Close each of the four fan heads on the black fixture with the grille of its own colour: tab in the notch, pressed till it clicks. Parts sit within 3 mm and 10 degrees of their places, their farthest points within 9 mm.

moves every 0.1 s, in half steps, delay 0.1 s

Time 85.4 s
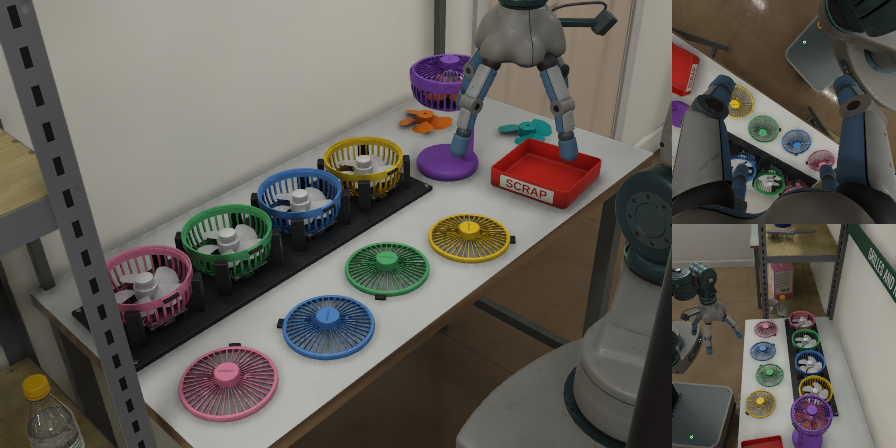C533 R554614478500600500417500445160t500407658i593500658m500593658r407500658e600558431

hold
B505500500
B519500500
B533500501
B540500501
B535500501
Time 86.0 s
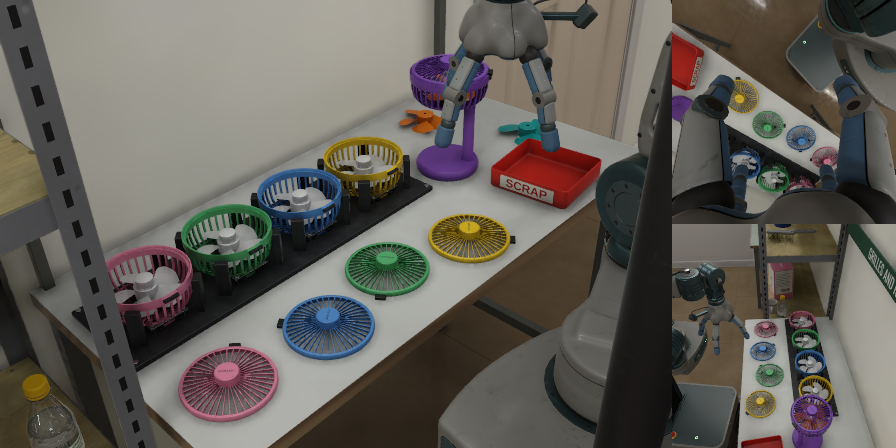C533 R548614486500600500417500445160t500407658i593500658m500593658r407500658e595558438

B522500501
hold
hold
hold
hold
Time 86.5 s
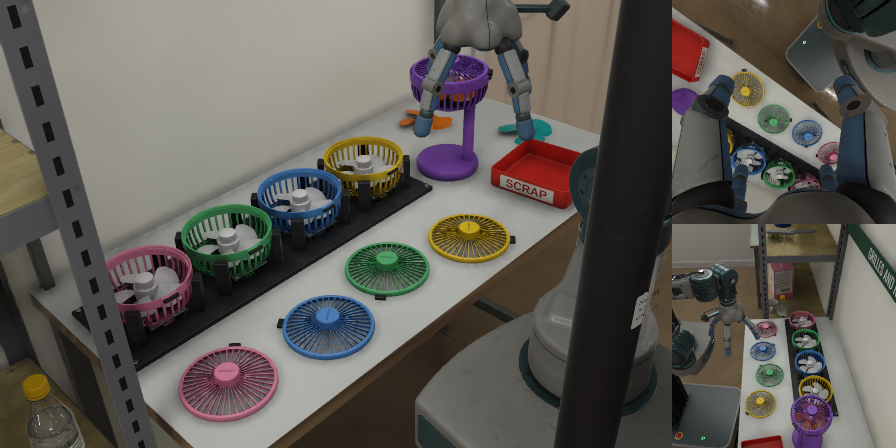C533 R544614492500600500417500444160t500407658i593500658m500593658r407500658e590558446

hold
hold
R503506506t500506500i494500500m500494500r506500500e480506479
R503516511t500512500i488500500m500488500r512500500
R499522511t500512500
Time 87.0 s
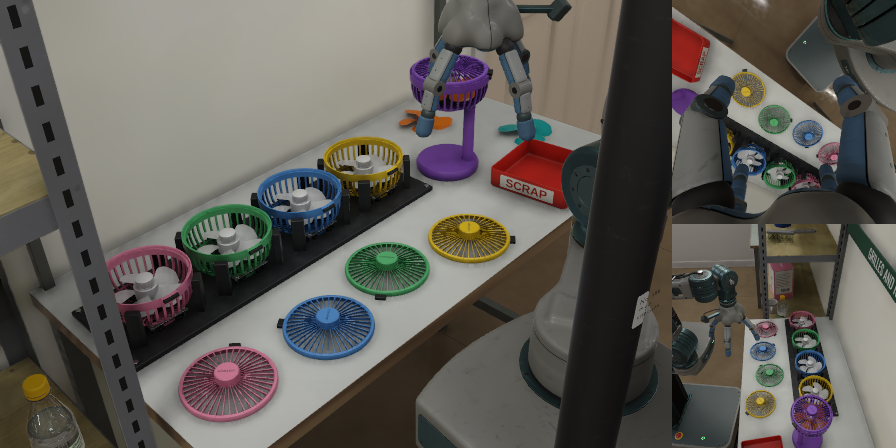C533 R544615493500600500417500444160t500410658i590500658m500590658r410500658e588559445

R498522512t500511499i489500499m500489499r511500499
R501522514t500511500i489500500m500489500r511500500e398526433
R499524513t500511500i489500500m500489500r511500500e387524436
R501520507t500512500i488500500m500488500r512500500e397516451
R506514501t500511500i489500500m500489500r511500500e435506472
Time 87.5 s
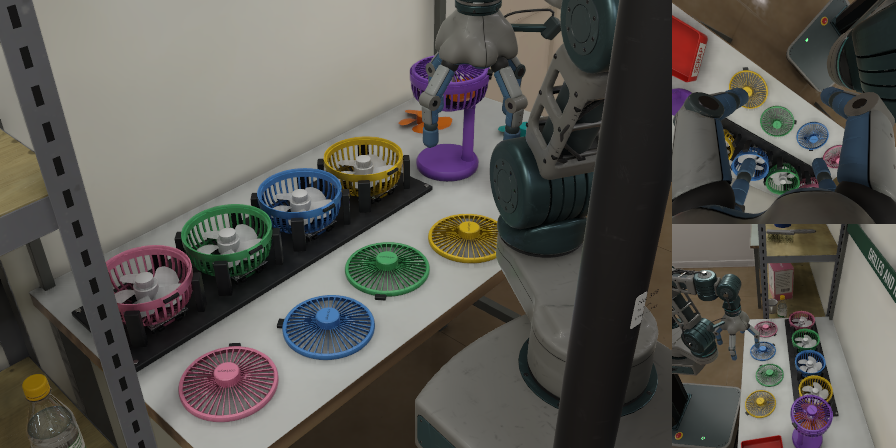C533 R544624497499600499417499444125t500429658i573500658m500573658r427500658e567564430

R510522510t500511500i489500500m500489500r511500500e477498496
R512562539t500512500i489500500m500489500r511500500
R510594559501498498500t500512500i489500500m500489500r511500500
R511606566t500512500i488500500m500489500r512500500
R513606567t500512500i488500500m500488500r512500500
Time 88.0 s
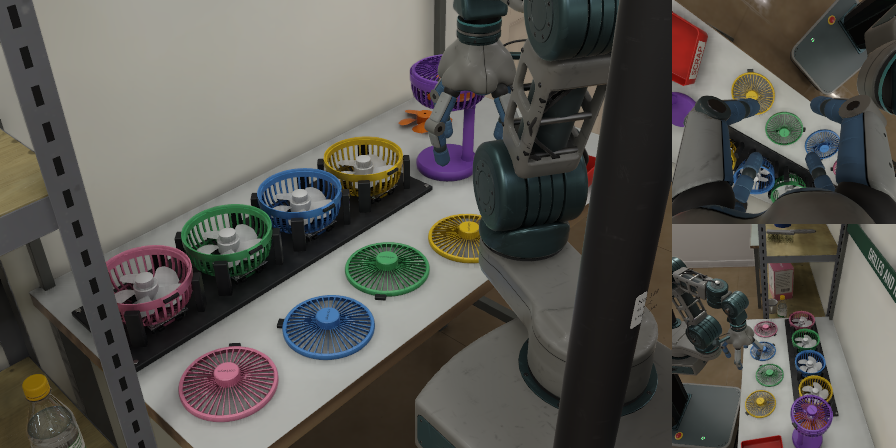C533 R546638506500600499417499444091t500447658i557500658m500557658r443500658e558562434

R513606567502498501500t500511500i488500500m500488500r512500500
R513608567t500505500i489500500m500488500r511500500
R514606565t500504500i494500500m500494500r506500500
R512604560i498500499m500498499r502500499
R508598546t500509498i490500497m500490497r510500497
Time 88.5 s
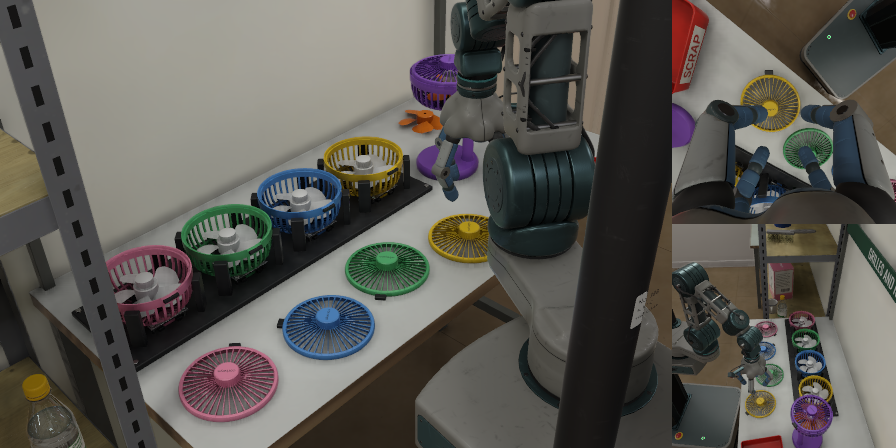C533 R550665522500600498418499443065t500458658i543500658m500543658r457500658e557558462

R506582531t500501500i498500500m500498500r502500500
R503554515t500499500
R502528505503500499500
R500512500
hold
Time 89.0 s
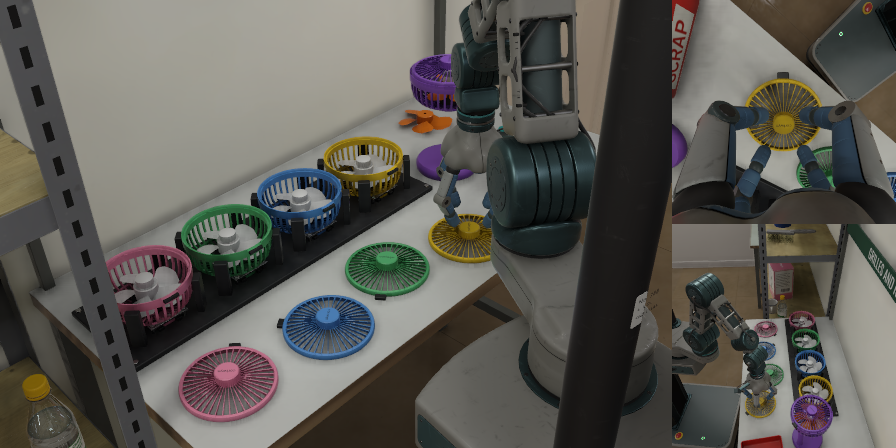C533 R551681528500600499418500443061t500460657i540500658m500540658r460500658e556562480

hold
hold
R497514501t500505500i495500500m500495500r505500500
R497530501
R499536502t500505500i494500500m500494500r506500500
R499532502t500505500i495500500m500494500r506500500
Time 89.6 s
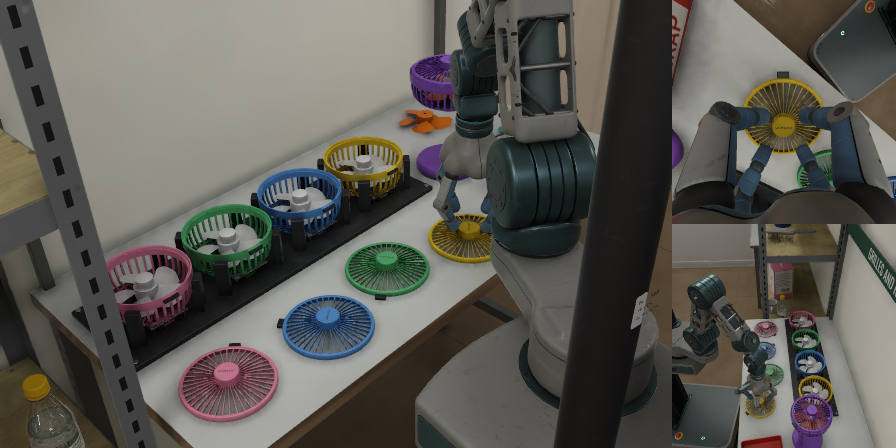C533 R551684528500600500418500443055t500463657i538500658m500537658r462500658e556563483

R500522500t500505500i495500500m500495500r505500500
R500514500t500505500i495500500m500495500r505500500
Rt500505500i495500500m500495500r505500500
Rt500505500i495500500m500495500r505500500
Rt500505500i494500500m500494500r506500500
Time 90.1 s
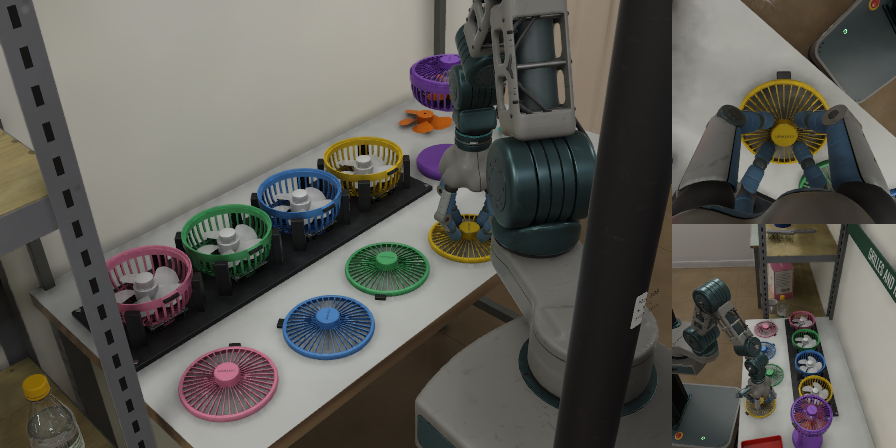C533 R550689528500600500418500443042t500470657i531500658m500531658r469500658e555565487

Rt500505500i494500500m500494500r506500500
Rt500502500i494500499m500494499r506500499
Rt500500499i494500499m500493499r506500499
Rt500499499i498500499m500493499r502500499
Rt500507497i489500496m500490496r510500496
Rt500519492i474500487m500475487r525500487
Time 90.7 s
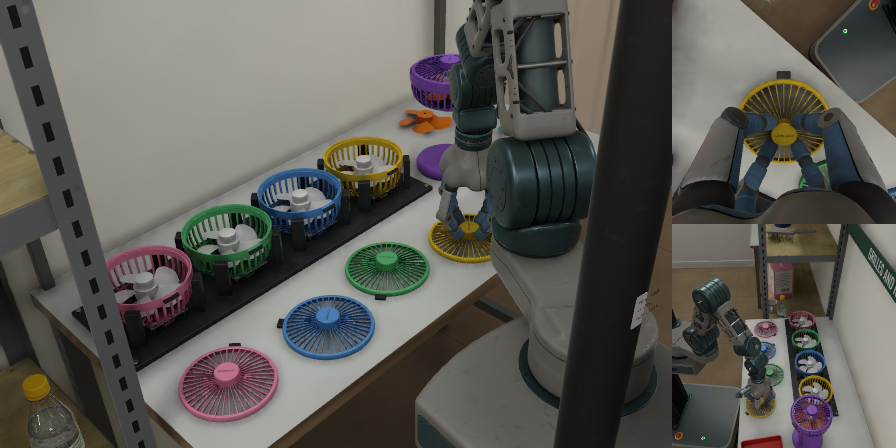C533 R550689528500600500418500443033t500473657i526500658m500526658r474500658e555565487

Rt500528485i461500475m500462475r538500475
Rt500528484i459500472m500459472r541500472
R500498500
R500490500m500460473r540500473
R494466503t500527485
R483432509500504500500
R463408520500512500500
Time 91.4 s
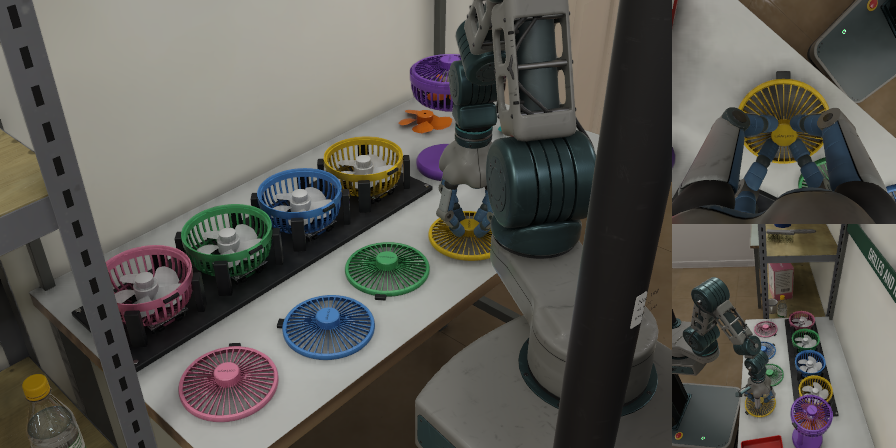C533 R550686528500600500418500443029t500476656i524500657m500524657r476500657e555564485

R441402535500520500500
R423418551500526500500
R415446560500530500500
R413474568500532500500
R417492573500532500500
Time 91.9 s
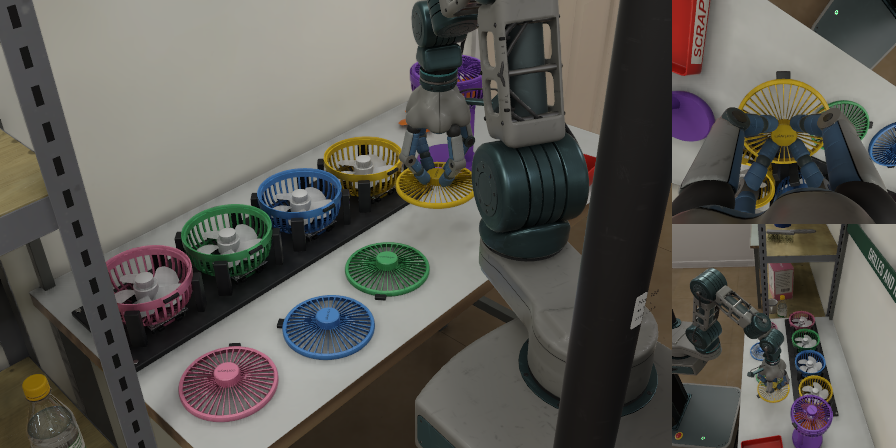C533 R535665538500600500409500459029t500476656i524500657m500524657r476500657e549562478

R422500577499530502500
R429500581499530502500
R434502584502532501500
R439502587502532501500
R449502577502528501500
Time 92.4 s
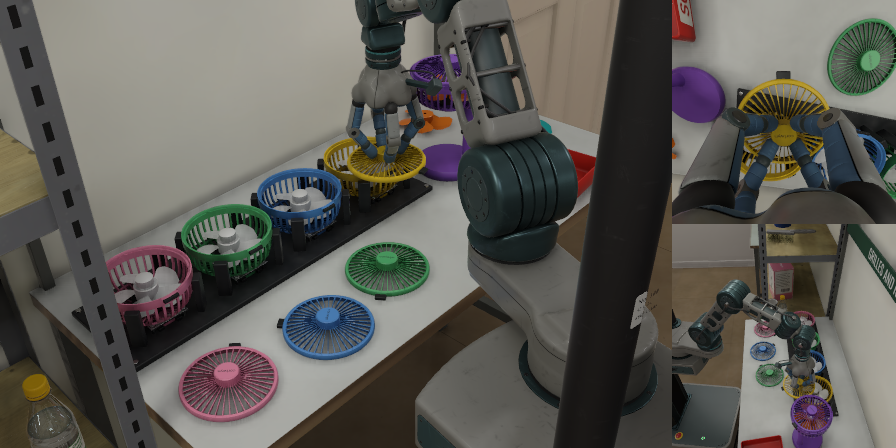C533 R515664559500600499401500486029t500476656i524500657m500524657r476500657e537573495

R465504563502522501500
R479502541503516502500
R491502520
R497500505502502501500
hold
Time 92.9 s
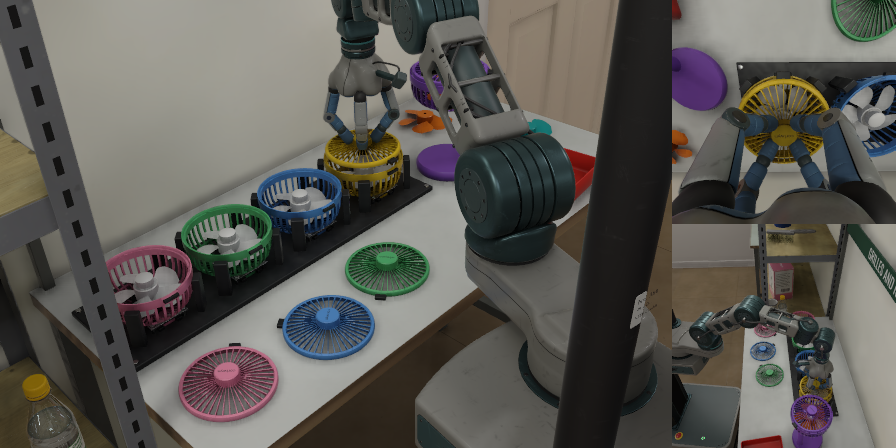C533 R507665572500600499400500504029t500476656i524500657m500524657r476500657e531587506

hold
hold
R502504501
R502510501
R502514501
R502514501i460499472r540499473
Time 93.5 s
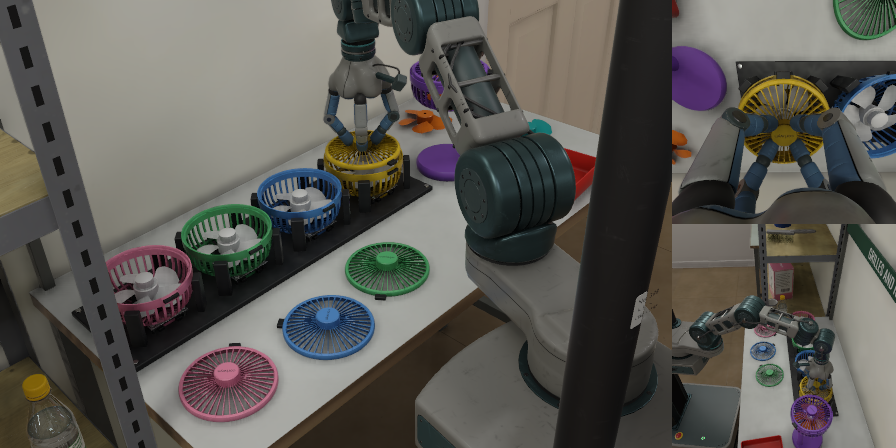C533 R507666572500600500400500504029t500476656i524500657m500524657r476500657e531587506

R502516501i460499472r540499473
R500518500i460499472r540499473
R500520500i460499472r540499473
R500524500i460499472r540499473
R500530500i460499473r540499473
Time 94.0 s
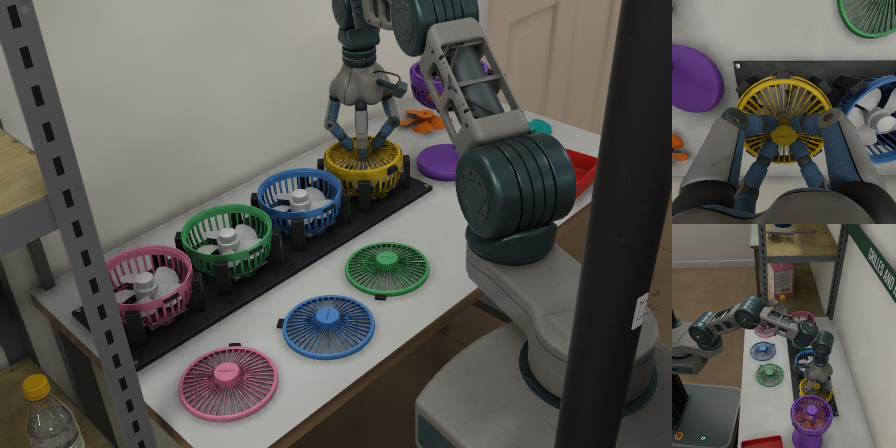C533 R507669572499600500400499504029t500476656i524500657m500524657r476500657e531588506

R500536500
R500538500
R500536500
R500526500
R500516500
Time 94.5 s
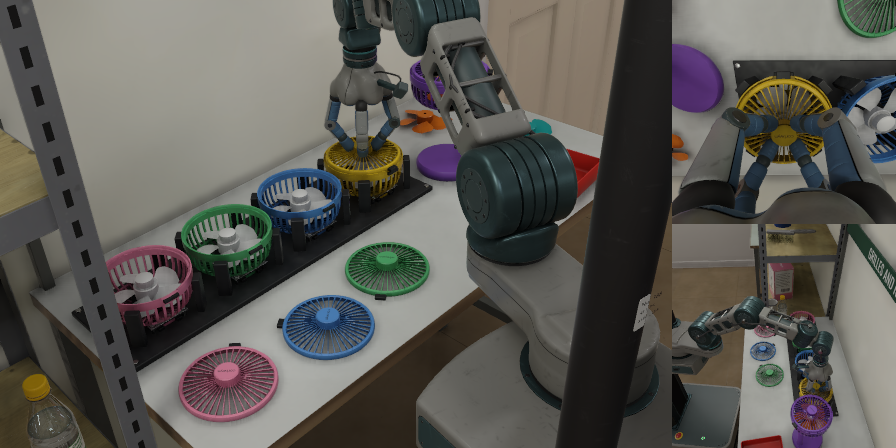C533 R507669572499600500400499504029t500476656i524500657m500524657r476500657e531588507

R500504500
R500496500
R500494500
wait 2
Rt500514494i478500489m500478489r522500489
R500496500t500501500i499500500m500501500r499500500
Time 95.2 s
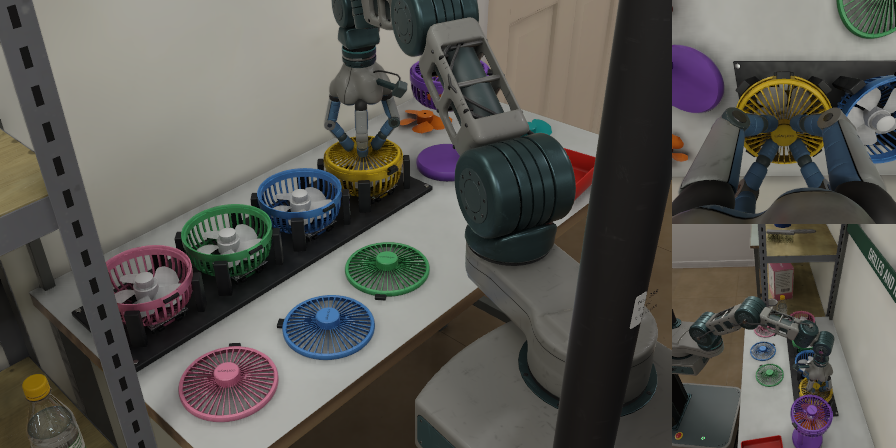C533 R507669572500600500400500504029t500476657i524500657m500524657r476500657e531587506

R500498500t500498500i502500500m500502500r498500500
Rt500496500i504500500m500504500r496500500
R500496500t500489499i510500499m500511499r489500499
R501490498t500483500i516500499m500516499r485500500
R502480485500504500500t500488500i512500500m500512500r488500500
R504472465500508500500t500495500i507500500
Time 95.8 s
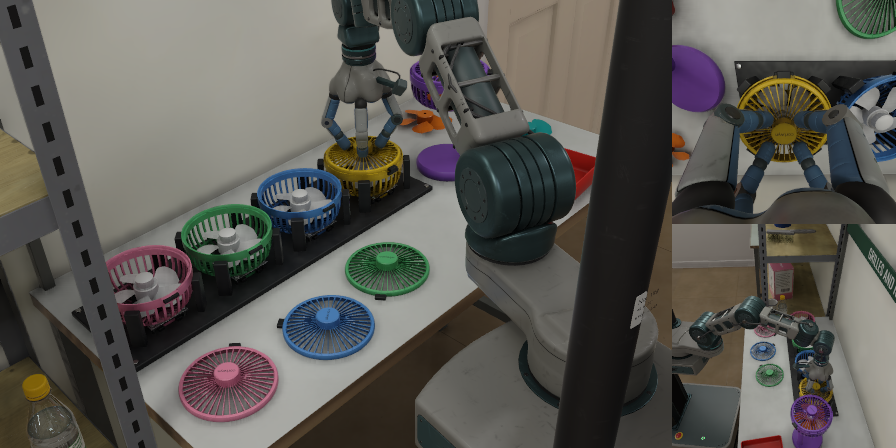C533 R507668572500600500400500504050t500465657i534500657m500534657r466500657e531587506

R506474432500512500500t500500501
R511482400500518500500
R513492379498522499500
R515498368498524499500e504434399
R516504366498526499500
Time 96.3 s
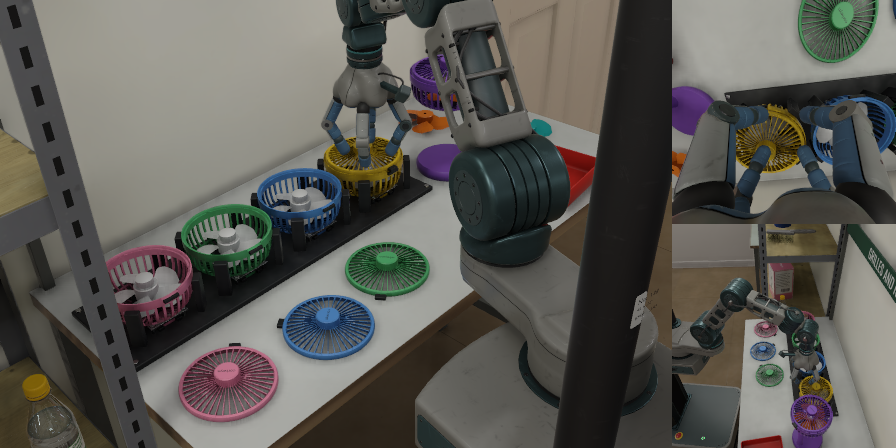C533 R509663553499600501401499517062t500459658i541500657m500540657r460500657e533571490

R513508363498526499500
R515530368497524498500
R514554377497524498500
R511572400498520499500
R508574429498516499500
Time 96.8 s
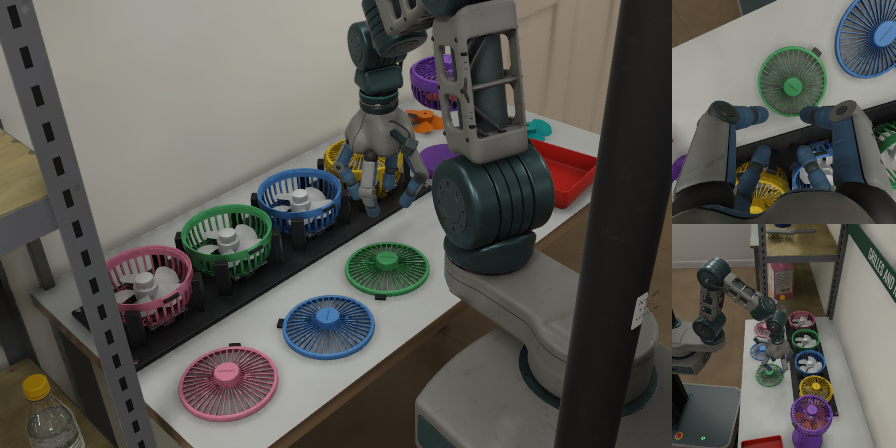C533 R513669519500600501408499538062t500459658i541500657m500540657r460500657e535560466

R505558464498510499500
R502534488
R502514497
hold
R500500500
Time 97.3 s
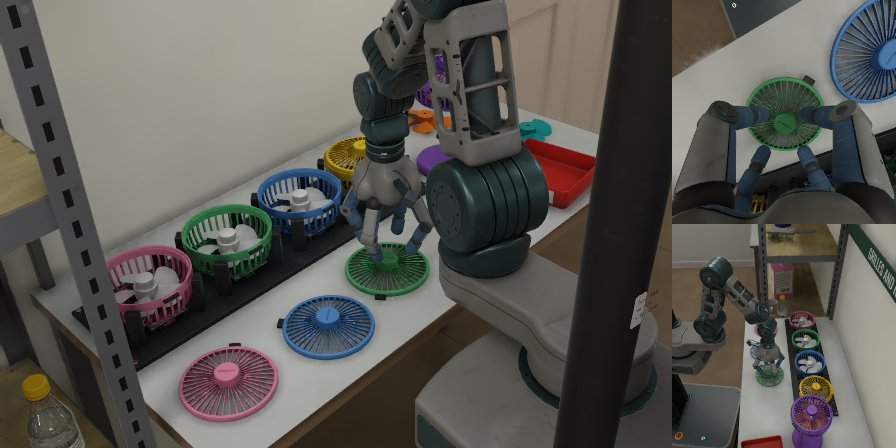C533 R514681510500600500411500546062t500459658i541500657m500540657r460500657e532561467

hold
hold
R498514499t500506499i495500500m500495500r505500500
R498530499
R498534499t500506500m500495500
R498530499t500504500i495500500m500495500r505500500
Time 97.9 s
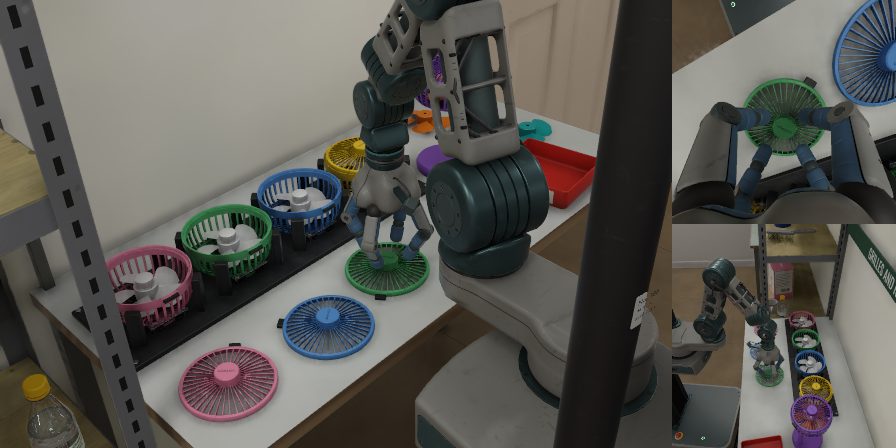C533 R514685509500600500411500545053t500464657i537500657m500537657r463500657e531562469

R500522500t500504500i496500500m500495500r504500500
R500514500t500505500i496500500m500495500r504500500
Rt500505500i496500500m500495500r504500500
Rt500505500i496500500m500495500r504500500
Rt500505500i496500500m500495500r504500500
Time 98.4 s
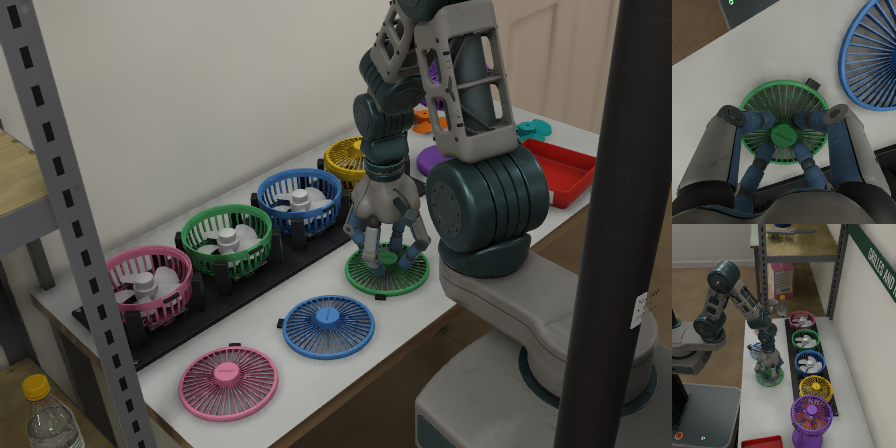C533 R513689509500600500411500545041t500471657i532500657m500531657r469500657e529563473

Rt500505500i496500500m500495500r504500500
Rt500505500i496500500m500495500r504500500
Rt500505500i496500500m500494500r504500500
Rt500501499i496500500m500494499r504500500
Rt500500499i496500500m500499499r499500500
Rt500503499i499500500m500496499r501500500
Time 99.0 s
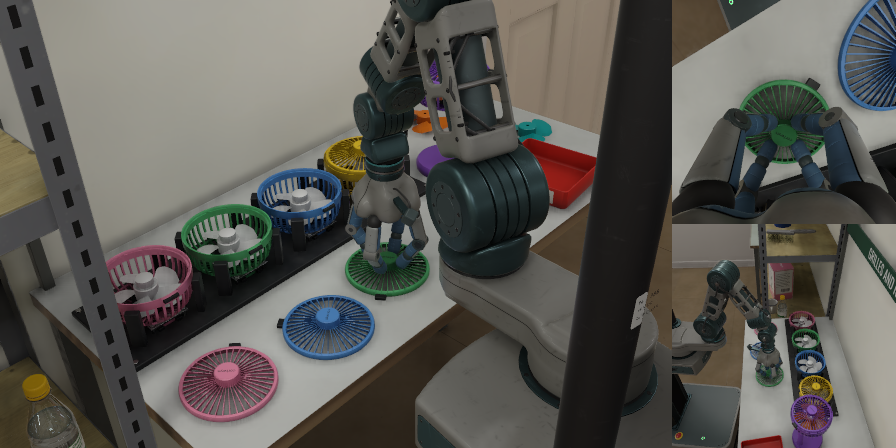C533 R513689509500600500411500545033t500475658i526500657m500527658r474500658e529563473

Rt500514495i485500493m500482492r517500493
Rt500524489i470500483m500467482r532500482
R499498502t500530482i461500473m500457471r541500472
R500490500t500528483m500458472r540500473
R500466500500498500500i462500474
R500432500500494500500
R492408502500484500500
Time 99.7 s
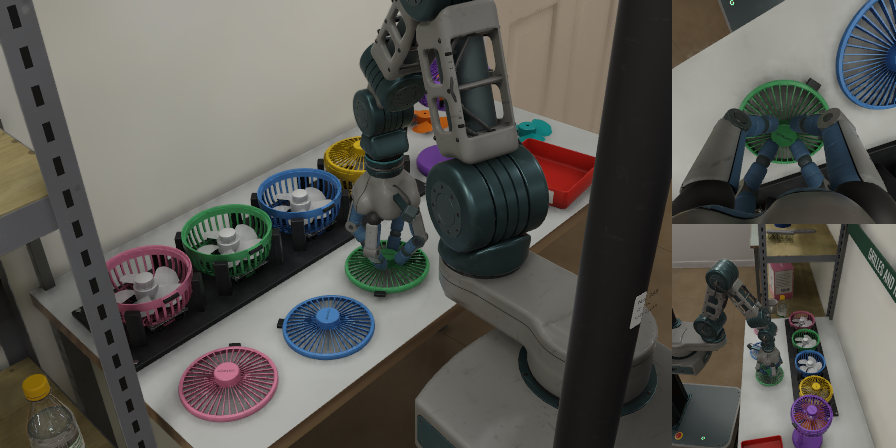C533 R513686509500600500411500545028t500478657i523500656m500525658r476500657e531562470

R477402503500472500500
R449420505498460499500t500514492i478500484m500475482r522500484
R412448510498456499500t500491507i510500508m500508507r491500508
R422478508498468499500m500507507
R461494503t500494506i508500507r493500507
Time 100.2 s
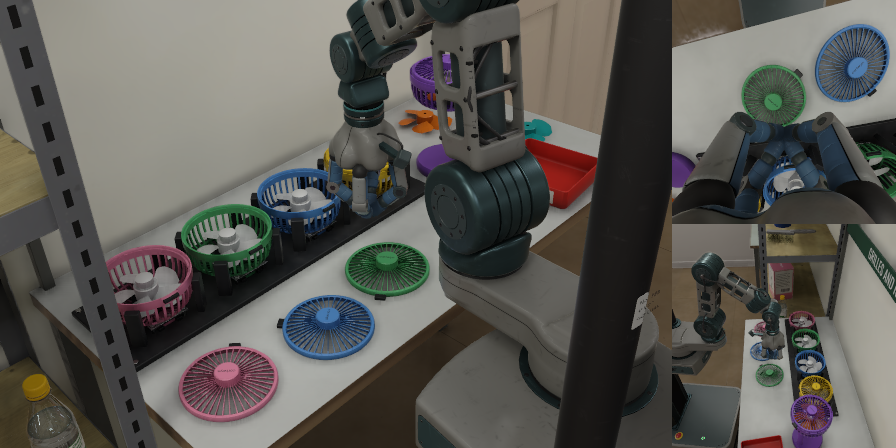C533 R503665511500600500402500520002t500489652i510500651m500510652r490500651e533559459

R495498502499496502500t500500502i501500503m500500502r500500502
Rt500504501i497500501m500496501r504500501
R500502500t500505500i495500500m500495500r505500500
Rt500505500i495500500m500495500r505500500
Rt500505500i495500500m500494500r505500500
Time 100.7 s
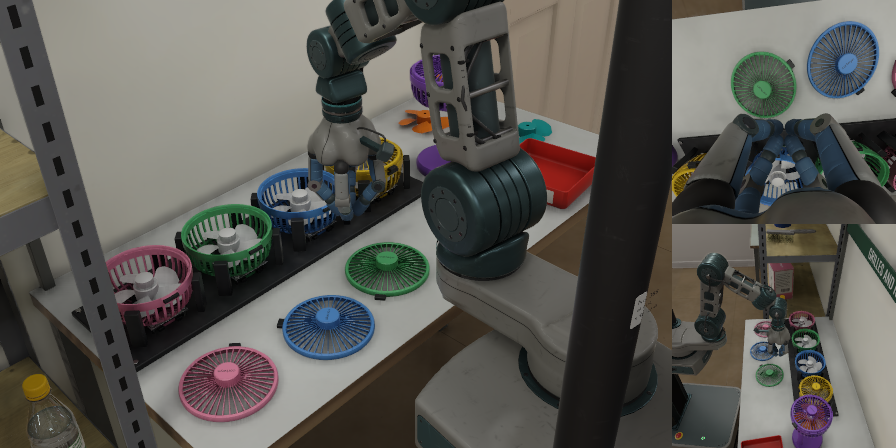C533 R498664511500600500401500514008t500486658i515500658m500513658r487500658e531560461

Rt500505500i495500500m500494500r506500500
Rt500488499i511500499m500512499r488500499
R503500499t500479500i523500499m500524499r476500499
R507500499500504500500t500470501i526500499m500528499r475500498
R512500500500508500500t500480500i521500500m500521499r479500499
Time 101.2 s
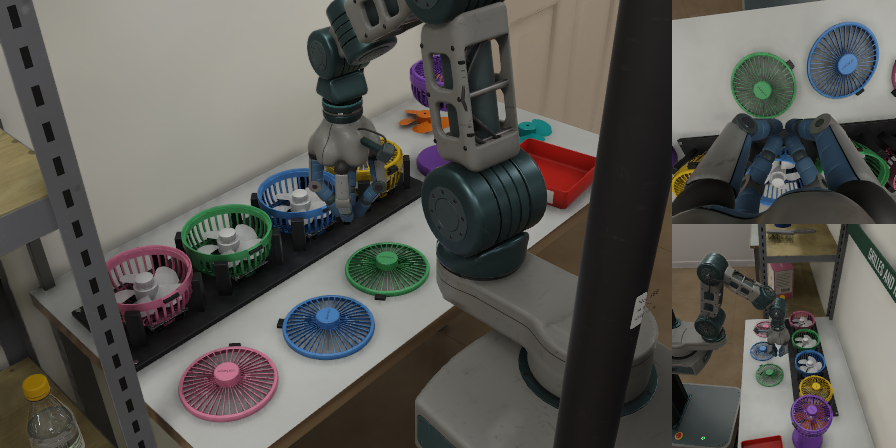C533 R499664511500600500401500514020t500479658i520500658m500519658r480500658e531560460

R517500498500512500500
R520500497500514500500m500505499
R523500497500514500500
R524500498500514500500
R524500498500514500500
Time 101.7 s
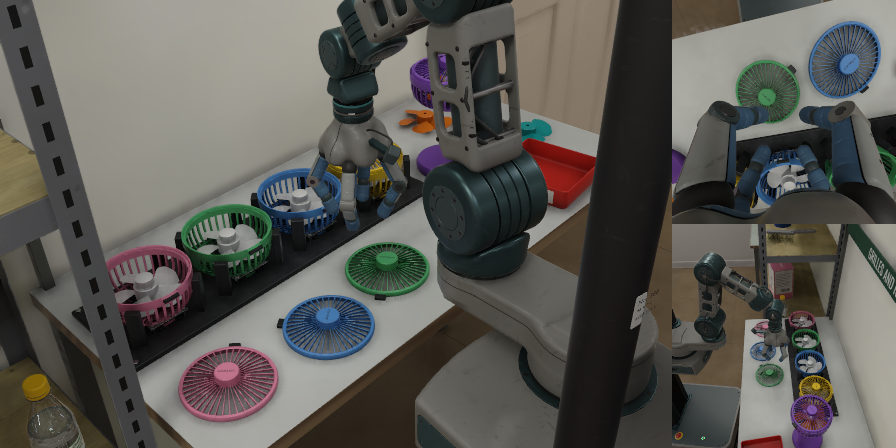C533 R503665511500600500403500524061t500460658i541500658m500540657r460500657e533559459

R523500497500514500500
R523500497501514498500
R523502497501516498500
R523514497500516500500
R524534498498514499500
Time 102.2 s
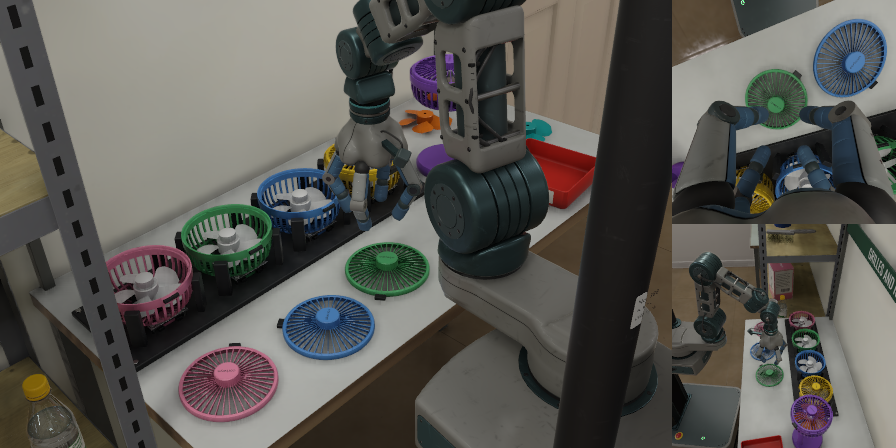C533 R509665510500600500407500536062t500460658i541500658m500540657r459500657e536558457

R520554497500512500500
R514570499500510500500
R508564498500508500500
R504544500
R503520499
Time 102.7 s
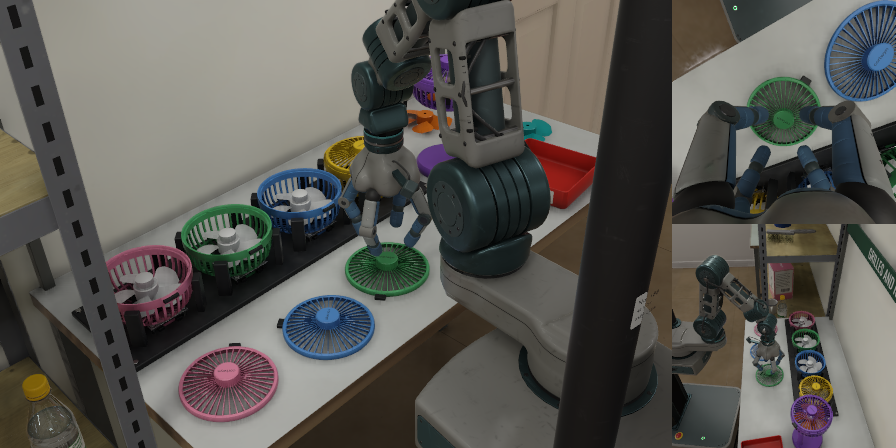C533 R513678509500600500411500546062t500460658i541500658m500541657r459500657e533560465

R501506498
hold
hold
R499514502t500506500i494500500m500495500r505500500
R499530502
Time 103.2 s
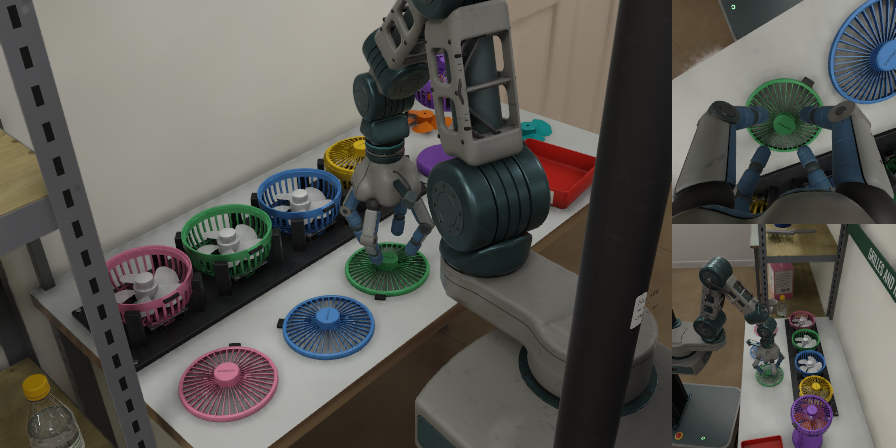C533 R514681509500600500411500546062t500460658i541500658m500541657r459500657e533561467

R499536502t500506500i494500500
R500530500t500506499i494500499m500495500r505500500
R500520500t500506500i494500500m500495500r505500500
R500512500t500506500i494500500
R500506500t500505500i495500500m500495500r505500500
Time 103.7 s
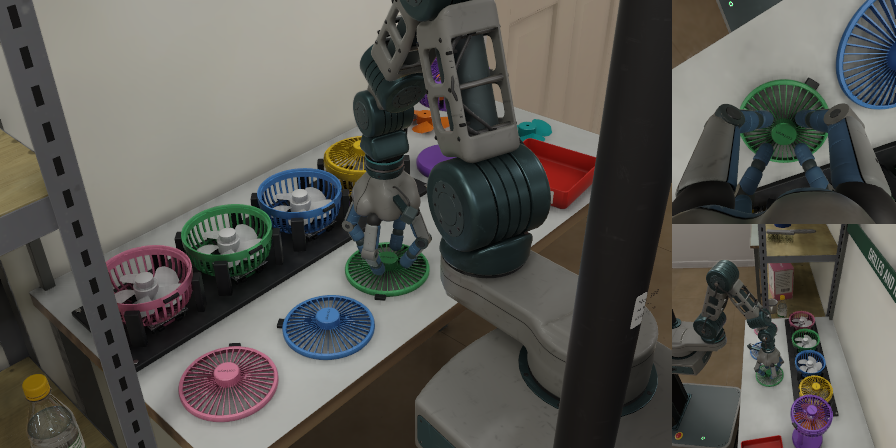C533 R513688509500600500411500546046t500469657i533500657m500534657r466500657e530563473

Rt500505500i495500500m500495500r505500500
Rt500505500i494500500
Rt500505500m500495500r505500500
Rt500506500i494500500m500495500r505500500
Rt500501500i494500500m500500499r502500500
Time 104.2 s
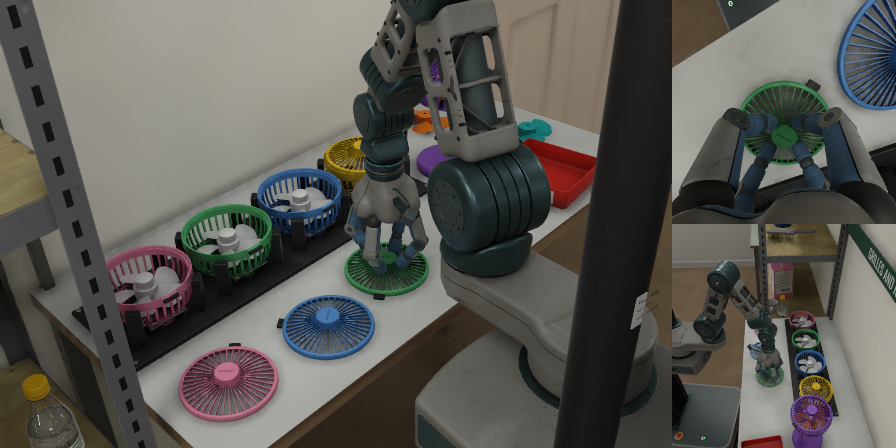C533 R513689509500600500411500546034t500476658i526500658m500528658r472500657e530563473

R500502500t500506498i491500497m500491497r508500497
Rt500516492i476500487m500475488r524500488
Rt500525485i463500475m500462477r538500476
Rt500527483i460500472m500459473r541500473
Rr540500473
Ri462500473
hold
R500496500
R500488500
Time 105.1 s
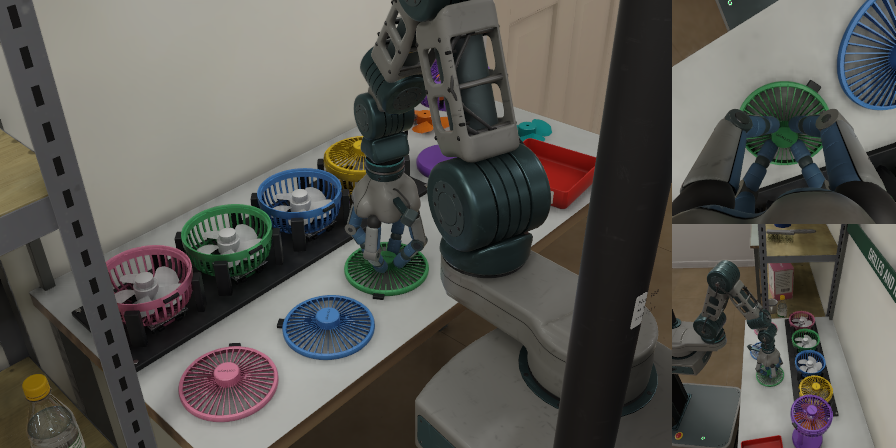C533 R513689509500600500411500546028t500479657i522500657m500526657r475500657e530563473

R500464500500498500500
R500432500500492500500
R492410502500484500500
R477404503500472500500
R449420505498460499500
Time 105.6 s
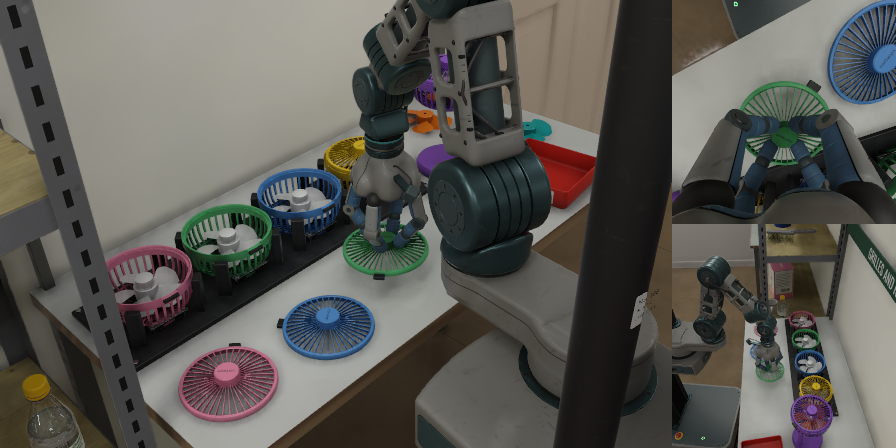C533 R513676509499600500409499541028t500479657i522500657m500526657r475500657e534560463

R412448510498454499500
R382476514498452499500
R367494516500452500500
R362500516500454500500
R360500515502454501500
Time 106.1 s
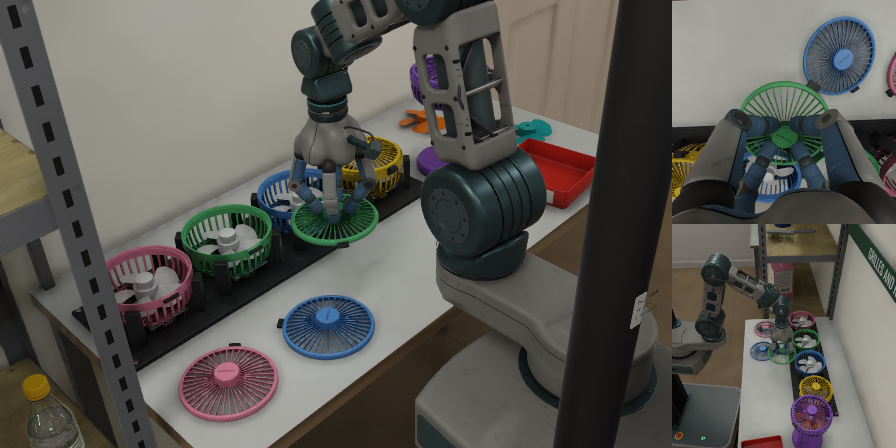C533 R490664512500600500400500503028t500479657i522500657m500526657r475500657e527561464

R362502516502452501500
R367502516501452503500
R384504515501458503500
R412504510501466503500
R446504506502476501500
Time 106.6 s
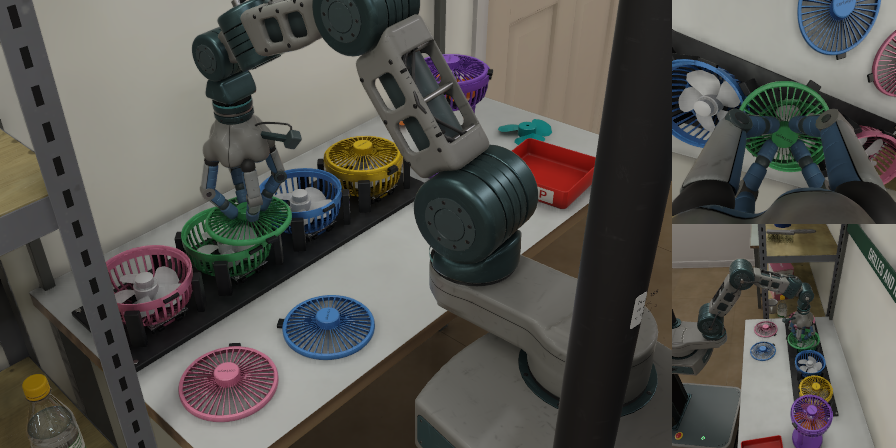C533 R455665516501600500407500463028t500479657i522500657m500526657r475500657e506572472

R477502503502488501500
R495502502501496503500
hold
hold
hold
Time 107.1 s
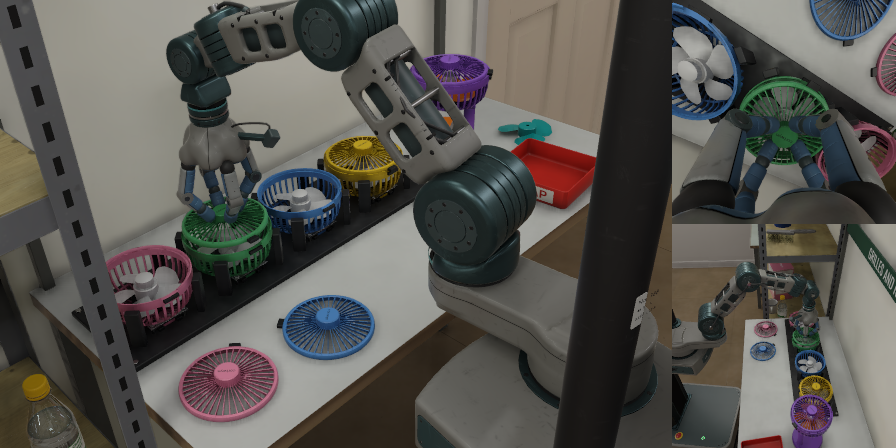C533 R448665517500600500412500453028t500479657i522500657m500526657r475500657e501576474

R500504500500498500500
R500508500
R500512500
R502514501
R502516501
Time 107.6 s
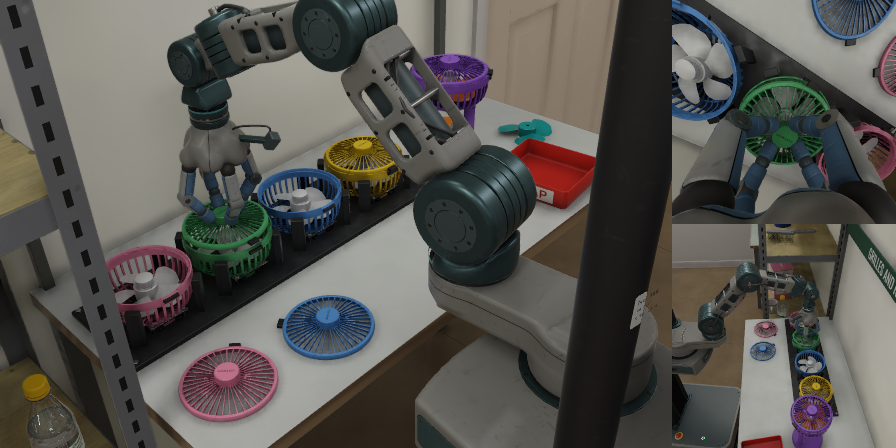C533 R448667517500600500412500452028t500479657i522500657m500526657r475500657e501576474

R500518500
R500520500
R500524500t500525485i462501473m499460473r539501473
R499532502i462501473m499460473r539501473
R499538502
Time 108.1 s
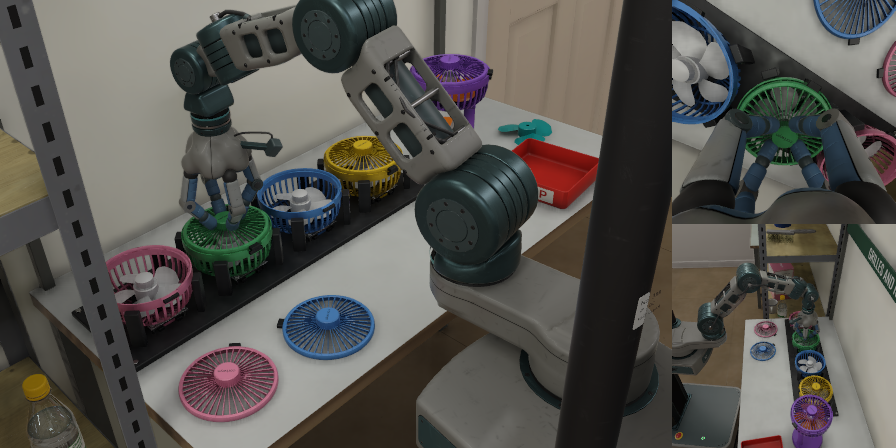C533 R448669517499600500412499452028t500479656i522500657m500526657r475500657e500577475

hold
R499536502
R499526502
R500514500
R500504500
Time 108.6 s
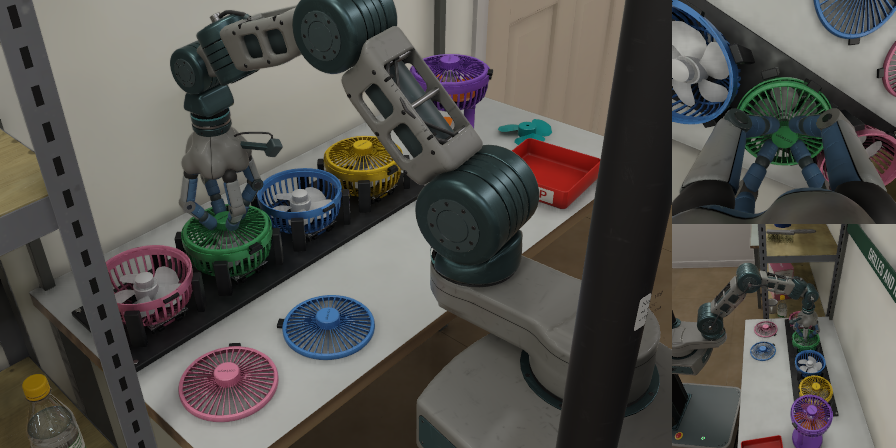C533 R448669517499600500412499452028t500479656i522500656m500526657r475500656e500577475

R500496500
R500494500
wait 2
Rt500514493i479500489m500478489r521500489
R500496500t500501500i499500500m500501500r499500500
R500498500t500498500i502500500m500502500r498500500
Rt500496500i504500500m500504500r496500500
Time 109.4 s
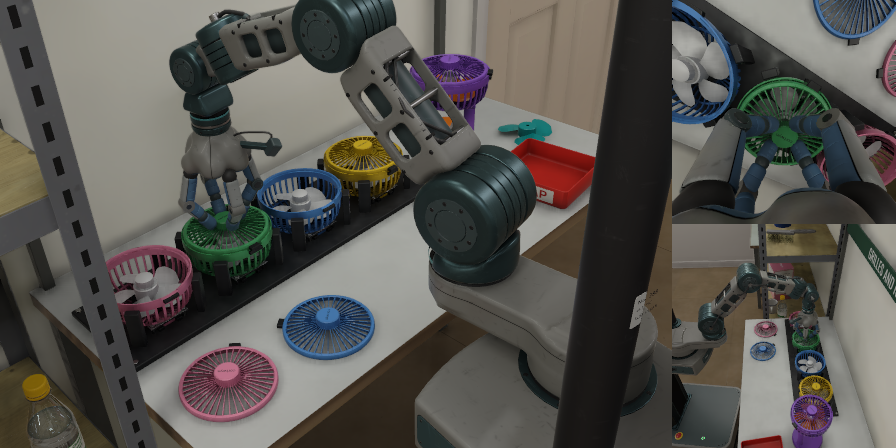C533 R448669517500600500412500452031t500477657i524500657m500528657r473500657e501577475

R500496500t500488500i511500500m500510500r490500500
R501490498t500481500i518500500m500516500r485500500
R501480487500492500500t500486500i514500500m500510500r490500500
R503472470500484500500t500493500i508500500m500505500
R504474440500468500500r499500500
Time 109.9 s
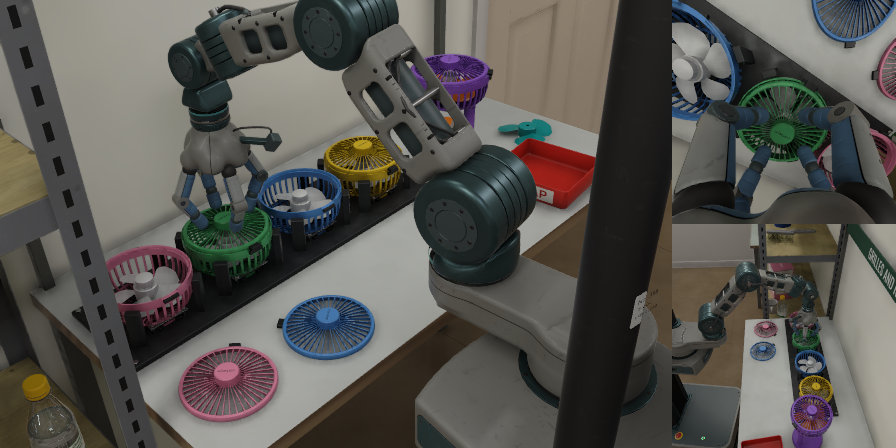C533 R448666515499600500414500449062t500459657i540500657m500541657r460500657e501576474

R506484412501454498500
R507492391501444498500
R509496383498440499500
R510500381498438499500
R510502381498438499500
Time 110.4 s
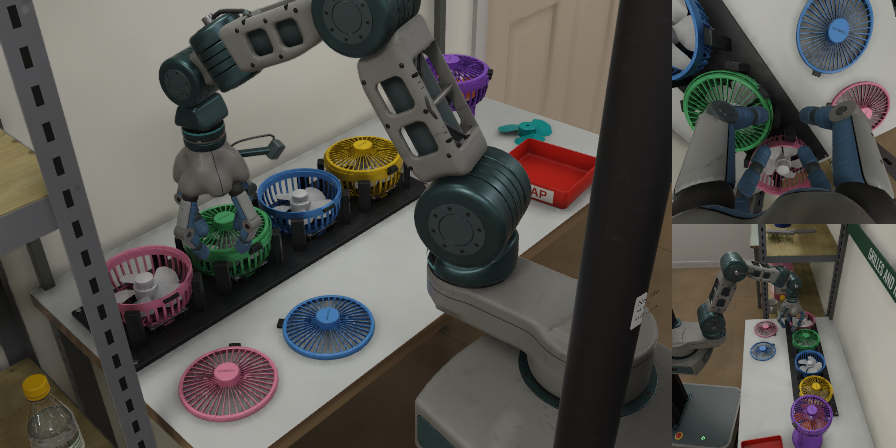C533 R450663490500600500445500416062t500459657i540500657m500541657r460500657e507567461

R506502379498438499500
R507508382498438499500e513484445
R508528385500438500500e501490450
R507552391500440500500
R505570413500450500500
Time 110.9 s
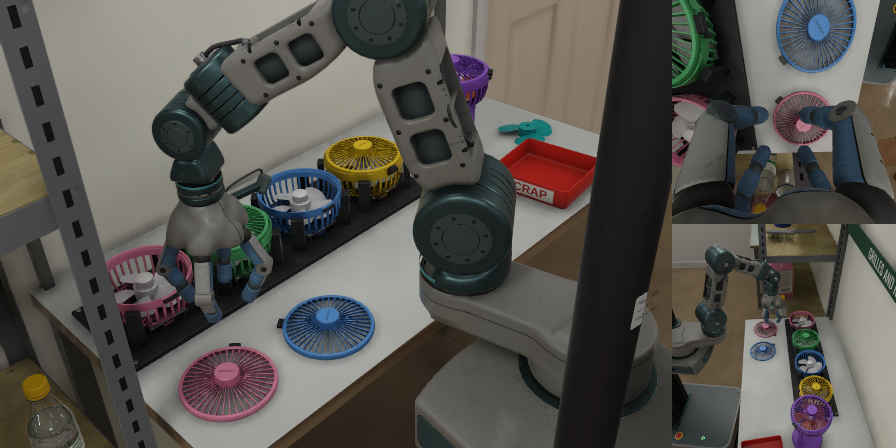C533 R452667459500600501499501400062t500459657i540500657m500541657r460500657e511562447

R504574440498462499500
R503556467498476499500
R502532488
R503512499500498500500
hold
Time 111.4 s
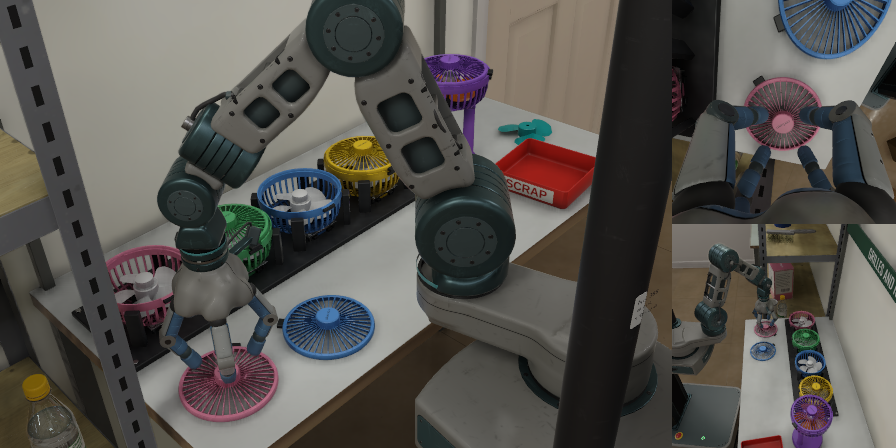C533 R453681448500600500523500403062t500459657i540500657m500541657r460500657e504564443

hold
R499516502t500504500i496500500m500496500r504500500
R497530501
R497536501i496500500m500496500
R500530500t500504500i496500500m500496500r504500500
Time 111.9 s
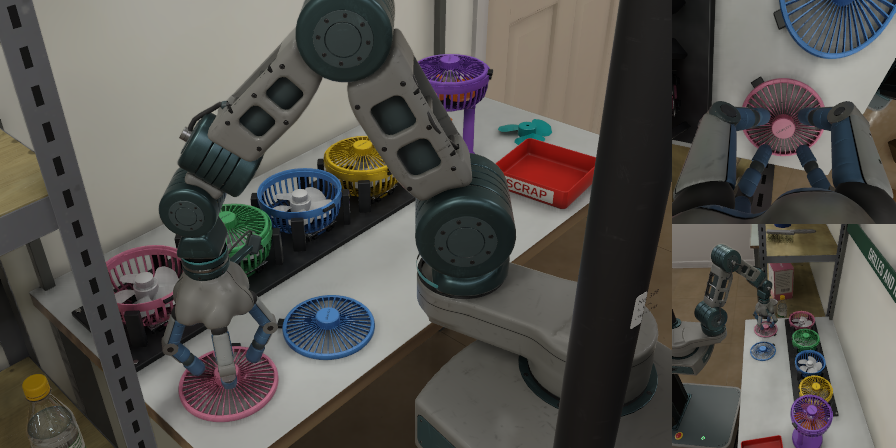C533 R453685449501600500523500403056t500463657i537500657m500538657r463500657e501566443

R500522500i496500500m500496500r504500500
R500514500t500504500i496500500m500496500
R500506500t500504500i496500500m500496500r504500500
Ri496500500m500496500r504500500
Rt500504500i496500500m500496500
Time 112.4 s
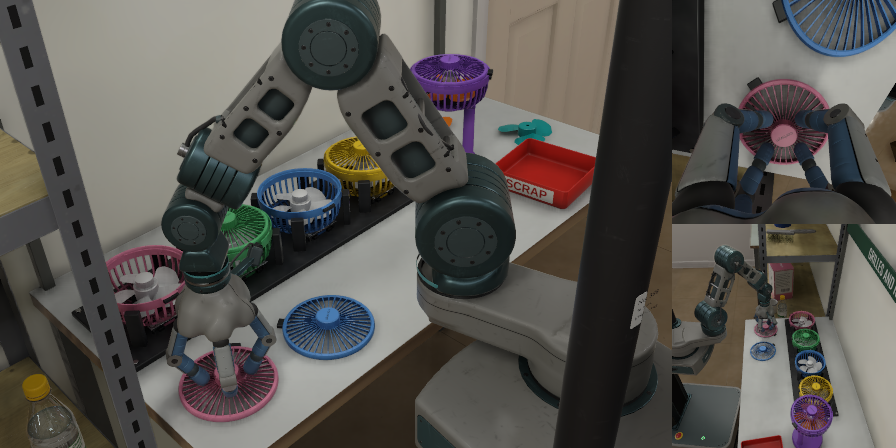C533 R453689448500600500523500403046t500468657i532500657m500533657r467500657e497568444

Rt500504500i496500500m500496500r504500500
Ri496500500m500496500r504500500
Rt500504500i495500500m500496500r504500500
Rt500504500i495500500m500496500r504500500
Ri495500500m500496500r505500500
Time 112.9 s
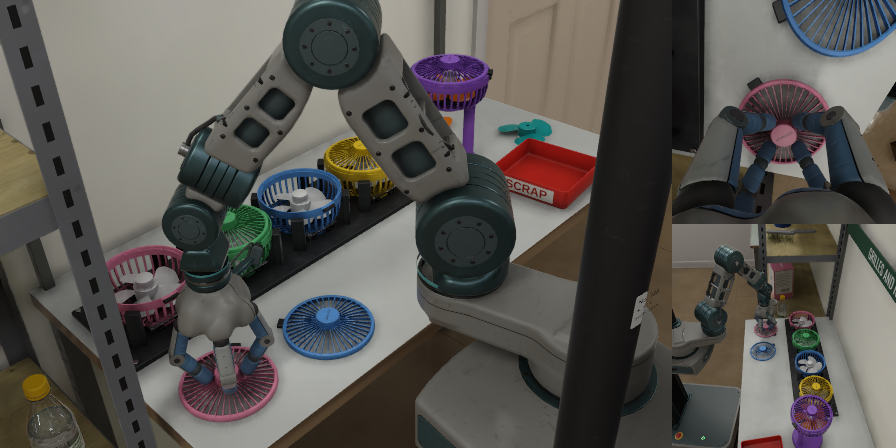C533 R453689449500600500523500403035t500473657i528500658m500527657r471500657e498568444

Rt500499500i495500500m500496500
R500502500i494500500m500501500r499500500
Rr499500500
Rt500501500i497500499m500498499r502500499
Rt500511495i483500491m500481492r519500492
Rt500521490i468500481m500467482r534500482
R498500499t500527485i460500472m500459473r542500473
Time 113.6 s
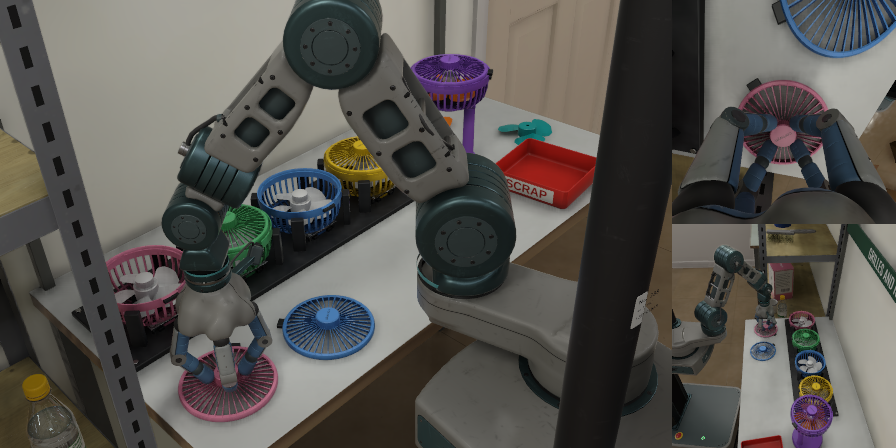C533 R453689449500600500523500403030t500475656i523500657m500524657r474500657e498567444

hold
R500500500t500525486
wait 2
R500492500
R500478500
R499446502500510500500
R496418507500524500500
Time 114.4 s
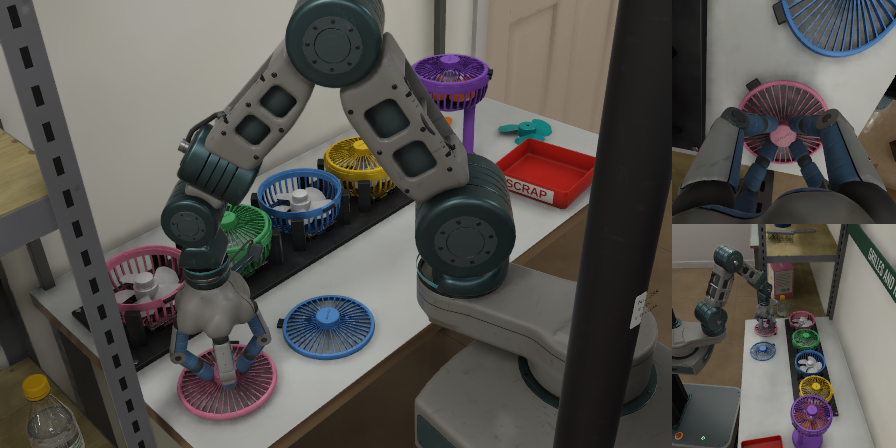C533 R453687448500600500523500403028t500476656i522500657m500524657r475500657e499567443

R485404519500548500500
R472408533500570500500
R459434548500588500500
R449464558500596500500
R445488565500598500500
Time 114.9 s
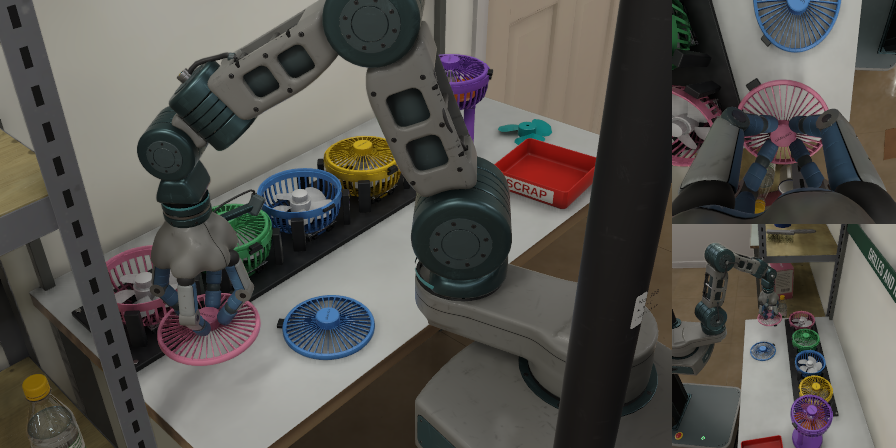C533 R448666455500600500476500403028t500476656i522500657m500524657r475500657e508562443

R444498567500598500500
R445500565500598500500
R445500565500598500500
R445500565500596500500
R446500566502596501500
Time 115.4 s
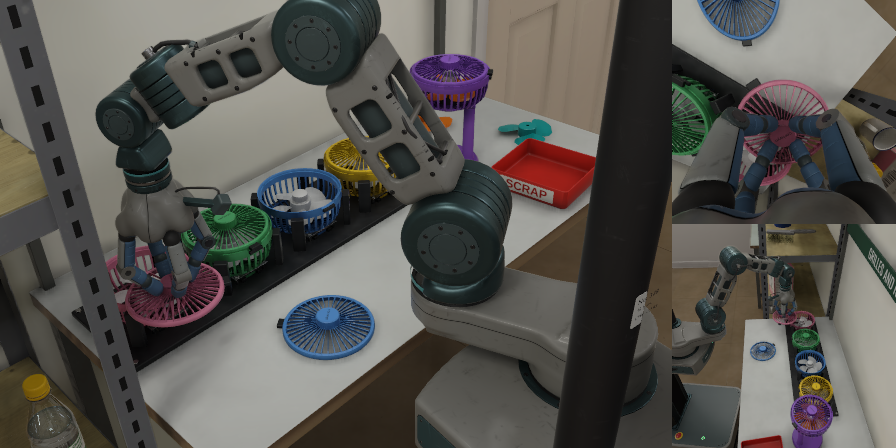C533 R433664471501600500409500458028t500476656i522500657m500524657r475500657e495569449

R448500563502596501500
R450502559502594501500
R459504548501580503500
R470504533501562503500
R486502517502538501500
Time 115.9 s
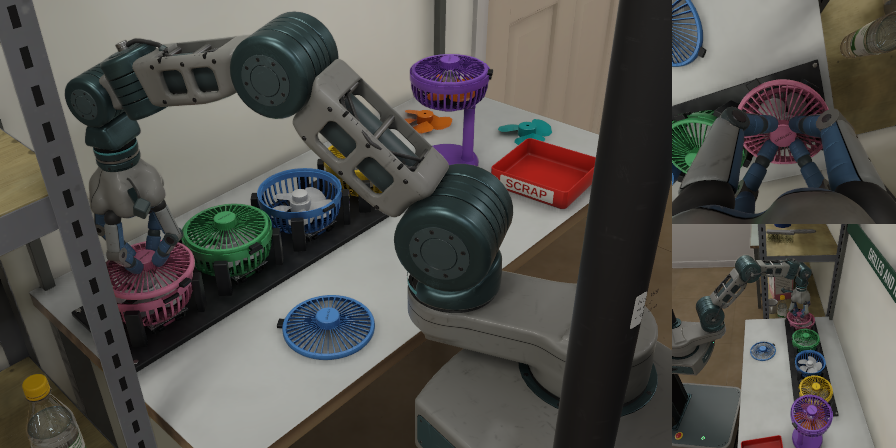C533 R420665487501600500407501538028t500476656i522500657m500524657r475500657e483582456

R494502506502516501500
hold
hold
R500500500500500500500
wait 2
R499502497
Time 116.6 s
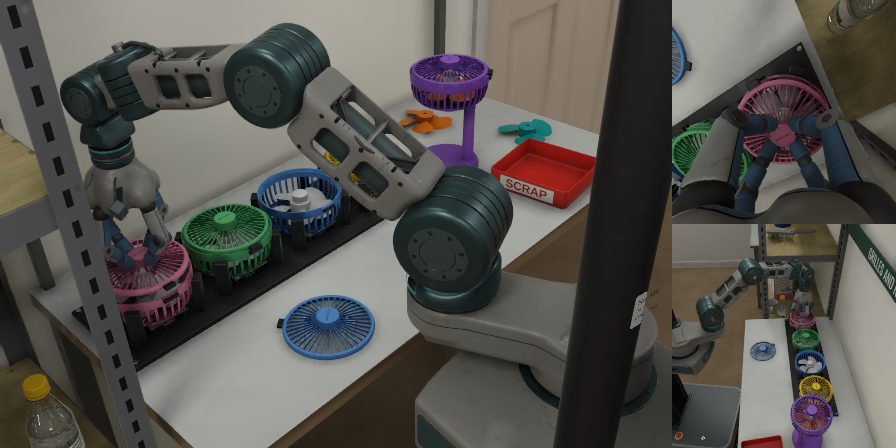C533 R418665489500600500416500554028t500476656i522500657m500524657r475500657e481585457

R498506496
R498512496t500524487i462500474m501460472
R498514499
R500516500
R502518501
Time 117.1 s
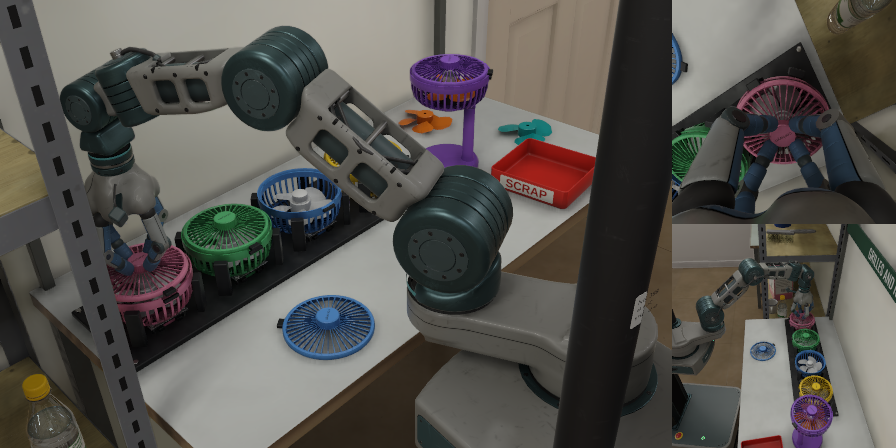C533 R418668489500600500415500553028t500476656i522500657m500524657r475500657e480585457

R500520500
R501524498
R500530500
R500536500t500525486i462500473m500461473
R500538500
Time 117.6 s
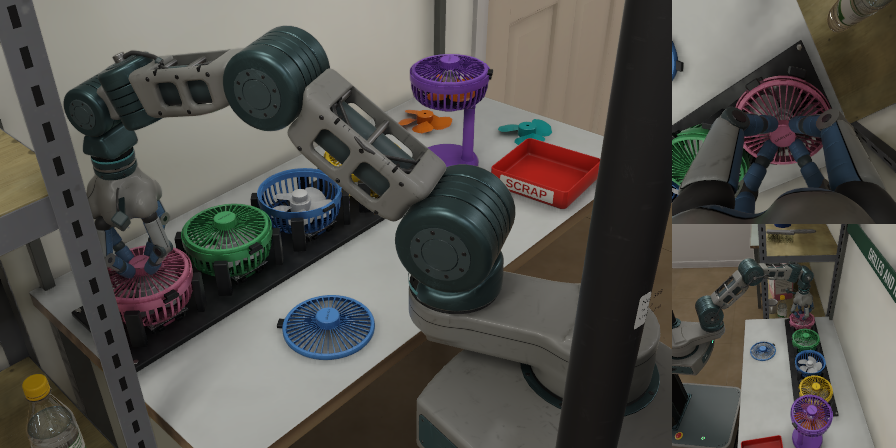C533 R418669489499600501416499554028t500476656i522500657m500524657r475500657e480586457

R500536500
R498526499
R498514499
R500504500
R501494498
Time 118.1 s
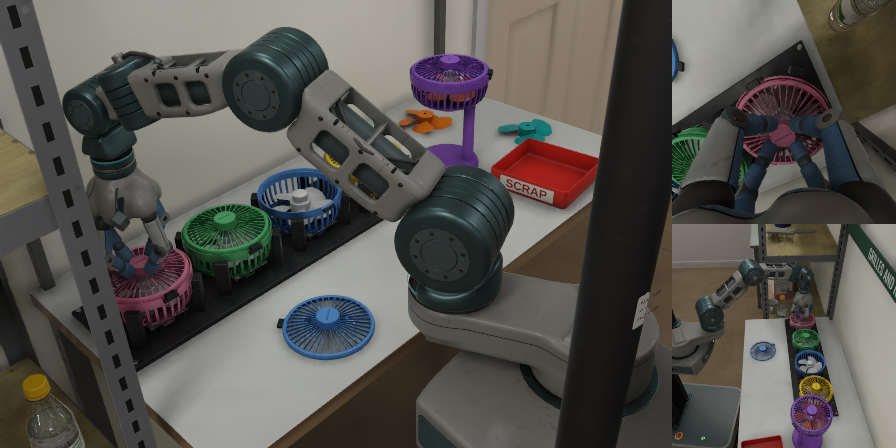C533 R418669489500600501416500554028t500476656i522500656m500523657r475500657e480586457

R501492498
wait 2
R500494500t500513494i479500489m500478489r522500489
R500496500t500499500i500500499m500500499r500500499
R500498500t500498500i502500500m500502500r498500500
Rt500496500i504500500m500504500r496500500
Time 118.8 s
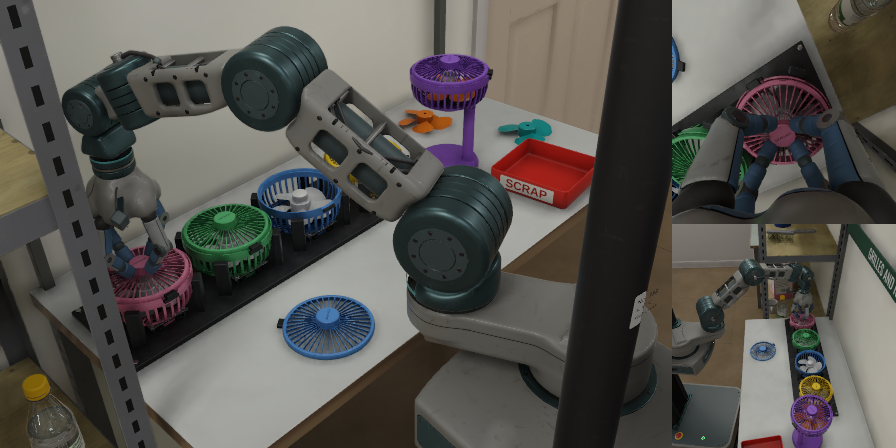C533 R418669489500600500415500553030t500475656i523500657m500524657r474500657e480585457

R501496498t500490500i512500500m500511500r490500500
R503490499500502500500t500484501i517500500m500516500r485500500
R514480496500508500500t500488501i514500500m500512500r489500500
R531472494500518500500t500494501i508500500r495500500
R562474487500534500500
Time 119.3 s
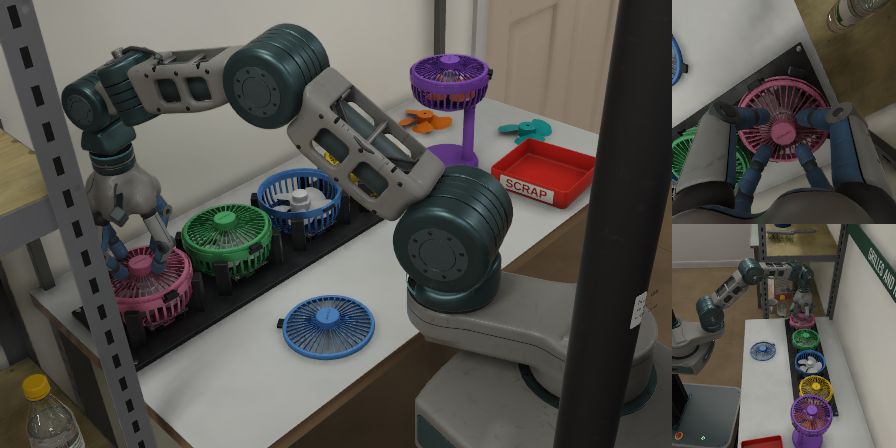C533 R419667489500600500417500555059t500460657i538500657m500539657r460500657e481584457

R592482483498550499500
R613492479498562499500
R620498479498568499500
R624500476498570499500e578448452
R624500476499570497500e577458449
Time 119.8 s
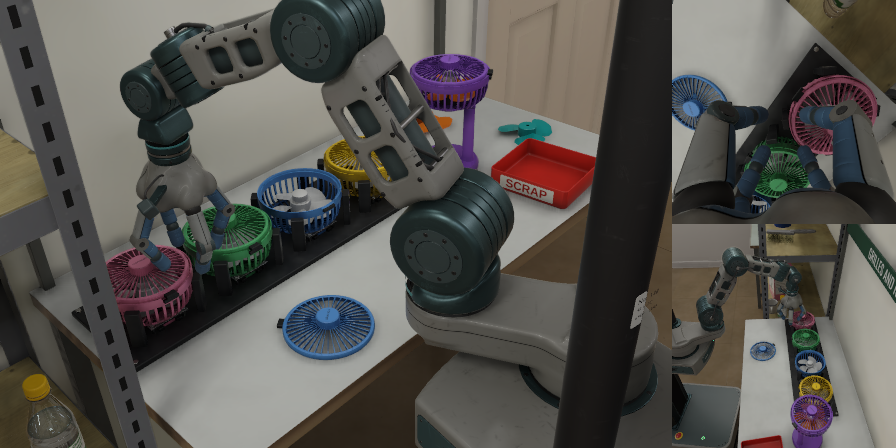C533 R442663484499600500450499586062t500459657i541500657m500540657r460500657e498567450

R625502474499568497500e576466451
R626510477499568497500
R623530478499568497500
R614552477499566497500
R590570482498556499500
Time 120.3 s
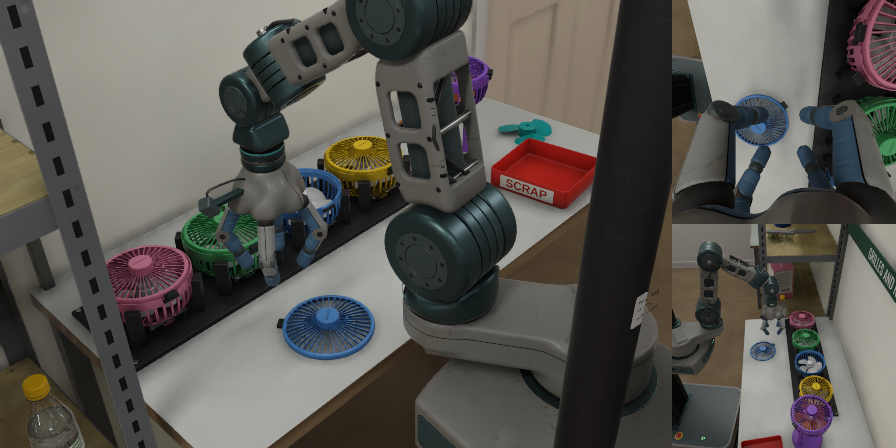C533 R474665478499600501510500600062t500459657i541500657m500540657r460500657e518559437

R564574488498544499500
R533558494499526497500e477506519
R513534498501512498500e478506511
Re487504502
hold
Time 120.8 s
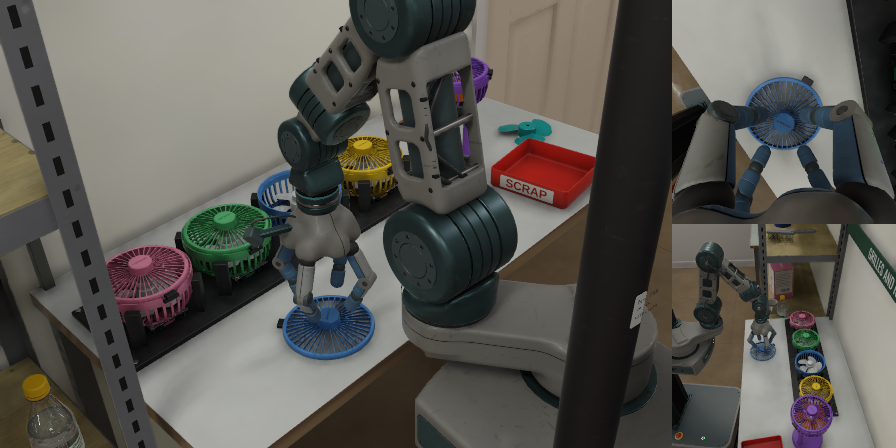C533 R488681475500600500542500591062t500459657i541500657m500540657r460500657e517560439

R500500500
hold
hold
R500516500t500505500i496500500m500496500r505500500
R500530500e478510515
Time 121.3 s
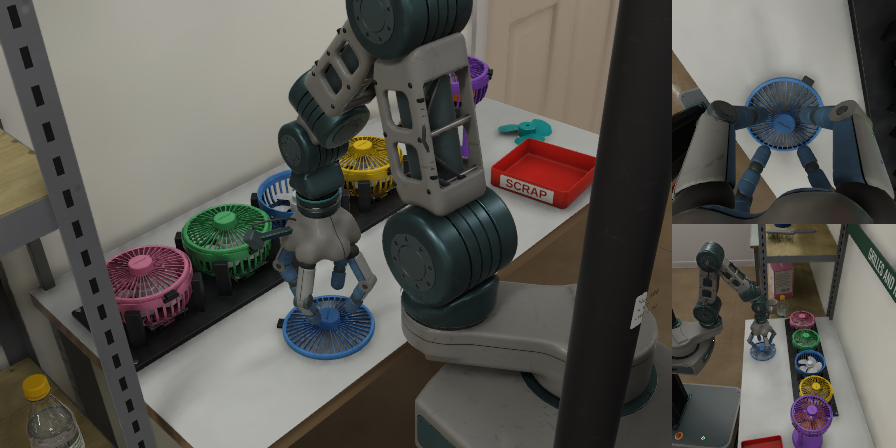C533 R488681475500600500542500591062t500459657i541500657m500540657r460500657e516560439

R500536500t500505500e473514515
R501530498t500505500i496500500m500496500r505500500e477514512
R501522498500500500500t500505500m500496500r505500500e486510508
R500514500t500505500i496500500e491508504
Rt500505500i496500500m500496500r505500500
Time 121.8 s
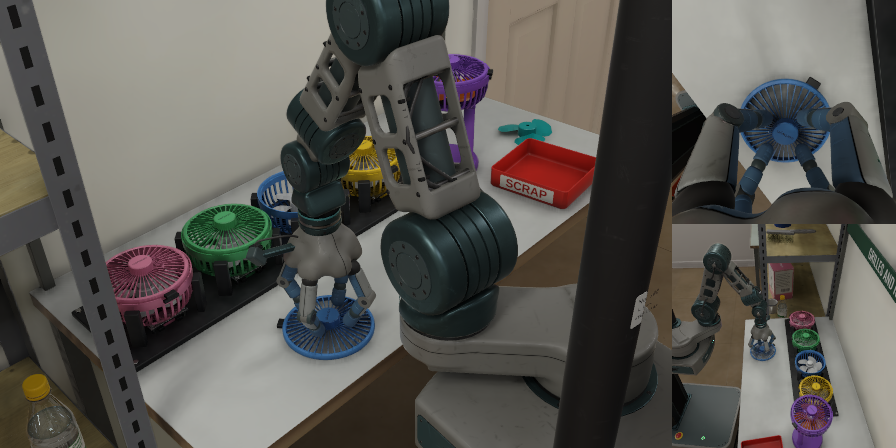C533 R489688475500600500543500591049t500467657i535500657m500535657r466500657e511563443

Rt500505500m500496500r505500500
Rt500505500i496500500
Rt500505500m500496501r505500500
Rt500505500i497500501m500496501r505500500
Rt500506500i496500501m500496500r505500500
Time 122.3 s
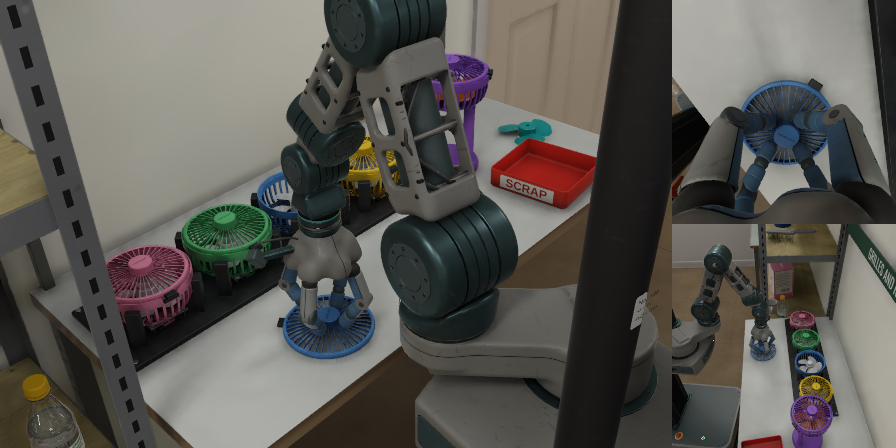C533 R488689475500600500542500591038t500473658i530500657m500530657r472500657e511563443

R500502500t500506500m500494500r505500500
Rt500506500i495500500m500493500r500500499
Rt500507499i494500499m500498499r500500499
Rt500507496i491500496m500490495r510500496
Rt500517490i476500487m500473486r526500487
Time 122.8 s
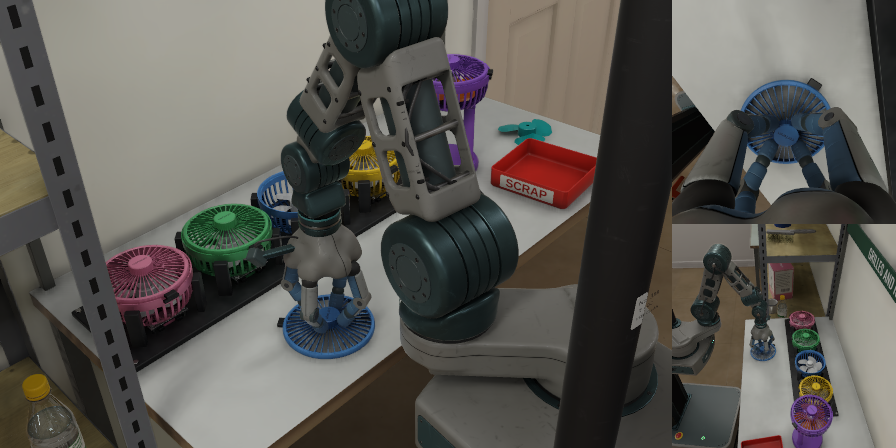C533 R488688475500600500542500591032t500478659i527500658m500529659r474500658e511563442

Rt500525484i463500476m500459475r539500476
Rt500528483i460500473m500457472r541500472
R500498500
R500490500r540500473
R500466504500494500500t500526484m500457472
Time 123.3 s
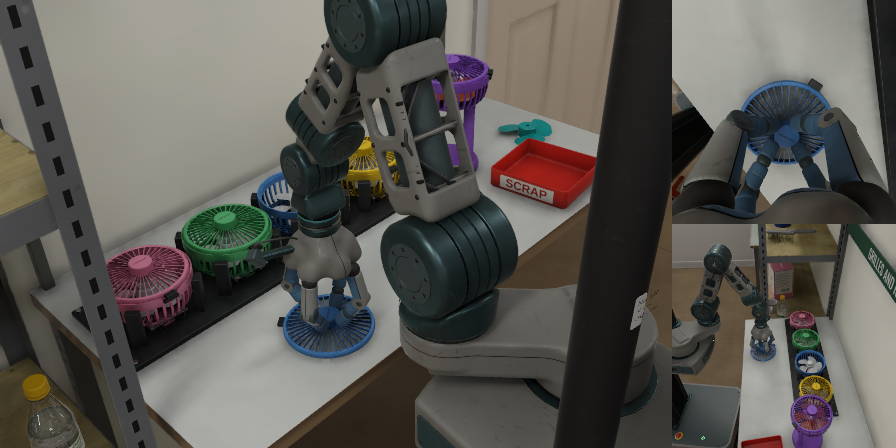C533 R488689475500600501543499590028t500480657i525500657m500528657r477500657e511563442

R499432513500486500500
R496408532500468500500
R491398557498444499500
R489408576498426499500e515496511
R487434587498416499500
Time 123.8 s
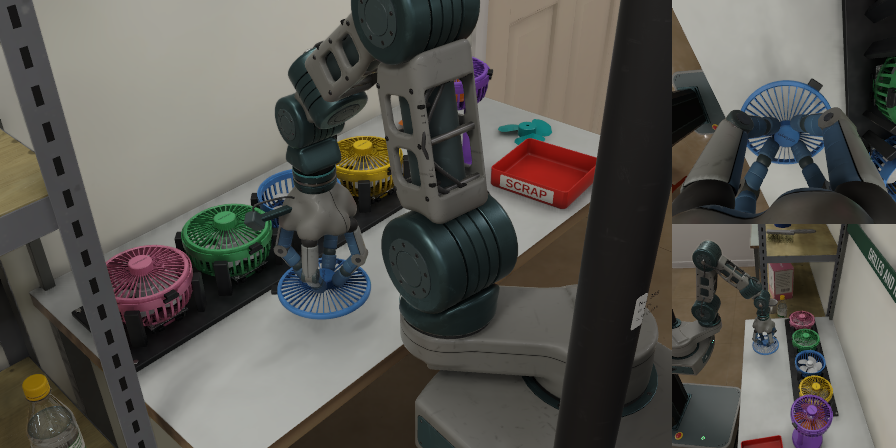C533 R487671481500600501521499598028t500480657i525500657m500528657r478500657e518559435

R486464589500412500500
R487486592500410500500
R487498592500410500500
R486500589500410500500
R486500589500410500500
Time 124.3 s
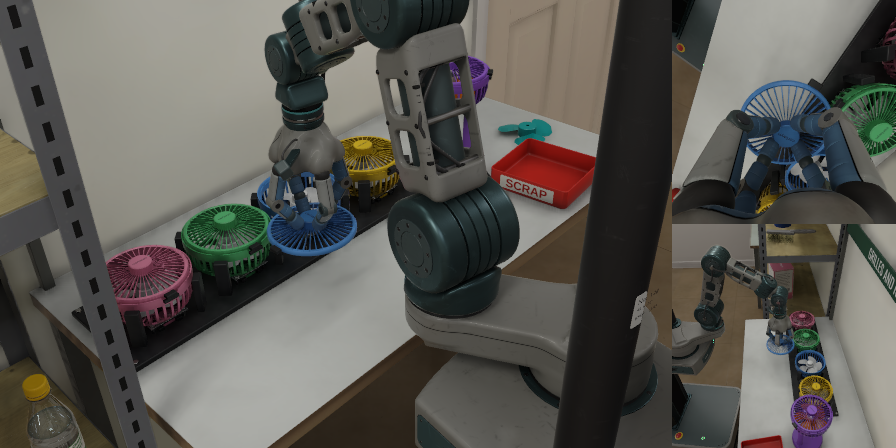C533 R484662504500600500446500584028t500480657i525500657m500528657r478500657e517561451

R488500590500410500500
R488500590502410501500
R486500589501410503500
R487502587501412503500
R488504585502412501500i460501473r540501473
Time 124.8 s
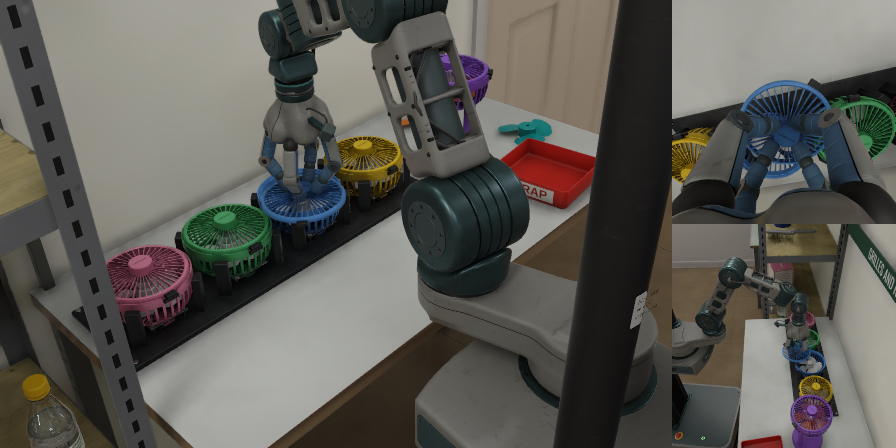C533 R481662528500600500402500518028t500480657i525500657m500528657r478500657e515568471

R488510574502420501500t500526485i460501473r540501473
R492514555502434501500i460501473r540501473
R495516534502454501500i460501473r540501473
R498512515502476501500i460502473r540502473
R498506503500490500500i460502473r540502473
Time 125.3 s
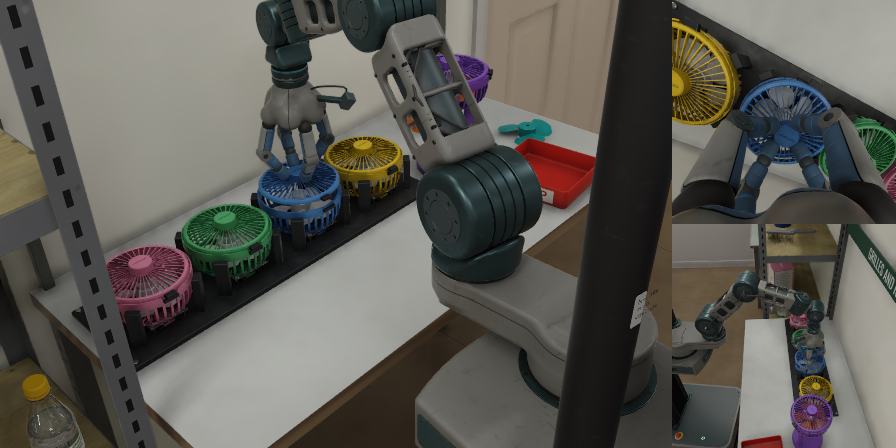C533 R478664544500600500410500456028t500480657i525500657m500528657r478500657e514577486

R500502500500498500500i460502473r540502473
Ri460502473r540502473
Ri460502473m499457471r540502473
Ri460502473m499457471r540502473
Ri460502473m499457472r540502473
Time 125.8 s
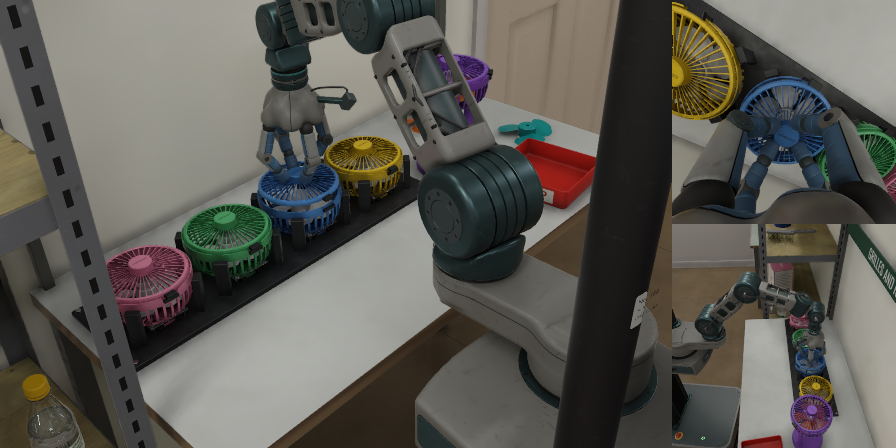C533 R478665545500600500412500452028t500480657i525500657m500528657r478500657e514577487

R501502503i460502473m499457472r540502473
R500506504i460502473m499457472r540502473
R501512503i460502473m499457472r540502473
R502514501t500525485i460502473m499457472r540502473
R500516500i460502473m499457472r540502473
R500518500i460502473m499457471r540502473
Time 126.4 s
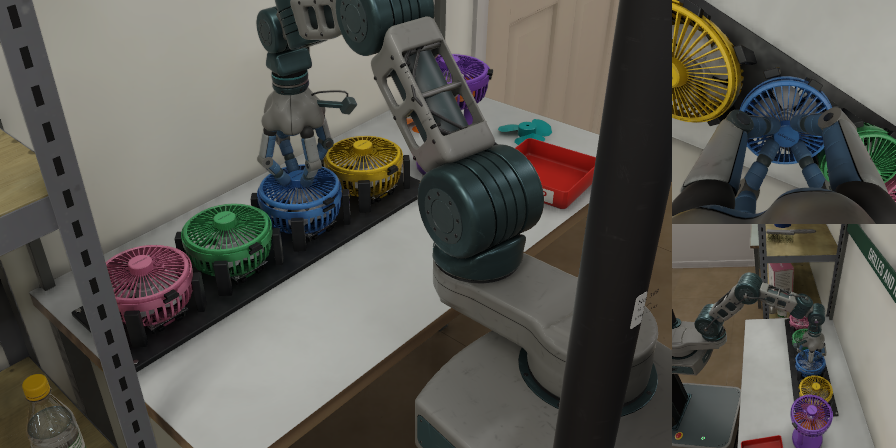C533 R478668545500600500412500453028t500480657i525500657m500528657r478500657e513578487

R500522500i460502473m499457471r540502473
R500524500i460502473m499457472r540502473
R500530500i460503473m499457472r540503473
R500536500t500527484i461500474m500458473
hold
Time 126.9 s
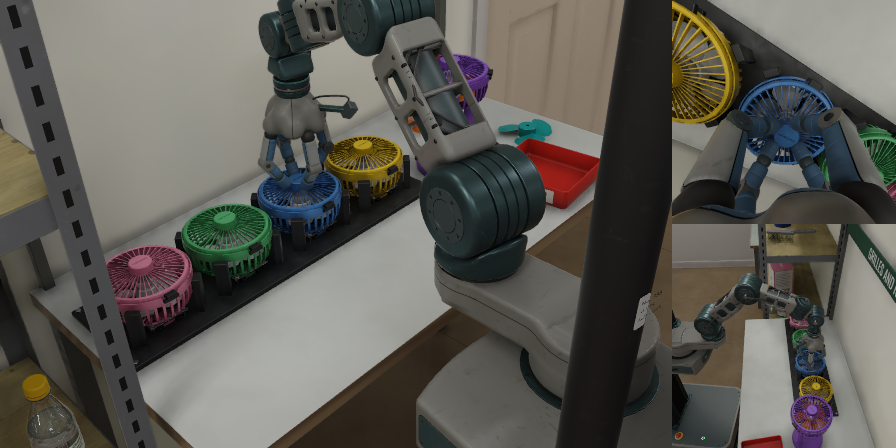C533 R478669545499600500412499453028t500480657i525500657m500527657r477500657e513578488

hold
R500526500
R500514500
R500504500
R500494500
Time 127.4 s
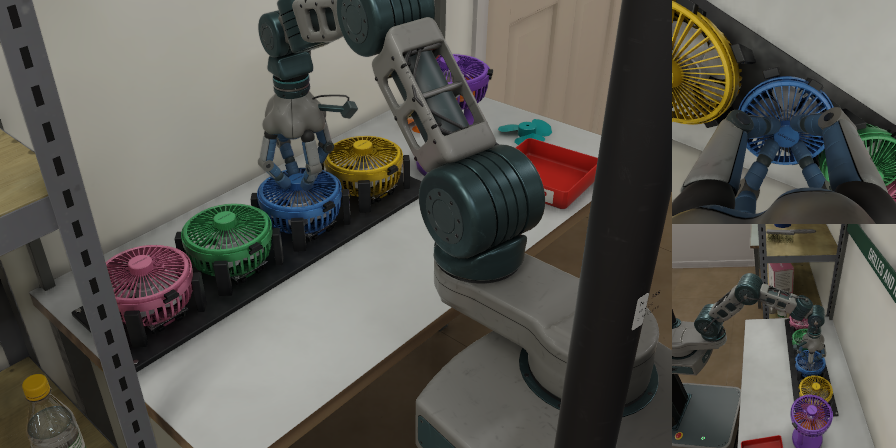C533 R478669545499600500412499453028t500480657i525500657m500527657r478500657e513579488

R500492500
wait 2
R500494500t500514493i478500489m500477489r522500489
R500496500t500501500i499500500m500501500r500500499
R500498500t500498500i502500500m500502500r498500500
Rt500496500i504500500m500504500r496500500
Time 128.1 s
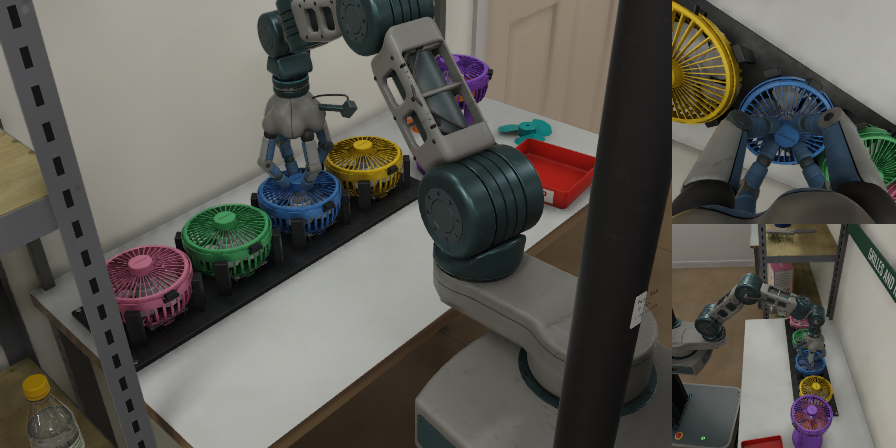C533 R478669545500600500412500453031t500479657i526500658m500529658r476500657e513578488

R500496500t500487499i510500499m500509499r490500500
R501486498t500473499i524500499m500523499r477500500
R506464494t500470500i528500500m500527500r471500500
R512442484i520500500m500518500
R527424460r487500500e521454447
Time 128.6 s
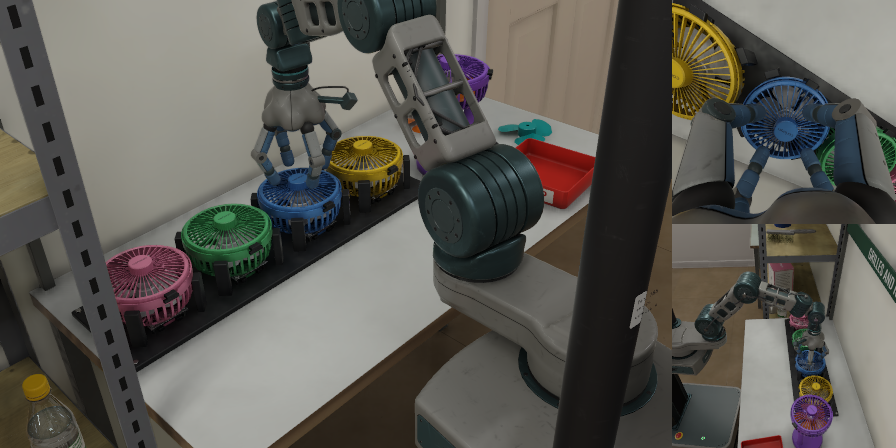C533 R479664545500600500412500453082t500450657i550500657m500552658r453500658e514577487

R542418439e532444426
R549430426
R548452431
R536476449
R519490470
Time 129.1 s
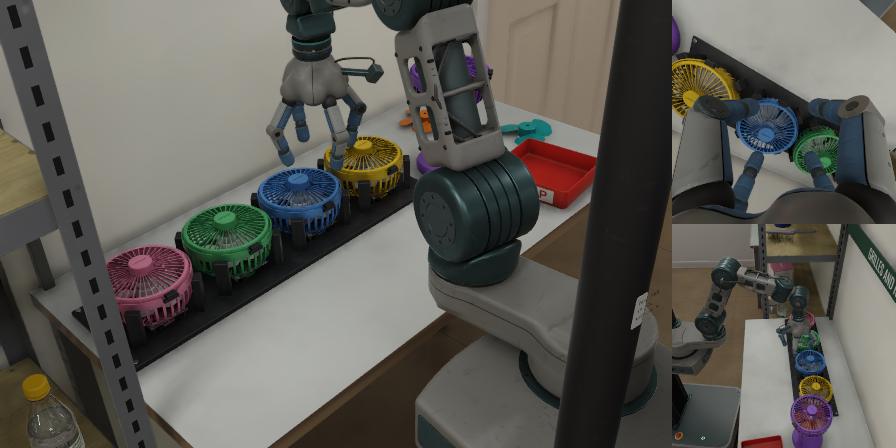C533 R489647529499600501412500453092t500445657i555500657m500556658r445500658e523564469

R509498489
hold
hold
hold
hold
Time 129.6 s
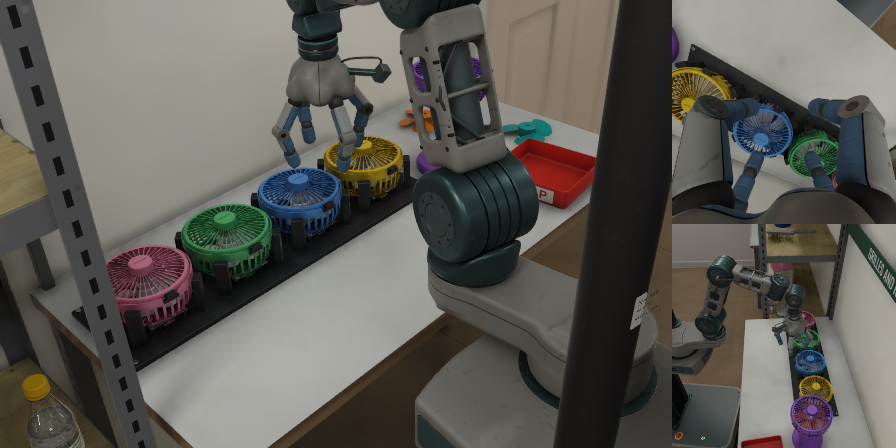C533 R491646527500600500412500453092t500445657i555500657m500556658r444500658e525562466

hold
hold
hold
hold
hold
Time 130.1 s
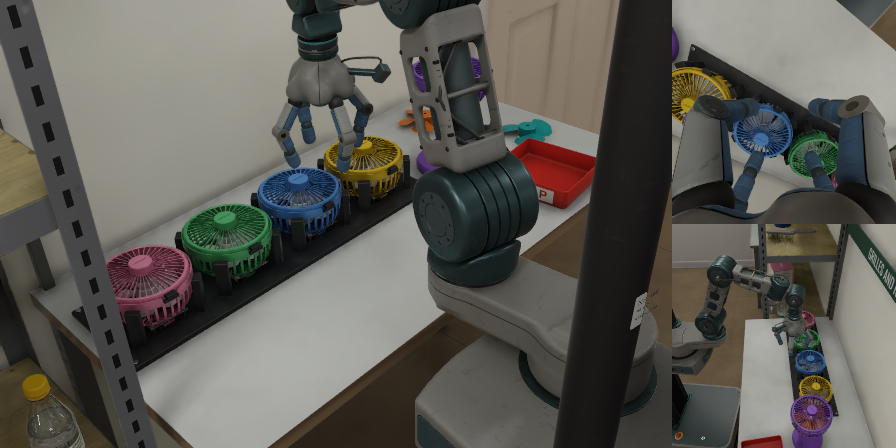C533 R491646527500600500412500453092t500445657i555500657m500556658r444500658e524562466

hold
hold
hold
hold
hold
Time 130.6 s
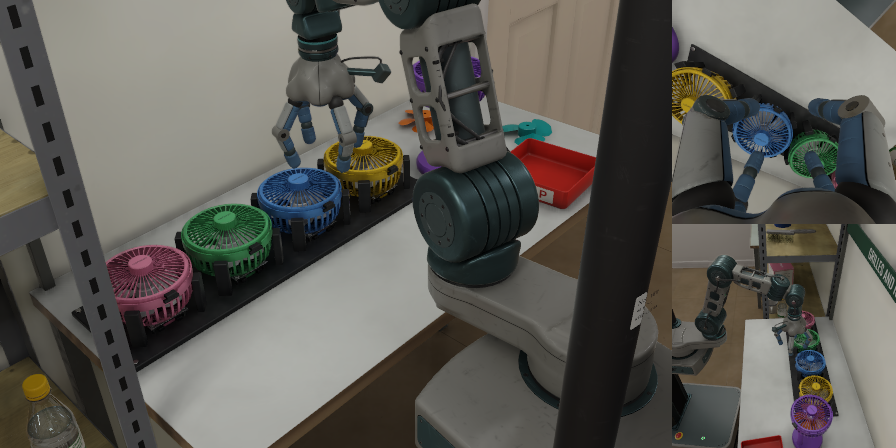C533 R491646527500600500412500453092t500445657i555500657m500556658r444500658e524562466

done
